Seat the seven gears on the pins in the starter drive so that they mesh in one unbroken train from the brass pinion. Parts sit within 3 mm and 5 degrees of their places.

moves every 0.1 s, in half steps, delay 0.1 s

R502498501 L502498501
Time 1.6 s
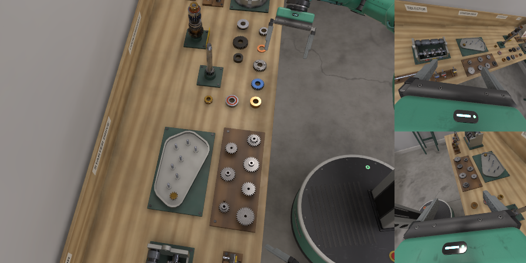C563 R556759448475559423404497529110e638780523 L519744288444561556560483579110e626756228

R502504501 L502504501
R502518501e498518499 L502516501e498520501
R502534501e498536499 L504534501e498536501
R502548501e500546500 L502548501e500548500
R502550501e502546499 L502550501e502548501
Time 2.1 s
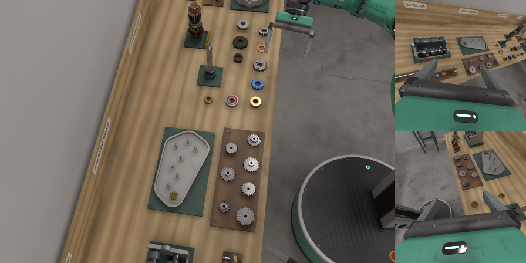C563 R556764448475559423404497529110e638784523 L519749288444561556560483579110e626759228

R502548501e502546499 L502548499e500546500
R504540501e498542499 L504540501e498544501
R502536501e495538503 L502536501e496542501
R502524499e490530505 L502524501e491536502
hold
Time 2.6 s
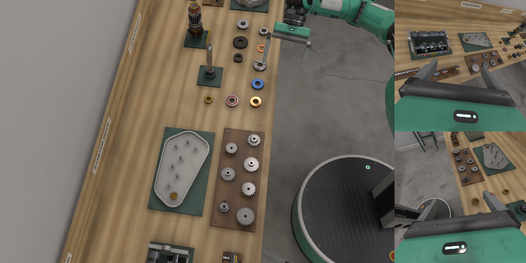C563 R556776448475559423404497529110e638796523 L519761288444561556560483579110e627771228

hold
hold
hold
hold
hold
R498500499
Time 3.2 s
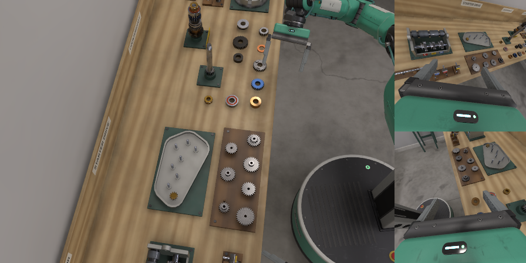C563 R556776448475559423404497529110e637798523 L519761288444561556560483579110e626773228

R495502494500502500500
R489506486499504498500e484504497
R483508478499506496500e476506495
R477512472498506493500e469504493
R472514467498508493500e465502492
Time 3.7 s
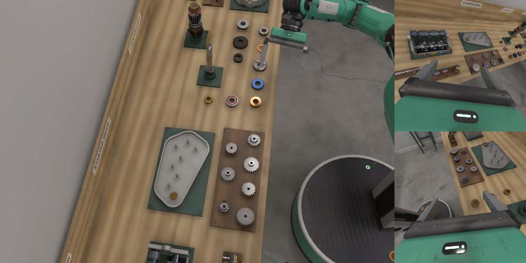C563 R552778444474559424405499532110e635798523 L519761288444561556560483579110e626773228

R470516460498510493500e459504490
R468516453500510494500
R464518446500512494500
R463520441500512494500e444498486
R464520437500512494500e441494487
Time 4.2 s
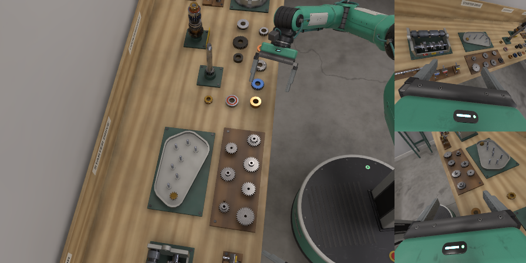C563 R543783432472561426408506540110e624799520 L519761288444561556560483579110e626773228

R463520433500512494500e437490486
R466522432500512494500e436488485
R469522428501512496500e436484485
R473522430502512499500e436480485
R476522433502510499500e438476484
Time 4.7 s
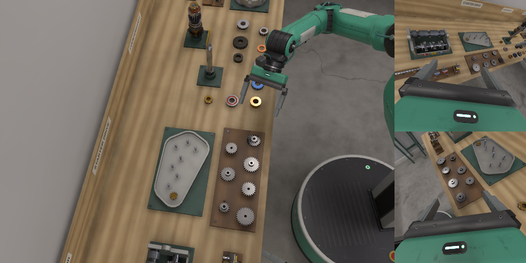C563 R534789414467563429413510549110e608796517 L519761288444561556560483579110e626773228

R479522436502510501500e440472485
R483522439503510503500e441468487
R487524444505508504500e443466488
R489524451503506503500e448464487
R491522458503506505500e453464488
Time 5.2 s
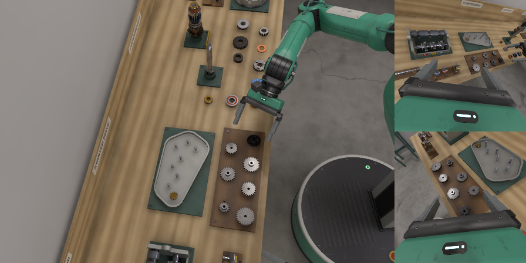C563 R529795397461565434418508556110e592788513 L519761288444561556560483579110e626773228

R494522465503506505500e459464490
R496520470503504505500e461464491
R497520476503502505500e467466492
R499518483503502505500e472470490
R500514487503502505500e477472493
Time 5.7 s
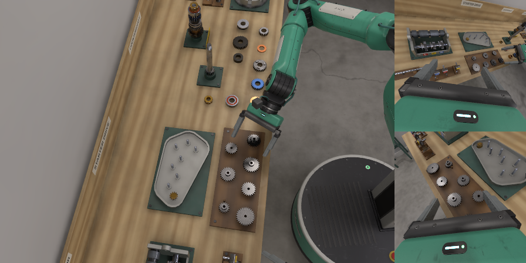C563 R527801389456565437420503559110e582779511 L519761288444561556560483579110e626773228

R501512490e481476494
R500510494501500502500e485482496
R501506496e488486497
R502502499e494492498
R502500501
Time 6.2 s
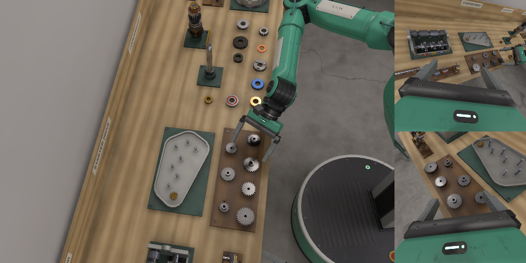C563 R527804387454564439420500560110e577774510 L519761288444561556560483579110e626773228

hold
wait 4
R503496503
hold
hold
hold
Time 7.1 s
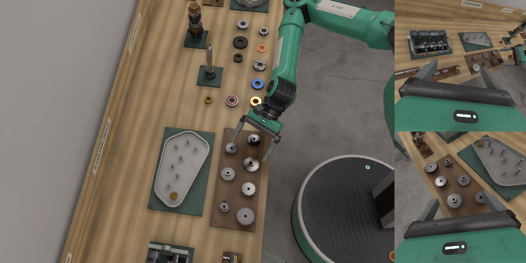C563 R527804387455565439420500560110e577773510 L519761288444561556560483579110e626773228

R504500493500500500464
R506504485500500500460
R510516474500500500460
R510528465500500500460
R510538467500500500478
R508542481
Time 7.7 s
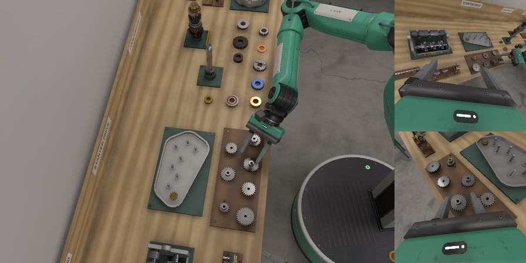C563 R529807382455565439420501560040e575777506 L519761288444561556560483579110e626773228

R506532493
R504518499
R502506501
hold
hold
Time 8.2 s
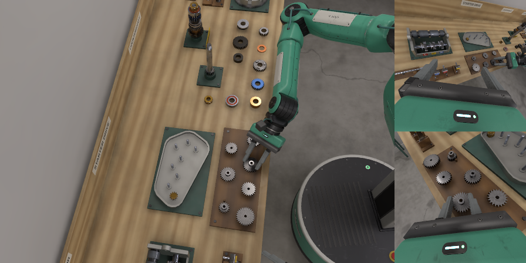C563 R529814379455565439420500560038e576782503 L519761288444561556560483579110e626773228

R502498501500500500494
hold
hold
R501498502
R501498502499500502468
hold
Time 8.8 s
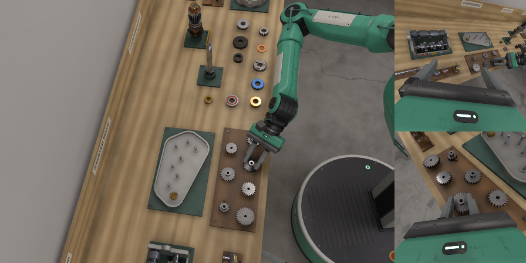C563 R529814379455565439420500560032e576782503 L519761288444561556560483579110e626773228

R502498501500500500500
hold
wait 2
R503492503
R501486502e494488500
R502480501e490484499
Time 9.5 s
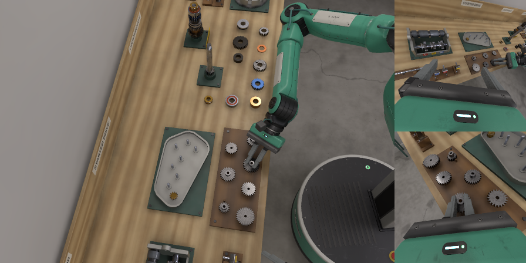C563 R529814379454565439420500560017e576782503 L519761288444561556560483579110e626773228

R498476499500502500500
R487466496500504500500
R473456494500510500500
R447452489499520502500
R426454483499530502500
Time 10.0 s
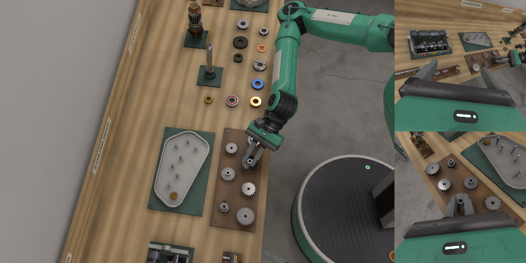C563 R526807378453565441422500563017e572779501 L519761288444561556560483579110e626773228

R409460477500536500500e451498433
R405468476500536500500e450496427
R402476478499538502500e456500423
R404482478499538502500e460502417
R404488478499538502500e463500414
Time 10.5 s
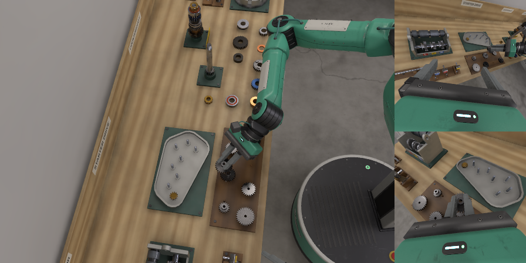C563 R503798372437565457444500583017e561779484 L519761288444561556560483579110e626773227

R402494478500538500500e466498411
R404500480500540500500e469496407
R404502480499538502500
R410510480499536502500e471476408
R418514482500534500500e468452416
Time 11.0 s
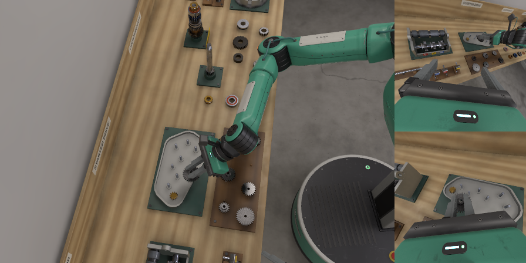C563 R477798365426565481475500597017e552778461 L519761288444561556559483579110e626773227

R433518487501526502500e473446430
R453520490499518502500e482460447
R474518497e490474470
R489512501e494486484
Re497492495
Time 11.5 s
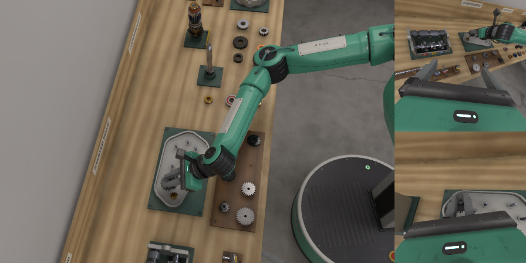C563 R461803361424565496496500600017e547767446 L519761287444561556560483579110e626773227

hold
hold
hold
hold
R501500502
R501500504e495488494
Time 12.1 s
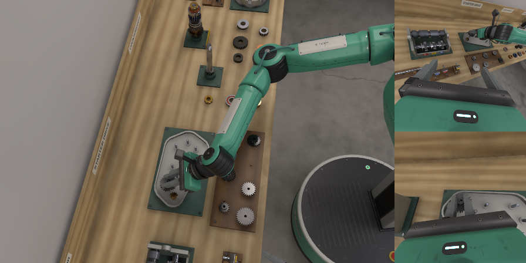C563 R460804361424565496495500600017e546766446 L519761288444561556560483579110e626773227

R498500506e495482496
R498498506e495482496
R501500504
R501500502
R501504502
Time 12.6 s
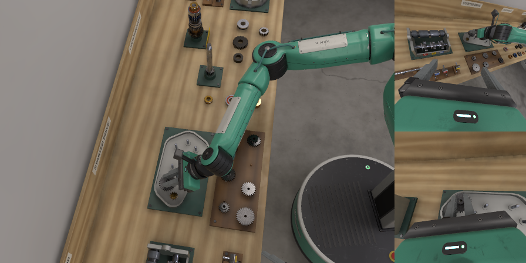C563 R460805362424565496495500600017e546763447 L519761288444561556560483579110e626773227

R504506501
R503508503
R503508503
R501508502
R502508501
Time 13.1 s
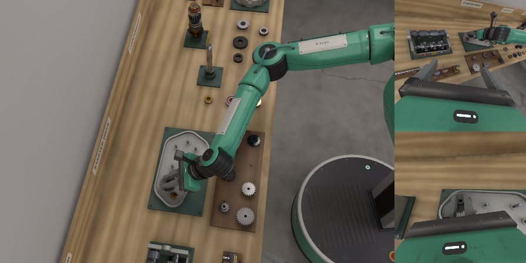C563 R460807362424565496495500600017e546764447 L519761288444561556560483579110e626773227

R502508501
R501508502
R501508502
R501508502
R501508502
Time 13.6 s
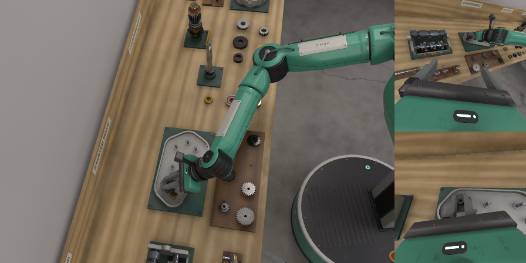C563 R460810362424565496495500600017e546766446 L519761288444561556560483579110e626773227

R501508502
R501510502
R501512502502500501500
R501508502
R501508502
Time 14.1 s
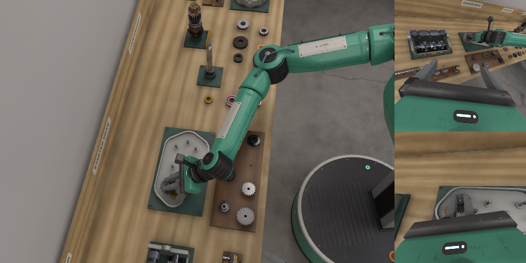C563 R460813362424564497495500600017e547767446 L519761288444561556560483579110e626773227

R501510502
hold
R501498502
hold
R501498502500500500500
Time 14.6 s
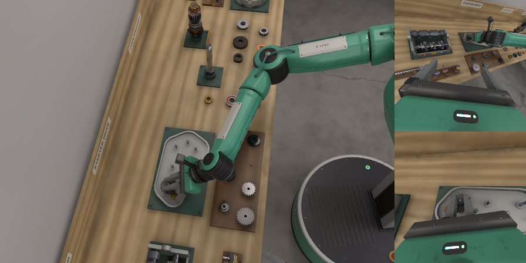C563 R460813362424564497495500600017e547767446 L519761288444561556560483579110e626773228

hold
hold
hold
R501498502500500500510
R501498502500500500508
hold
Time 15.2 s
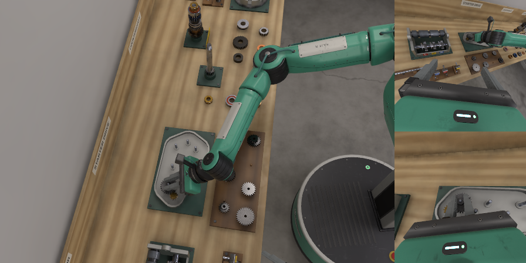C563 R460813362423564497495500600017e547767446 L519761288444561556560483579110e626773227

hold
R504494501
R504488501
R506478500500498500500
R516468496500494500500
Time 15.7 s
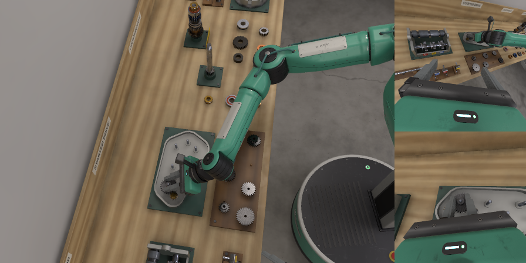C563 R460812362424564497495500600025e547767446 L519761288444561556560483579110e626773227

R530460490498488499513
R551460482498476499500
R566464475499468502500
R575474472499464502500
R579486471500462500500
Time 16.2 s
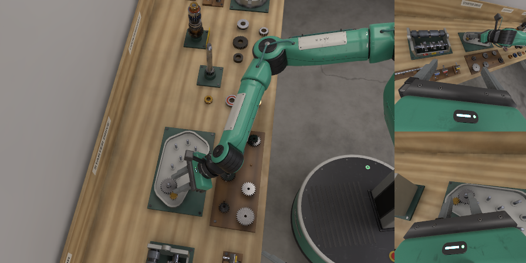C563 R469803358425564484480500598038e546764453 L519761288444561556560483579110e626773227

R582494470500462500500e506496537
R584500468499462502500e506498535
R584502470498462501500e506502529
R583508472498462499500e507506525
R577510472500464500500e505502518
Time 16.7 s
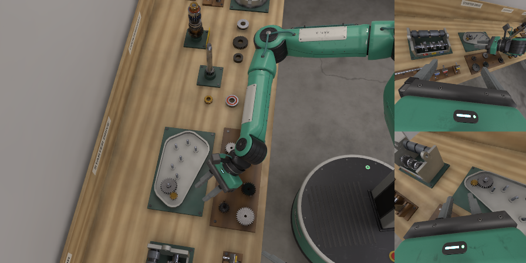C563 R491802350434563460448500586038e548764463 L519761288444561556560483579110e626773227

R570516475500470500500
R556518481499478502500
R539514488500486500500
R522512496500492500500
R508508500
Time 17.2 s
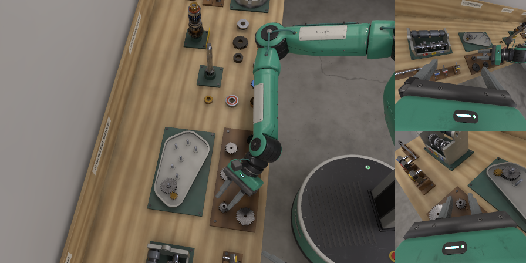C563 R507806344444563446430500571038e549766467 L519761288444561556560483579110e626773227

hold
hold
hold
R498502499
R495510496
R493522494
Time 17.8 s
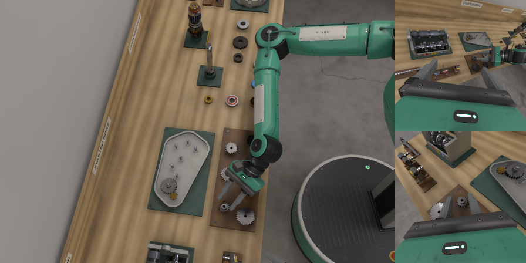C563 R507808344445563445429500570038e550767467 L519761288444561556560483579110e626773227

R493530494
R497526497
R498516499e501504498
R501506502
R501500502
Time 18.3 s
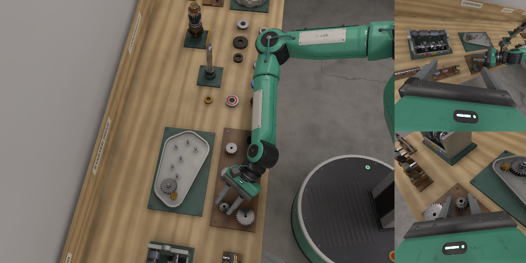C563 R505814342445563445429500570038e550770465 L519761288444561556560483579110e626773227

hold
R501496502498500499494
hold
hold
hold
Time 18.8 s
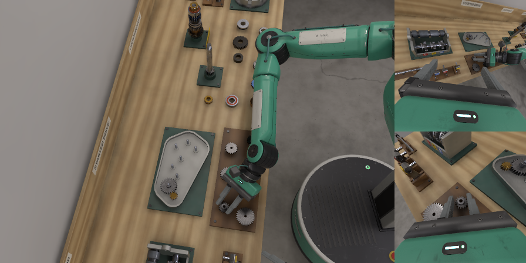C563 R505814343445563444429500570032e550770465 L519761288444561556560483579110e626773227

R502498501500500500468
hold
R501498502
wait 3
R502492501
R501486502
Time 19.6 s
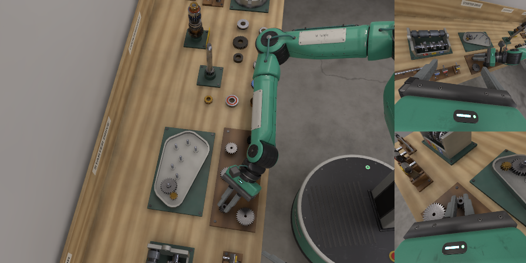C563 R505814343445563444429500570017e550770465 L519761288444561556560483579110e626773227

R501480502
R499476504
R493464508
R483454516
R462446531500502500500e493456517
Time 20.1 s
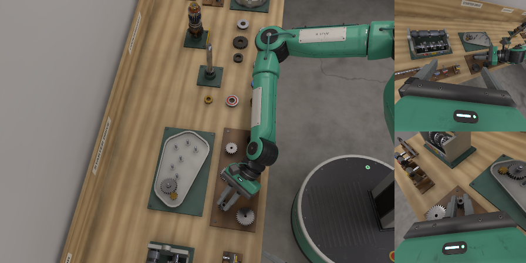C563 R505809343445563444429500570017e549767466 L519761288444561556560483579110e626773227

R441448543500504500500e495454524
R428458554500506500500e498460527
R423472557500506500500e500472521
R418484559500506500500e502476521
R418496559499506502500e503486518
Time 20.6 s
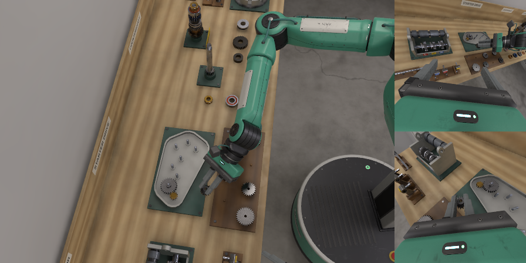C563 R489798354444563447431500573017e549757472 L519761288444561556560483579110e626773227

R424508559499506502500e503494511
R429516556500506500500
R446522543
R462528531500504500500
R481522515
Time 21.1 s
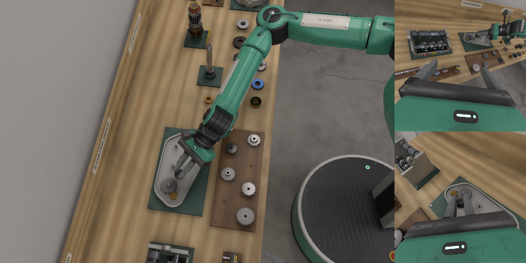C563 R469801367441563449435500576017e549755475 L519761288444561556560483579110e627773227

R494514507
R501506502
hold
hold
hold
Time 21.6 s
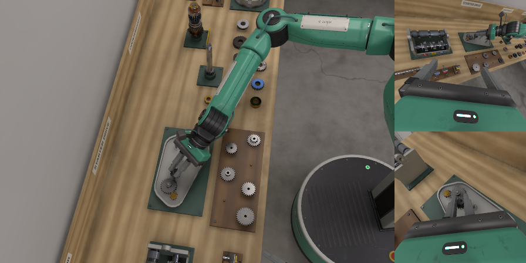C563 R467805369441563450436500577017e550757475 L519761288444561556560483579110e627773227

R504496501498498499500
R506496502498494499500
R506496502
R504498501
R504502501
R504506501
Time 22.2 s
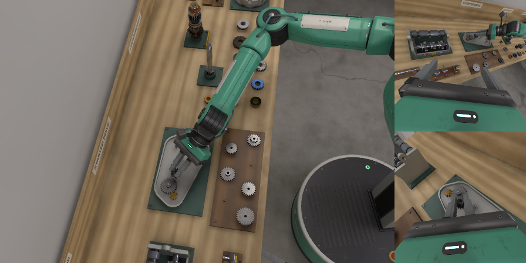C563 R467805369442563448434501575017e550757475 L519761288444561556560483579110e627773227

R501508502
R501508502
R501510502
R504512501
R502510501
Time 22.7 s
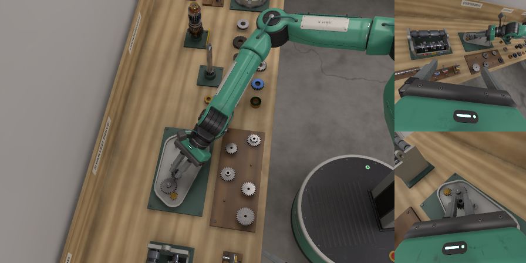C563 R467807369442563448434501575017e550758475 L519761288444561556560483579110e627773227

R502508501
R502508501
R504510501
R504514501500498500500
R502512501
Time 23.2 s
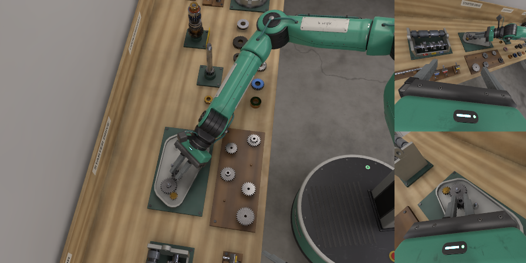C563 R467810369442563448434501575017e550760474 L519761288444561556560483579110e627773227

R502508501
R502508501
R502506501e496498493
hold
hold
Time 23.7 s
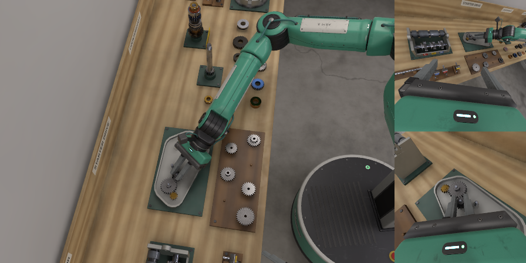C563 R467812369442562448433500574017e550761474 L519761288444561556560483579110e626773227

hold
hold
R502502501
R502500501500500500510
R502498501500500500508
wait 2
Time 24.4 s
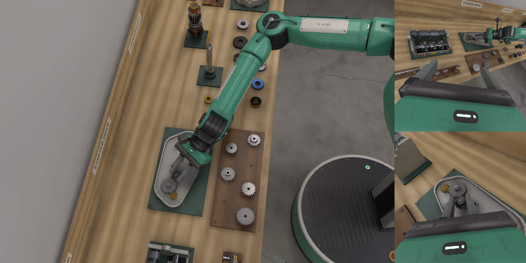C563 R467813369442562448433501574027e550761474 L519761288444561556560483579110e626773227

R503496503
R503490503
R507482504
R519468512500498500500
R536462521500496500519
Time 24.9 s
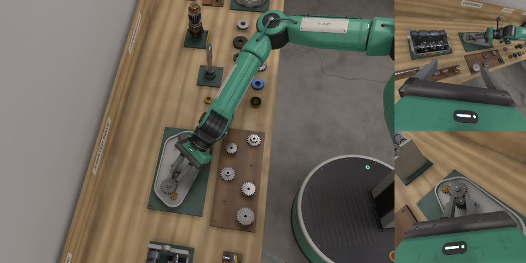C563 R468811369442562448433500574025e550760475 L519761288444561556560483579110e626773227

R557460531501492498500
R576468539502490499500e525478564
R589476545502488499500e533480572
R594484548501486498500e539484574
R594492548501484498500e543488573
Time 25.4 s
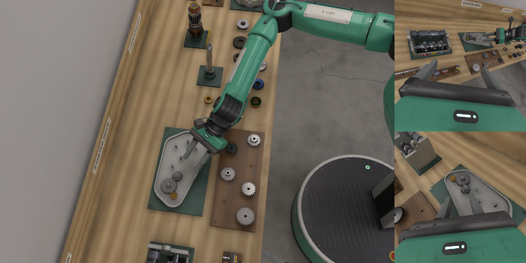C563 R483802377446563445428500570044e556755490 L519761288444561556560483579110e627773227

R596496549502484499500e546490570
R598502550502486499500e549488568
R596504549501486498500e552490565
R594506548501486498500e555492562
R596510549501484498500e558492559
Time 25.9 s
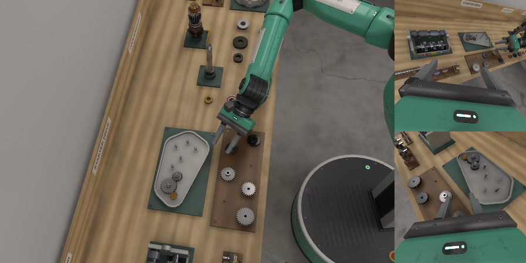C563 R507802390454565439420500560044e569752508 L519761288444561556560483579110e626773227

R595514546502486499500e557492554
R587516544502488499500e555494547
R571516535501490498500e546494536
R554516528501492498500
R535514516
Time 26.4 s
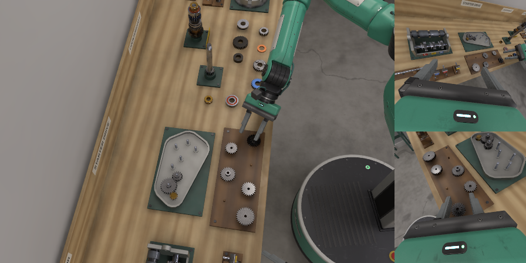C563 R530805401462566435414500551044e583750522 L519761288444561556560483579110e626773228

R516512509
R508506502
hold
hold
hold
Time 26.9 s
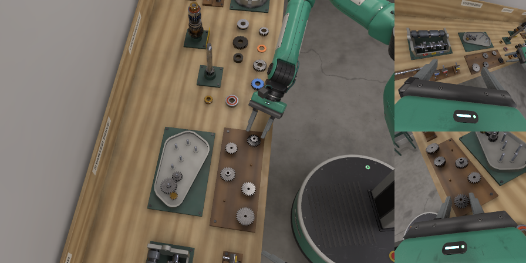C563 R534808403463566435413500549044e587751524 L519761288444561556560483579110e626773228

R499504498
R498510493
R497522489
R498532487
R498528491
R501516496
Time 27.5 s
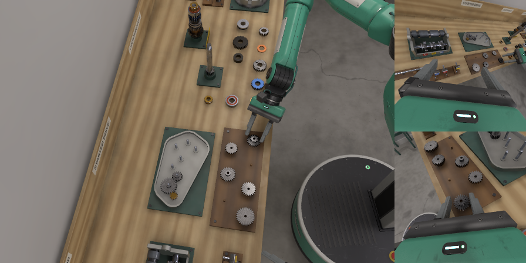C563 R533812401463566435413500549044e585754522 L519761288444561556560483579110e626773228

hold
hold
hold
R501498502500500500494
hold
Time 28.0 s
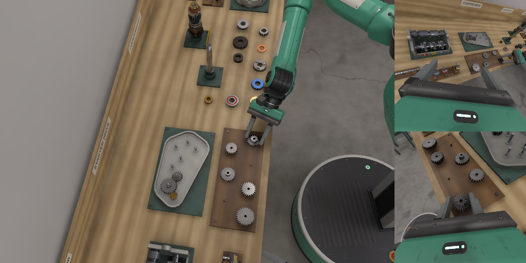C563 R533814401463566435413500549044e584755522 L519761288444561556560483579110e626773228

hold
R502500501
R502500501500500500462
hold
hold
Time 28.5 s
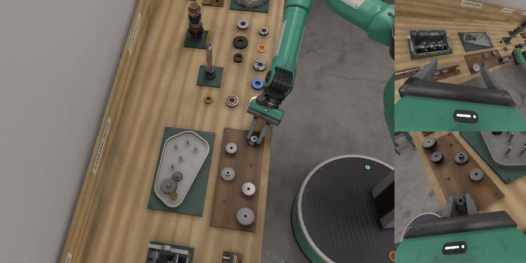C563 R533814401463566435413500549027e584755522 L519761288444561556560483579110e626773228

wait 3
R502492501
R502486501
R500480500
R498476499
R487464494
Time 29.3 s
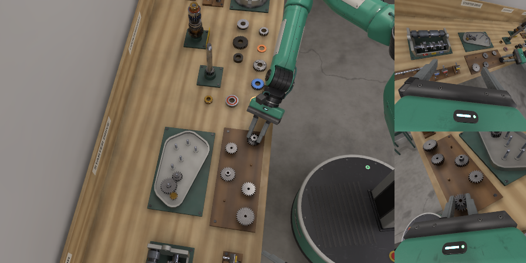C563 R533812401463566435413500549027e584754522 L519761288444561556560483579110e626773228

R472454490e477470487
R445452480
R424454474499502502500
R411462470499504502500
R405470470500504500500e444484448
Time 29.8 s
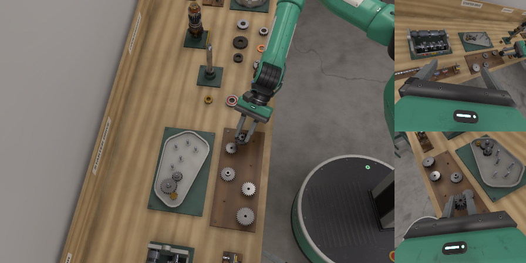C563 R520801396463566435413500550027e577749517 L519761288444561556560483579110e626773228

R405480470498504499500e443482444
R403486468
R403492468499504502500
R399492466
R403500469500504500500
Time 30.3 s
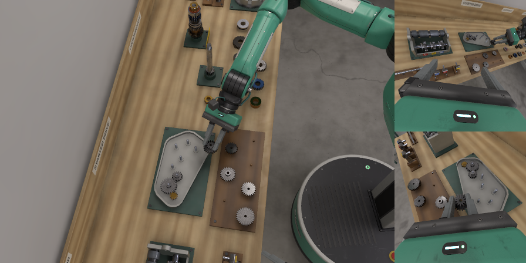C563 R493798387461566436415500552027e564746503 L519761288444561556560483579110e626774227

R403504469500504500500
R408512471500504500500e459516426
R416518473e465520427
R433522480499504502500
R452524486
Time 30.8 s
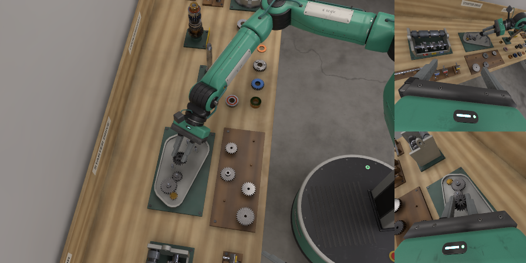C563 R469800379460566437416501554027e553749485 L519761288444561556560483579110e626773227

R474520495
R490514499
hold
hold
hold
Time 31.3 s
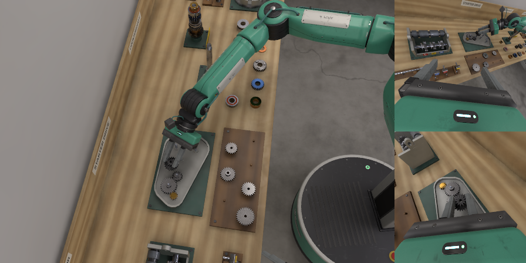C563 R463805377459566437417500556027e550753478 L519761288444561556560483579110e627773227

hold
R501500502
R501502502
R503506503
R504508501
R504508501
R502508501
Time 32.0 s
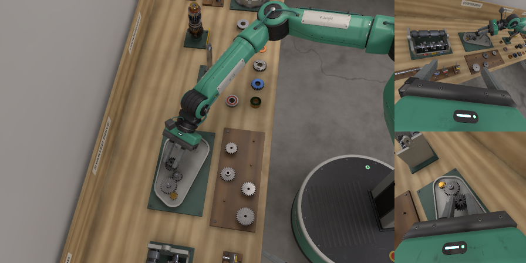C563 R463806377459566437417500556027e550754478 L519761288444561556560483579110e626773227

R501510502
R502512501
R502508501
R504510501
R502512501
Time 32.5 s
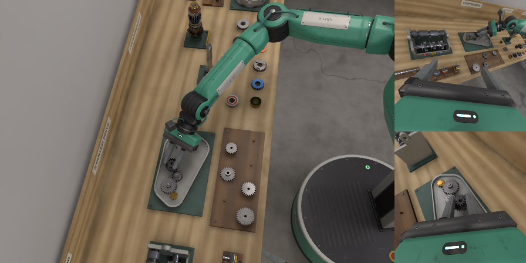C563 R463809378458566437417500556027e550756478 L519761288444561556560483579110e626773227

R502510501
R502514501
R502518501
R502508501
R502504501
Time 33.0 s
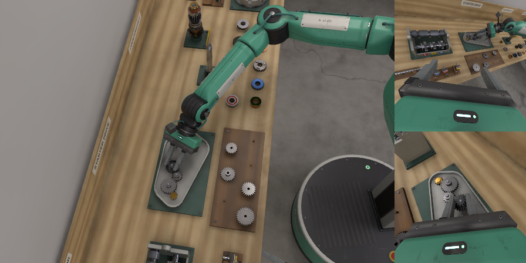C563 R463813378459566438417500556026e551757477 L519761288444561556560483579110e626773227

hold
hold
hold
R504500501
R504500501501500498510
R504498501501500498506
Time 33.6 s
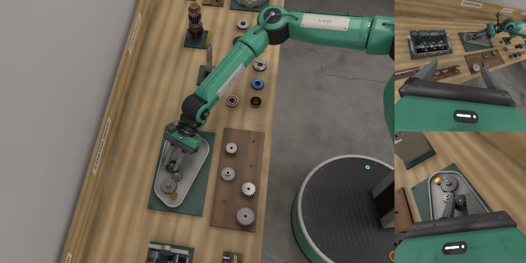C563 R463813378458566437417500556026e551758477 L519761288444561556560483579110e626773227

R502498501500500500500
hold
R503496503
R503488503
R507478504
R519464508500504500500
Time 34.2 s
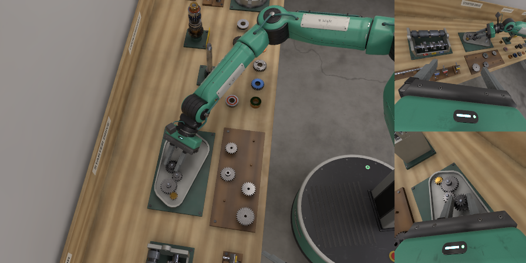C563 R463812377459566437417501556032e551757477 L519761288444561556560483579110e626773227

R536456513500508500527
R563456520499516502500
R585466529499520502500
R599478533500524500500
R603490534500524500500
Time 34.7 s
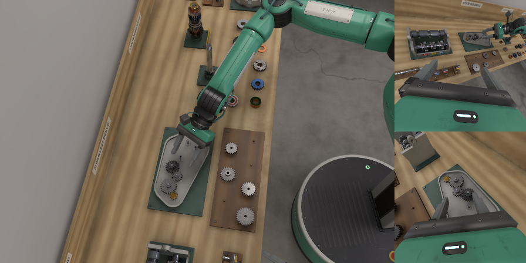C563 R475803381452566442423500563059e554747489 L519761288444561556560483579110e626773227

R606500535500526500500
R604504535500524500500
R601510534500524500500e536534542
R595514532499522502500e532534532
R580520527500518500500e525530522
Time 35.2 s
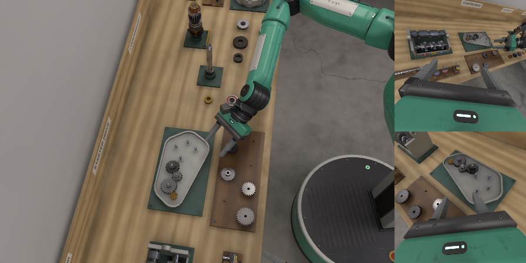C563 R502803390441565453438500578059e564753503 L519761288444561556560483579110e626773227

R559520519500514500500e518528516
R534516512e510518507
R517512507e505508504
R508508502
hold
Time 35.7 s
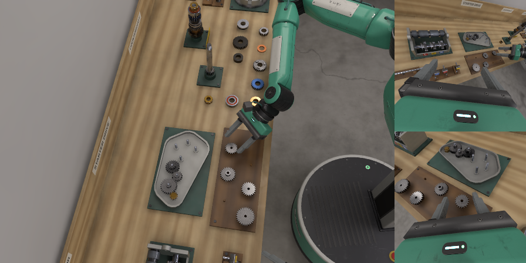C563 R515807394436565459446500584059e569759507 L519761288444561556560483579110e626773228

hold
R501498502
hold
R498502499
R495510496
R491524495
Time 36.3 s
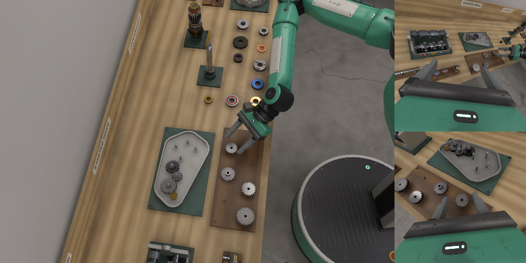C563 R515808394436565459446500584059e569759507 L519761288444561556560483579110e626773227

R490532497
R494528498
R500516500
hold
hold
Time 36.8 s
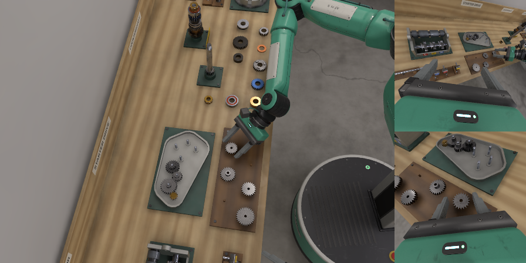C563 R513814393436565459446500584059e569763505 L519761288444561556560483579110e626773227

R502498501500502500495
hold
hold
hold
R501498502500500500460
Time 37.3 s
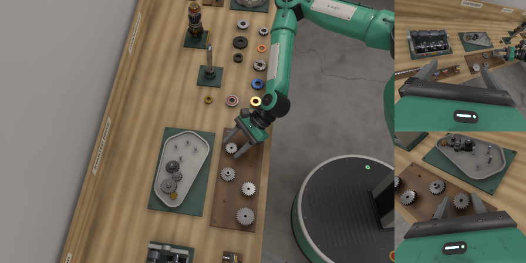C563 R513814393436565460447500585054e569763505 L519761288444561556560483579110e626773227

R501498502500500500460
R502498501498500499490
R502498501500500500490
R502498501500500500490
hold
hold
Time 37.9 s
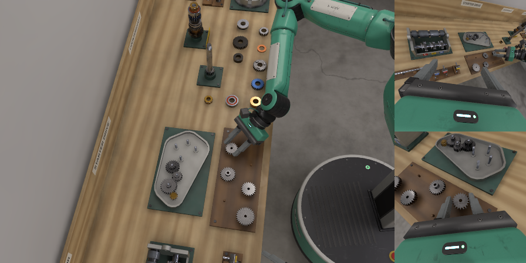C563 R513814393436565460447500585043e569763505 L519761288444561556560483579110e626773227

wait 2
R502492501
R502486501
R502480501
R499476502e496484501
R489464501e493476502
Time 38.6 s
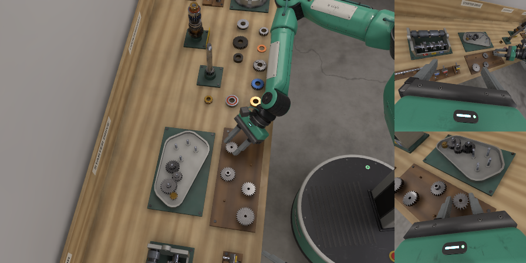C563 R513812393436565460447500585043e568762505 L519761288444561556560483579110e626773227

R476452503e490466499
R451446504e487462496
R429448508e482462489
R412460508e480468484
R404472509e478474477
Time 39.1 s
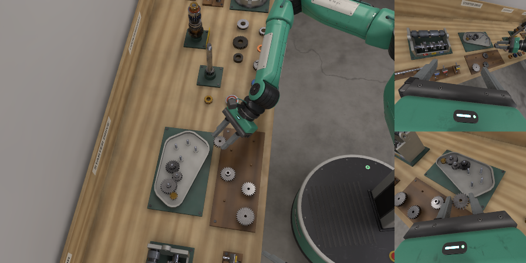C563 R501800394436565460447500585043e566754504 L519761288444561556560483579110e626773227

R401484511e477482472
R402494509e474486467
R405506510
R412514508
R433524508
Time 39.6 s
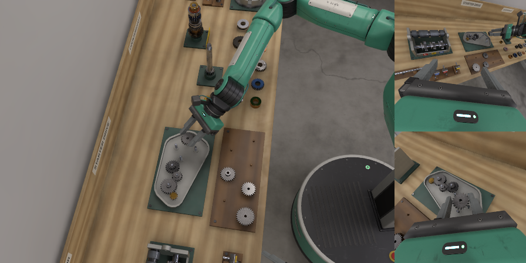C563 R474799396436565460447500585043e560749497 L519761288444561556560483579110e626773227

R454528507
R478524504
R493516504500500500500
hold
R504502501
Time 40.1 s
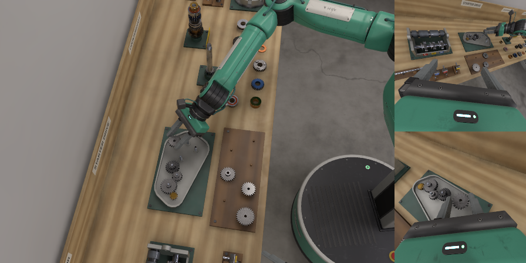C563 R465805397436565460447500585043e557752492 L519761288444561556560483579110e626773227

hold
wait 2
R504498501
R506500500
hold
R504500501
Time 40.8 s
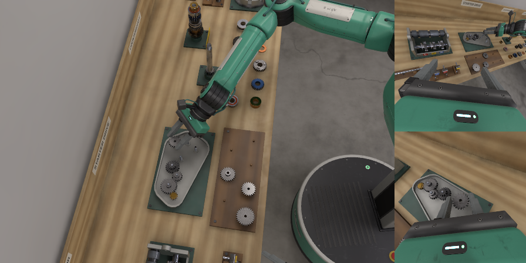C563 R466805396436565460447500585043e557752492 L519761288444561556560483579110e626773227

R502504501
R502508501
R502508501
R501508502
R504512501
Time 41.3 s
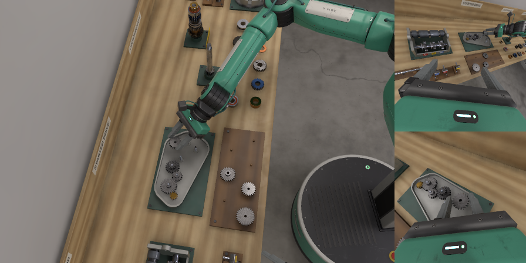C563 R466807396436565460447500585043e557754492 L519761288444561556560483579110e626773227

R502512501
R502508501e496500493
R504508499
R504508501
R502510499
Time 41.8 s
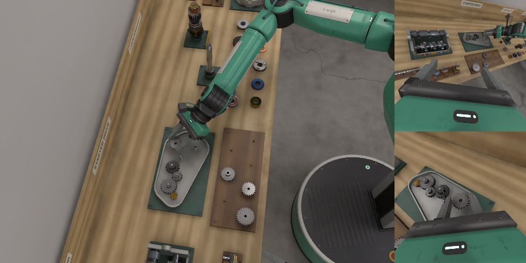C563 R466810396436565460447500585043e557754491 L519761288444561556560483579110e626773227

R502508499
R504508499
R504508499
R502508499
hold
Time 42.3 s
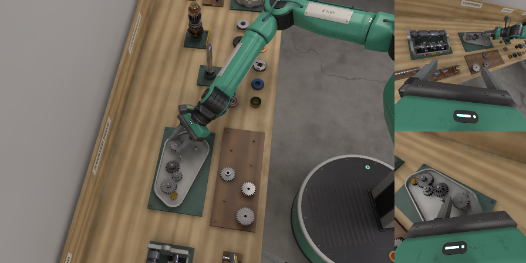C563 R466813396436565460447500585043e557756491 L519761288444561556560483579110e626773227

hold
hold
R504502501
R504500501501500498510
R502500501501500498508
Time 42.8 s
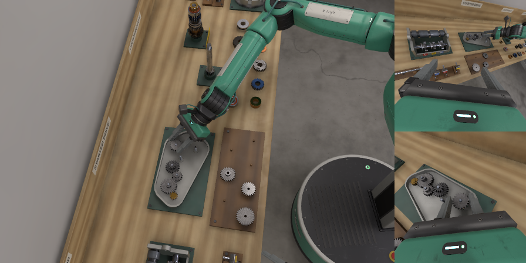C563 R466813396436565460447500585043e557756491 L519761288444561556560483579110e626773227

hold
hold
R503496503
R503490503
R506480502
R516466494
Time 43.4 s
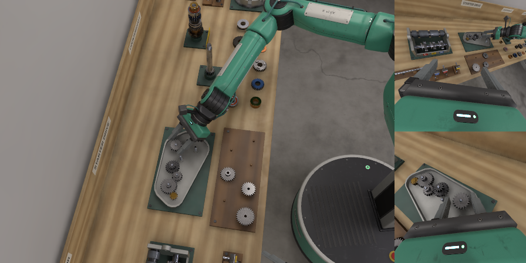C563 R466812396436566460447500585051e557756491 L519761288444561556560483579110e626773227

R531456486500498500487
R553458474500494500500e502480509
R574464461500492500500e504486509
R586476454500490500500e504496507
R593488452500490500500e503508503
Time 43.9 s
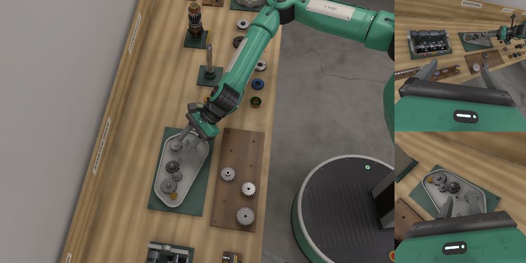C563 R476803391437566458444500583038e558752494 L519761288444561556560483579110e626773227

R595498453500490500500e501512498
R593504452500490500500e498514493
R589510453498492499500e497520489
R584514456498492499500e496524484
R568518466500492500500e498526487
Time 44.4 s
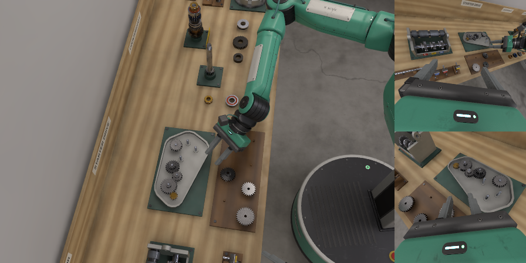C563 R500803379441565453437500578038e558755494 L519761288444561556560483579110e626773227

R550518477e497520489
R529516486
R517512492
hold
hold
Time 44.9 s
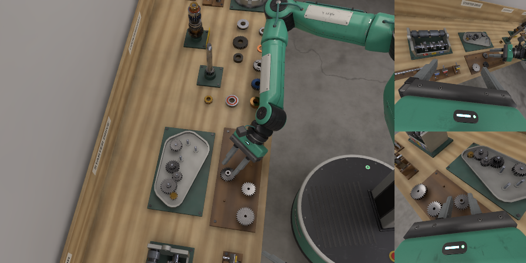C563 R511807372443566451435500576038e558760491 L519761288444561556560483579110e626773227

hold
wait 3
R501498504
hold
R501498502
hold
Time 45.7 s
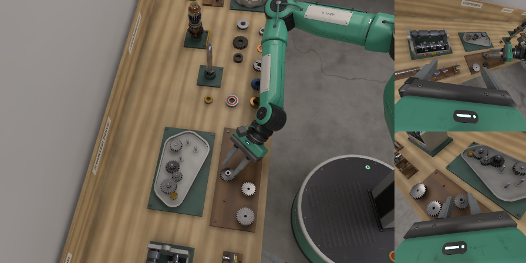C563 R511808373443566451435500576038e558760491 L519761288444561556560483579110e626773227

R502500501
R498504499
R495510496
R492522493
R492532493
R497528497
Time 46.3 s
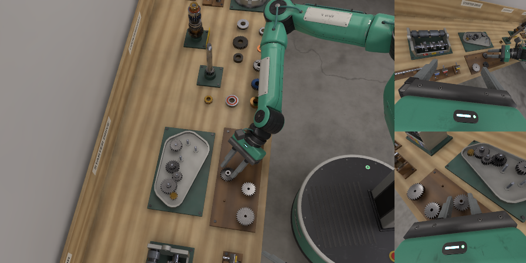C563 R510811371443566451435500576038e558762490 L519761288444561556560483579110e626773227

R500516500
hold
hold
R502498501500498500494
hold
hold
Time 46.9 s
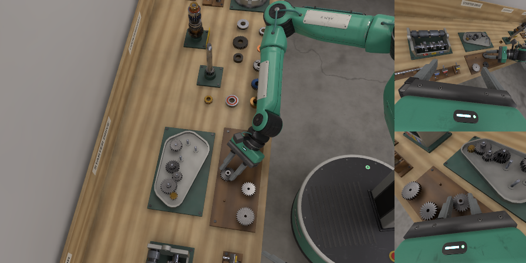C563 R509814371443566450434500575038e558765489 L519761288444561556560483579110e626773227

hold
R503498503500500500468
hold
hold
hold
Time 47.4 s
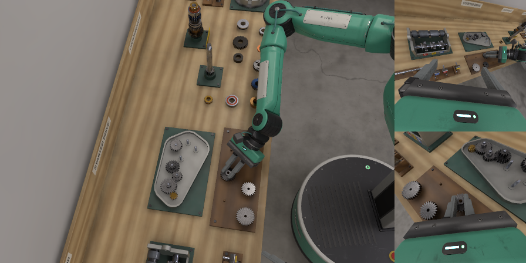C563 R509814371443566450434500575017e558764489 L519761288444561556560483579110e626773227

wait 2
R501492502
R501486502
R501480502e496486499
R499476502e496482501
R496462507499502502500e496478505
R487450515e497468510
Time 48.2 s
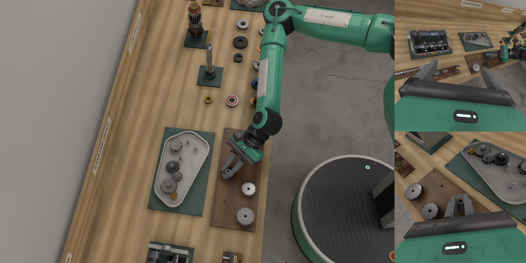C563 R509811371443566450434500575017e557762489 L519761288444561556560483579110e626773227

R468442530498506499500e501458519
R449444546498508499500
R435460558500508500500
R427474566500508500500
R427496566500510500500
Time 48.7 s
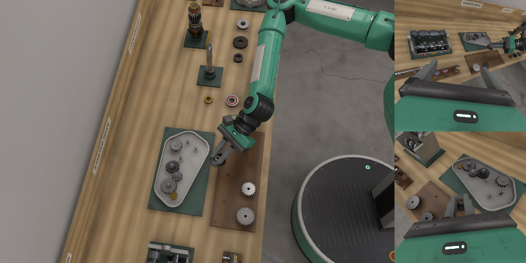C563 R499799379441566453438500578017e558753494 L519761288444561556560483579110e626773227

R433512559500510500500e507492512
R449526546
R466528532499504502500
R485526516
R496516507
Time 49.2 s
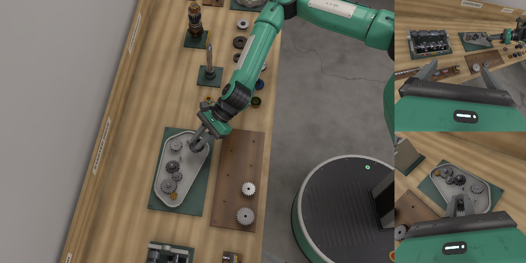C563 R483803392438566457443500582017e560752498 L519761288444561556560483579110e626773227

R501504502
hold
hold
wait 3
R504496499
hold
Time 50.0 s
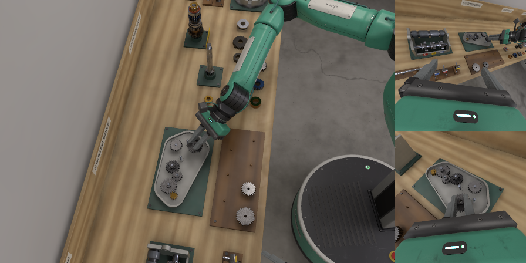C563 R482805393438565457443500582017e561754498 L519761288444561556560483579110e626773227

hold
R501498502
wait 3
R501502502
R501506502
R504508501
R504508501
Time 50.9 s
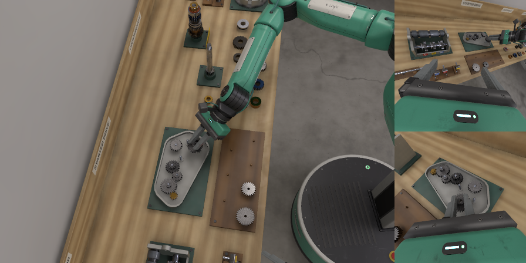C563 R482806393438565457443500582017e561754498 L519761288444561556560483579110e626773227

R502508501
R502512501
R502510501
R502508501
R502508501
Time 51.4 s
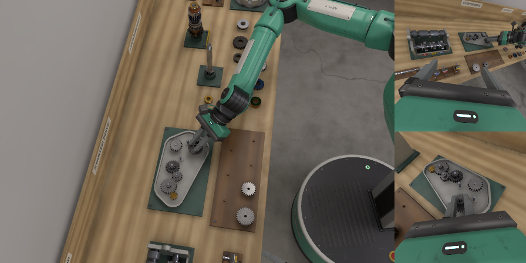C563 R482809393438565457443500582017e561756497 L519761288444561556560483579110e626773227

R502510501
R502510501
R502508501500500500500
R502508501
R502508501
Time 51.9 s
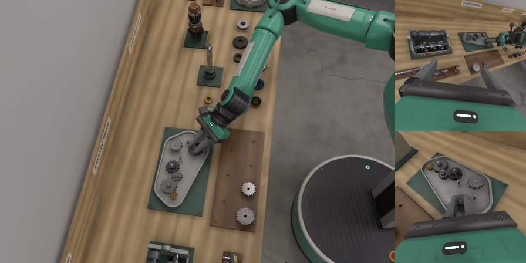C563 R482812393438566457443500582017e561758497 L519761288444561556560483579110e626773227

hold
hold
hold
R504502501
R504500501501500498510
R504498501501500498507
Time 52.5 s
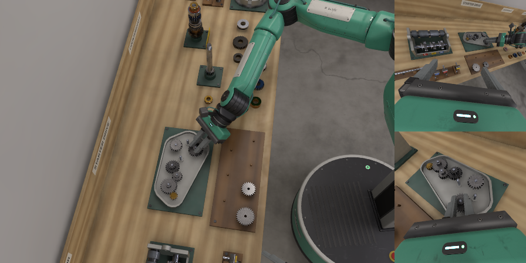C563 R482813393438565457443500582017e561758497 L519761288444561556560483579110e626773227

hold
hold
hold
R501490502
R504480499e496486499
R517466490500496500500e496478501
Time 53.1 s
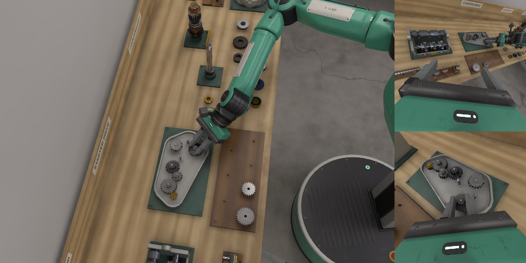C563 R483812393438566457443500582024e561758497 L519761288444561556560483579110e626773227

R531458478500494500540e496478501
R554458459500488500500e495484496
R573464442499482502500e492488491
R586478435500480500500e490498485
R591488433500480500500e487502480
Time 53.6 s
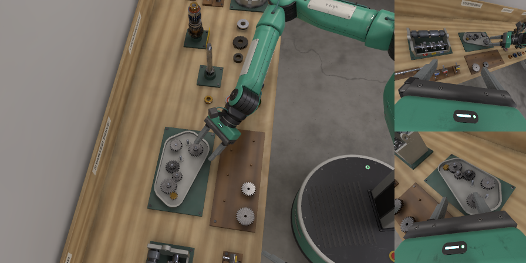C563 R493803385441566452437500578064e560753497 L519761288444561556560483579110e626773227

R591496433500478500500
R591504433500478500500
R586510435500480500500
R580516440500482500500e484518468
R567518451498484499500
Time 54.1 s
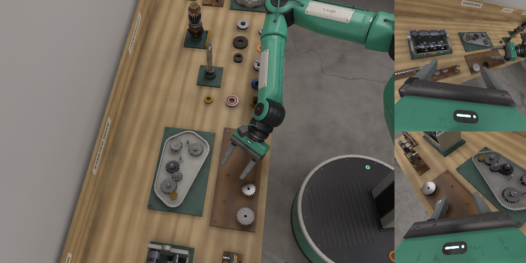C563 R516803368451566443424500565064e557756491 L519761288444561556560483579110e626773227

R552518463498488499500
R531514480500494500500
R517510490
hold
hold
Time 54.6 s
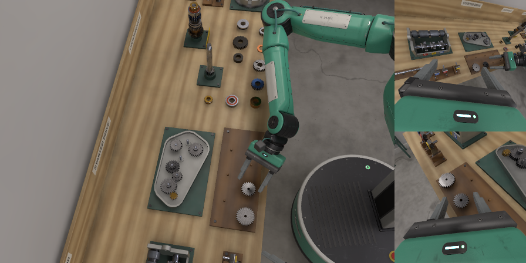C563 R527807359456566439418500558064e555760485 L519761288444561556560483579110e626773228

hold
hold
R501500502
R501500504
hold
R501498502
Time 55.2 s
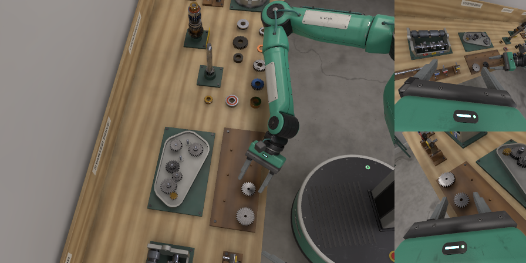C563 R527808359456566439418500558064e555761485 L519761288444561556560483579110e626773228

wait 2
R499502498
R497510495
R495522490
R495532490
R497526495e499512489
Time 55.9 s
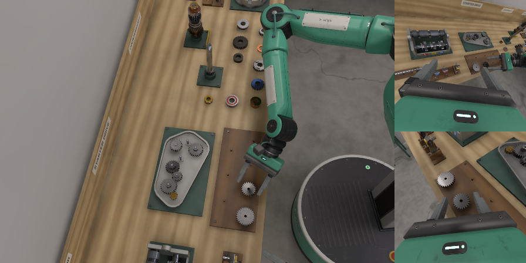C563 R526811357456566439418500558064e555763484 L519761288444561556560483579110e626773227

R500516500
hold
hold
hold
R502498501500500500494
hold
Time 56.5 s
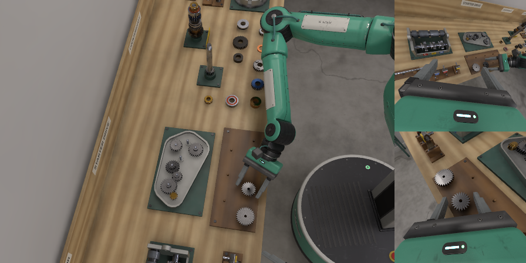C563 R526814357456566439418500558064e555765483 L519761288444561556560483579110e626773227

hold
hold
R501498502500500500460
R501498502500500500460
R501498502500500500490
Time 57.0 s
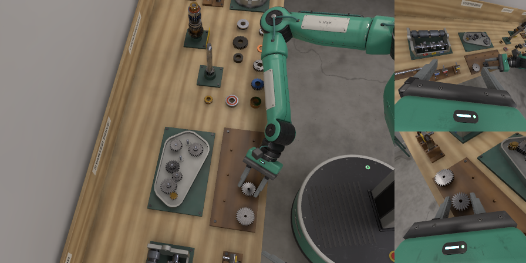C563 R526814357457566439418500558047e555765482 L519761288444561556560483579110e626773227

R501498502500500500490
R501498502500500500490
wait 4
R503492503
R503486503
R501480502
R499478504
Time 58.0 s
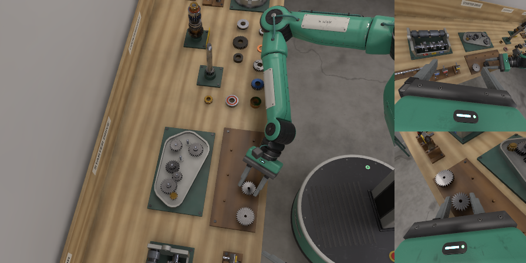C563 R526813357457566439418500558047e554764483 L519761288444561556560483579110e626773227

R493468508498504499500
R482456518498508501500
R465450534499518502500e500470515
R448454549500526500500e502470515
R435462560500532500500e505478518
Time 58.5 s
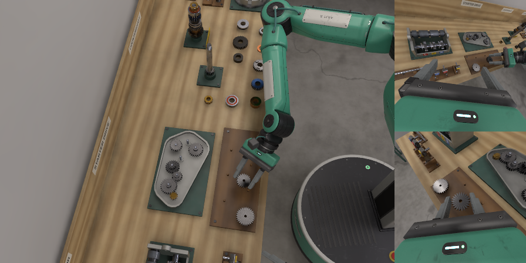C563 R520804362451566443424500565047e554759485 L519761288444561556560483579110e626773227

R429470565500534500500e508490517
R427478566500536500500e507490519
R426484568500536500500
R428490569500536500500
R428496569500536500500
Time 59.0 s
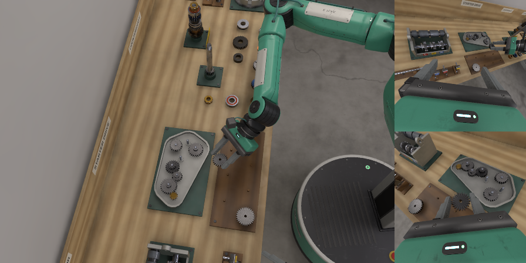C563 R501798378436566460447500585047e556755490 L519761288444561556560483579110e626773227

R430502569499536502500
R430504569499534502500e499498498
R435510564502532501500e497500495
R439514559502530501500e496508491
R453522547500524500500e497514489
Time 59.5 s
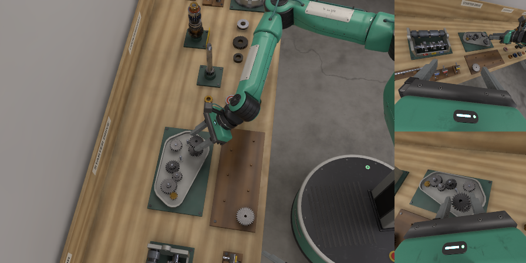C563 R482800395428566482476500597047e557756491 L519761288444561556560483579110e626773227

R467524534500516500500
R484520518500508500500
R495512509
hold
hold
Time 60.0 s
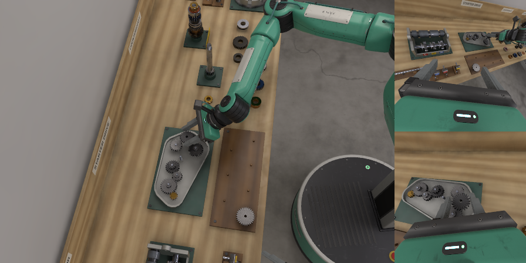C563 R475805401426567489486500599047e557758490 L519761288444561556560483579110e627773227

hold
hold
hold
R504498499499500502500
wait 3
R501496502
hold
R501500504
R501504502
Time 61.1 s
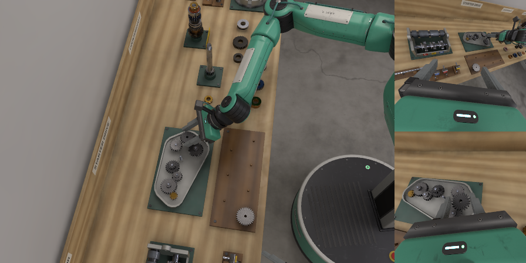C563 R475805400426566489486500599047e557759490 L519761288444561556560483579110e627773227

R501508502
R502510501
R502510501
R504508501
R504508501
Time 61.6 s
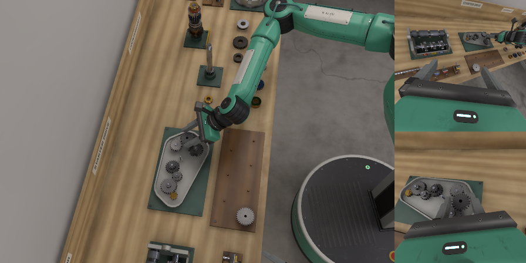C563 R475808401426566489486500599047e557760490 L519761288444561556560483579110e627773227

R502508501
R502508501
R502508501
R502510501
R504510501
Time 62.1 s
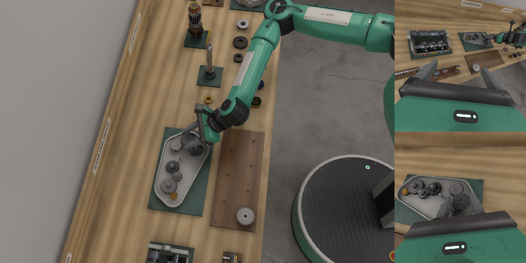C563 R475810401426566489486500599047e557762489 L519761288444561556560483579110e627773227

R504510501
R502508501
R502506501
hold
hold
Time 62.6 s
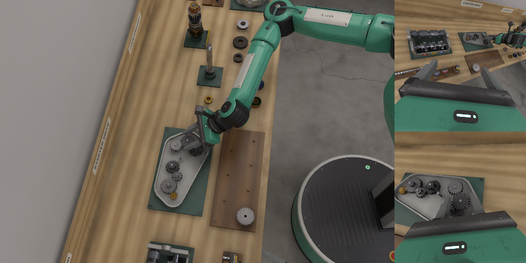C563 R475813401425566489486500599047e558763489 L519761288444561556560483579110e627773227

hold
R504500501
R502500501501500498510
R502498501501500498506
hold
hold
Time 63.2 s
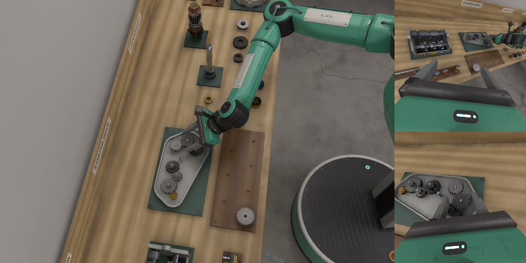C563 R475813400426566489486500599053e557763489 L519761288444561556560483579110e627773227

R503496503
R504490501
R505482497e494484498
R513470485500494500500e494484498
R524462469500488500523e493482496
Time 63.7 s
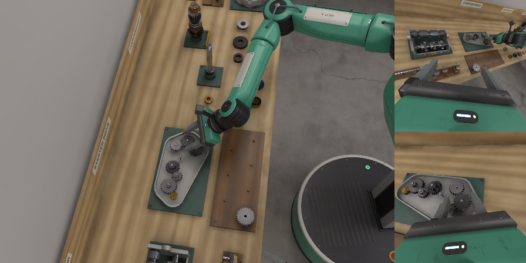C563 R476810400426566489485500599053e557762489 L519761288444561556560483579110e627773227

R540460447499478502500
R555464426499470502500
R565476415498464499500
R566482411498462499500e489492482
R566490411499462502500e487492480
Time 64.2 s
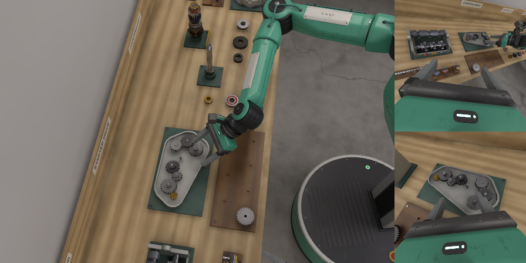C563 R488802383431566471462500593076e555758487 L519761288444561556560483579110e626773227

R568494409499460502500e486496471
R570500412498460499500e486500469
R572500411498460499500e485500466
R571504413498460501500e484500462
R570506412499462502500
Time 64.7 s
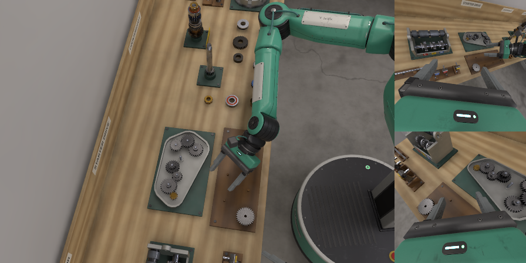C563 R506802359444565448432500574076e552757480 L519761288444561556560483579110e626773227

R566508417499464502500
R562512424498466499500e486502456
R553514440498472499500e488502461
R541514454500482500500e491506466
R524512474500490500500e495508474
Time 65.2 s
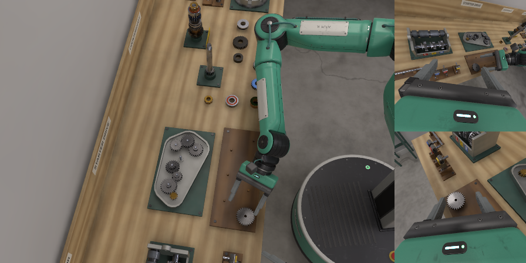C563 R521805340461564434414500551076e548758469 L519761288444561556560483579110e626773227

R514508487e498504487
R507504498
hold
hold
R499502498
R497510495
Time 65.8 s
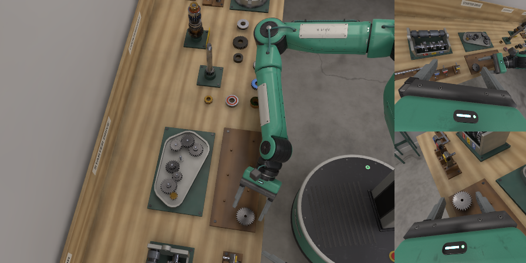C563 R524807337463564433412500548076e547759466 L519761288444561556560483579110e626773227

R494524492
R494532492
R497526495
R500514500
R502504501
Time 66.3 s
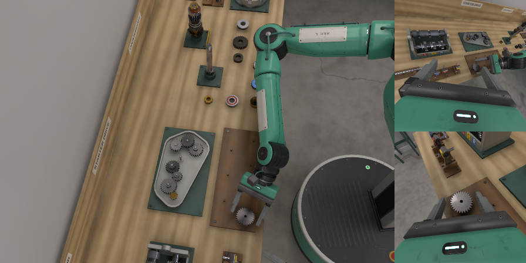C563 R522813334463564433412500548076e548763463 L519761288444561556560483579110e626773227

hold
R502498501
R501498502500500500494
hold
hold
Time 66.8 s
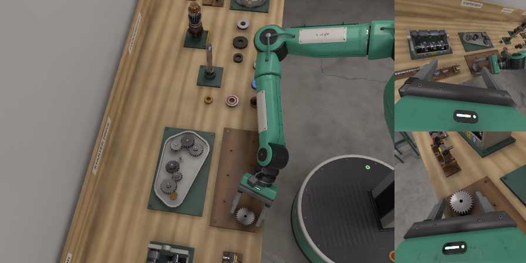C563 R522814334463564433412500548073e548764463 L519761288444561556560483579110e626773227

hold
R502498501499500502460
R502498501499500502460
R503498503500500500490
R503498503500500500490
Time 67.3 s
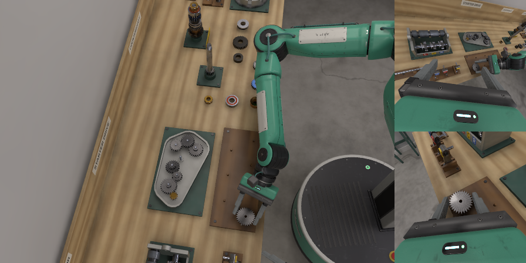C563 R522814334463564433413500548059e548764463 L519761288444561556560483579110e626773227

R503498503500500500490
R502498501
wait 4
R502492501
R501486502
R501480502
R500476506e496480501
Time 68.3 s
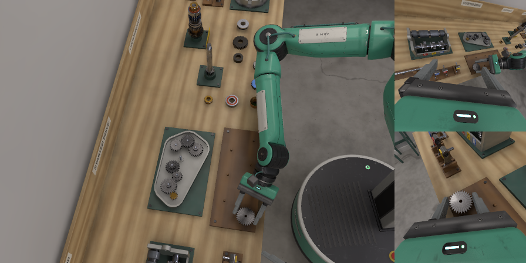C563 R522813334463564433413500548059e548763463 L519761288444561556560483579110e626773227

R492464514e495468511
R478454525498498499500e496456522
R460450543e500450535
R444454557500498500500e504442545
R434462568500496500500e507440548
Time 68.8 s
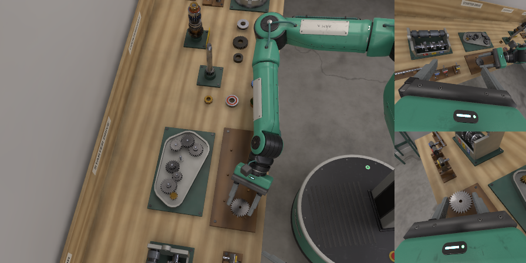C563 R516803340464564432412500548059e547755468 L519761288444561556560483579110e626773227

R431470572500496500500e510450545
R428478575499496502500e512456543
R428484575499496502500
R428490575500496500500
R428494575500496500500
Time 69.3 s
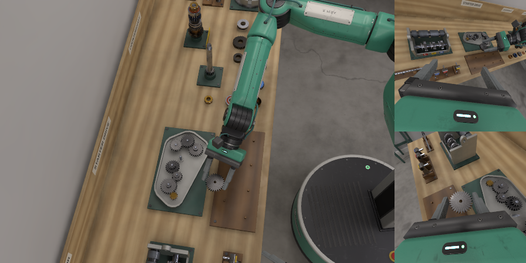C563 R497798359466564431410500544059e550742480 L519761288444561556560483579110e626773227

R431500573500496500500
R431506573500496500500
R433512572
R439516566499496502500
R451520552
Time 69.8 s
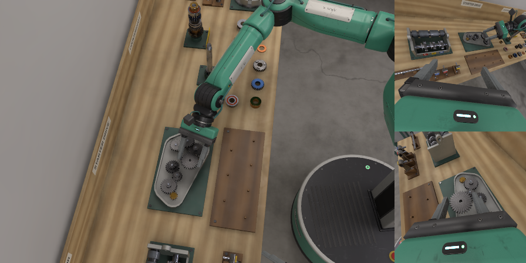C563 R478799377468564430409500542059e553747487 L519761288444561556560483579110e626773227

R463522539
R481518522500500500500
R495512509
hold
hold
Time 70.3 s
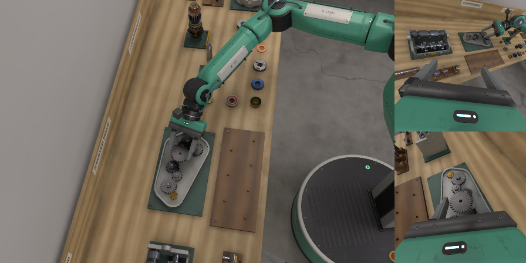C563 R471804384469564430409500541059e554754487 L519761288444561556560483579110e626773227

hold
R501498502
R499498504
hold
R501498502
R504502501
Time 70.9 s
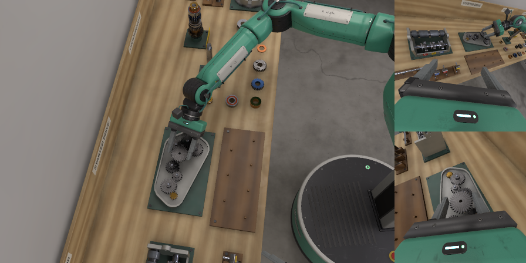C563 R470805384469564430409500541059e554754487 L519761288444561556560483579110e626773227

R504506501
R504508501
R501508502
R501508502
R502508501
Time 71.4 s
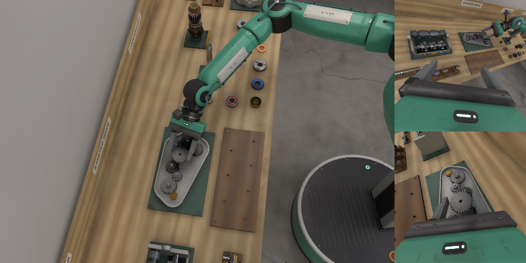C563 R470807385469564430409500541059e554755487 L519761288444561556560483579110e626773227

R502508501
R502506501
R503506503
R503506503
R501510502
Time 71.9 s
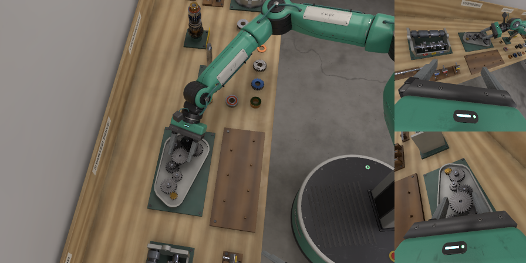C563 R470809384469564430409500541059e555757486 L519761288444561556560483579110e626773227

R502510501
R502508501
R502508501
R502506501
hold
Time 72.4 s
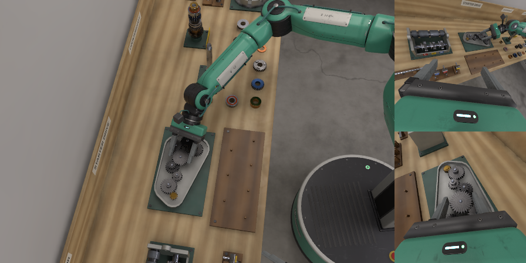C563 R470812385469564430409500541059e555758486 L519761288444561556560483579110e626773227

hold
hold
R503500503
R504498501500500500510
R504498501500500500506
hold
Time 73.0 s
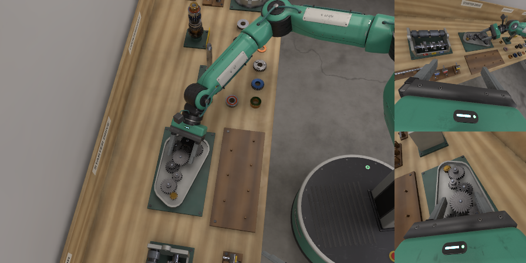C563 R470812384469564430409500541069e555759486 L519761288444561556560483579110e626773227

hold
R501496502
R501490502
R503480503
R509466505
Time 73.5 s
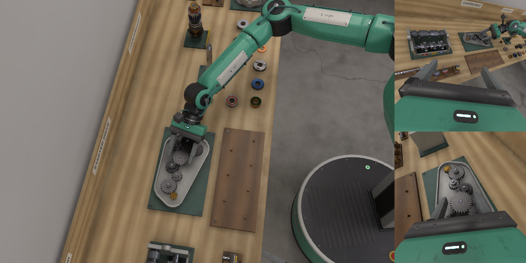C563 R470811385469564430409500541065e555758486 L519761288444561556560483579110e626773227

R515452506500500500515
R528436512
R541426518e514450537
R553426524
R561432526
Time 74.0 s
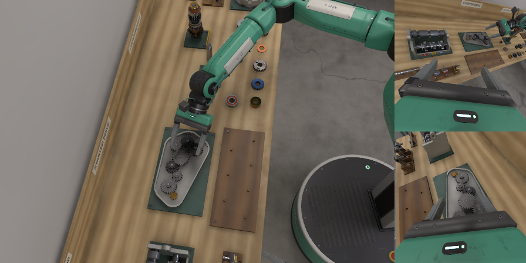C563 R477797387468564430409500541080e557750493 L519761288444561556560483579110e626773227

R566436530
R570442531
R572448531
R569456528
R558464523
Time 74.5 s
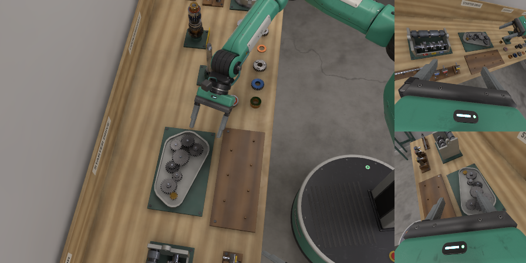C563 R494782395468564430409500541080e566739507 L519761288444561556560483579110e627773227

R547474518
R530482513
R519490508
hold
hold
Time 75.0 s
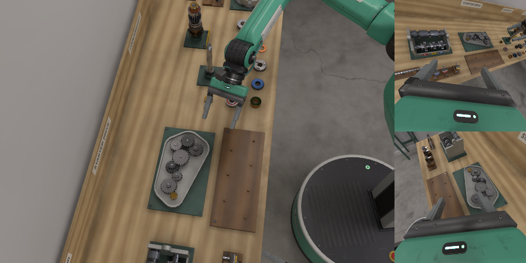C563 R503777398469564430409500541080e573737514 L519761288444561556560483579110e626773227

hold
hold
hold
hold
hold
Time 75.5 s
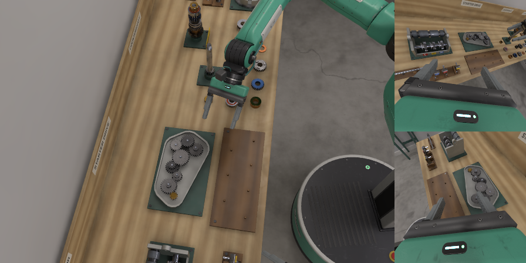C563 R503777398469564430409500541080e573737514 L519761288444561556560483579110e626773227

hold
hold
hold
hold
hold
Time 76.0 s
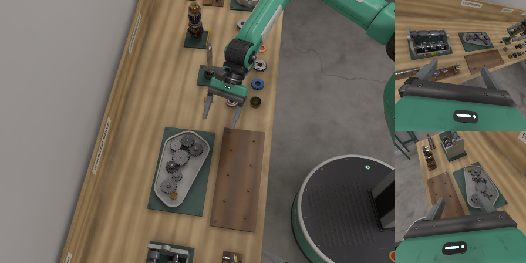C563 R503777398469564430409500541080e573737514 L519761288444561556560483579110e626773227

done
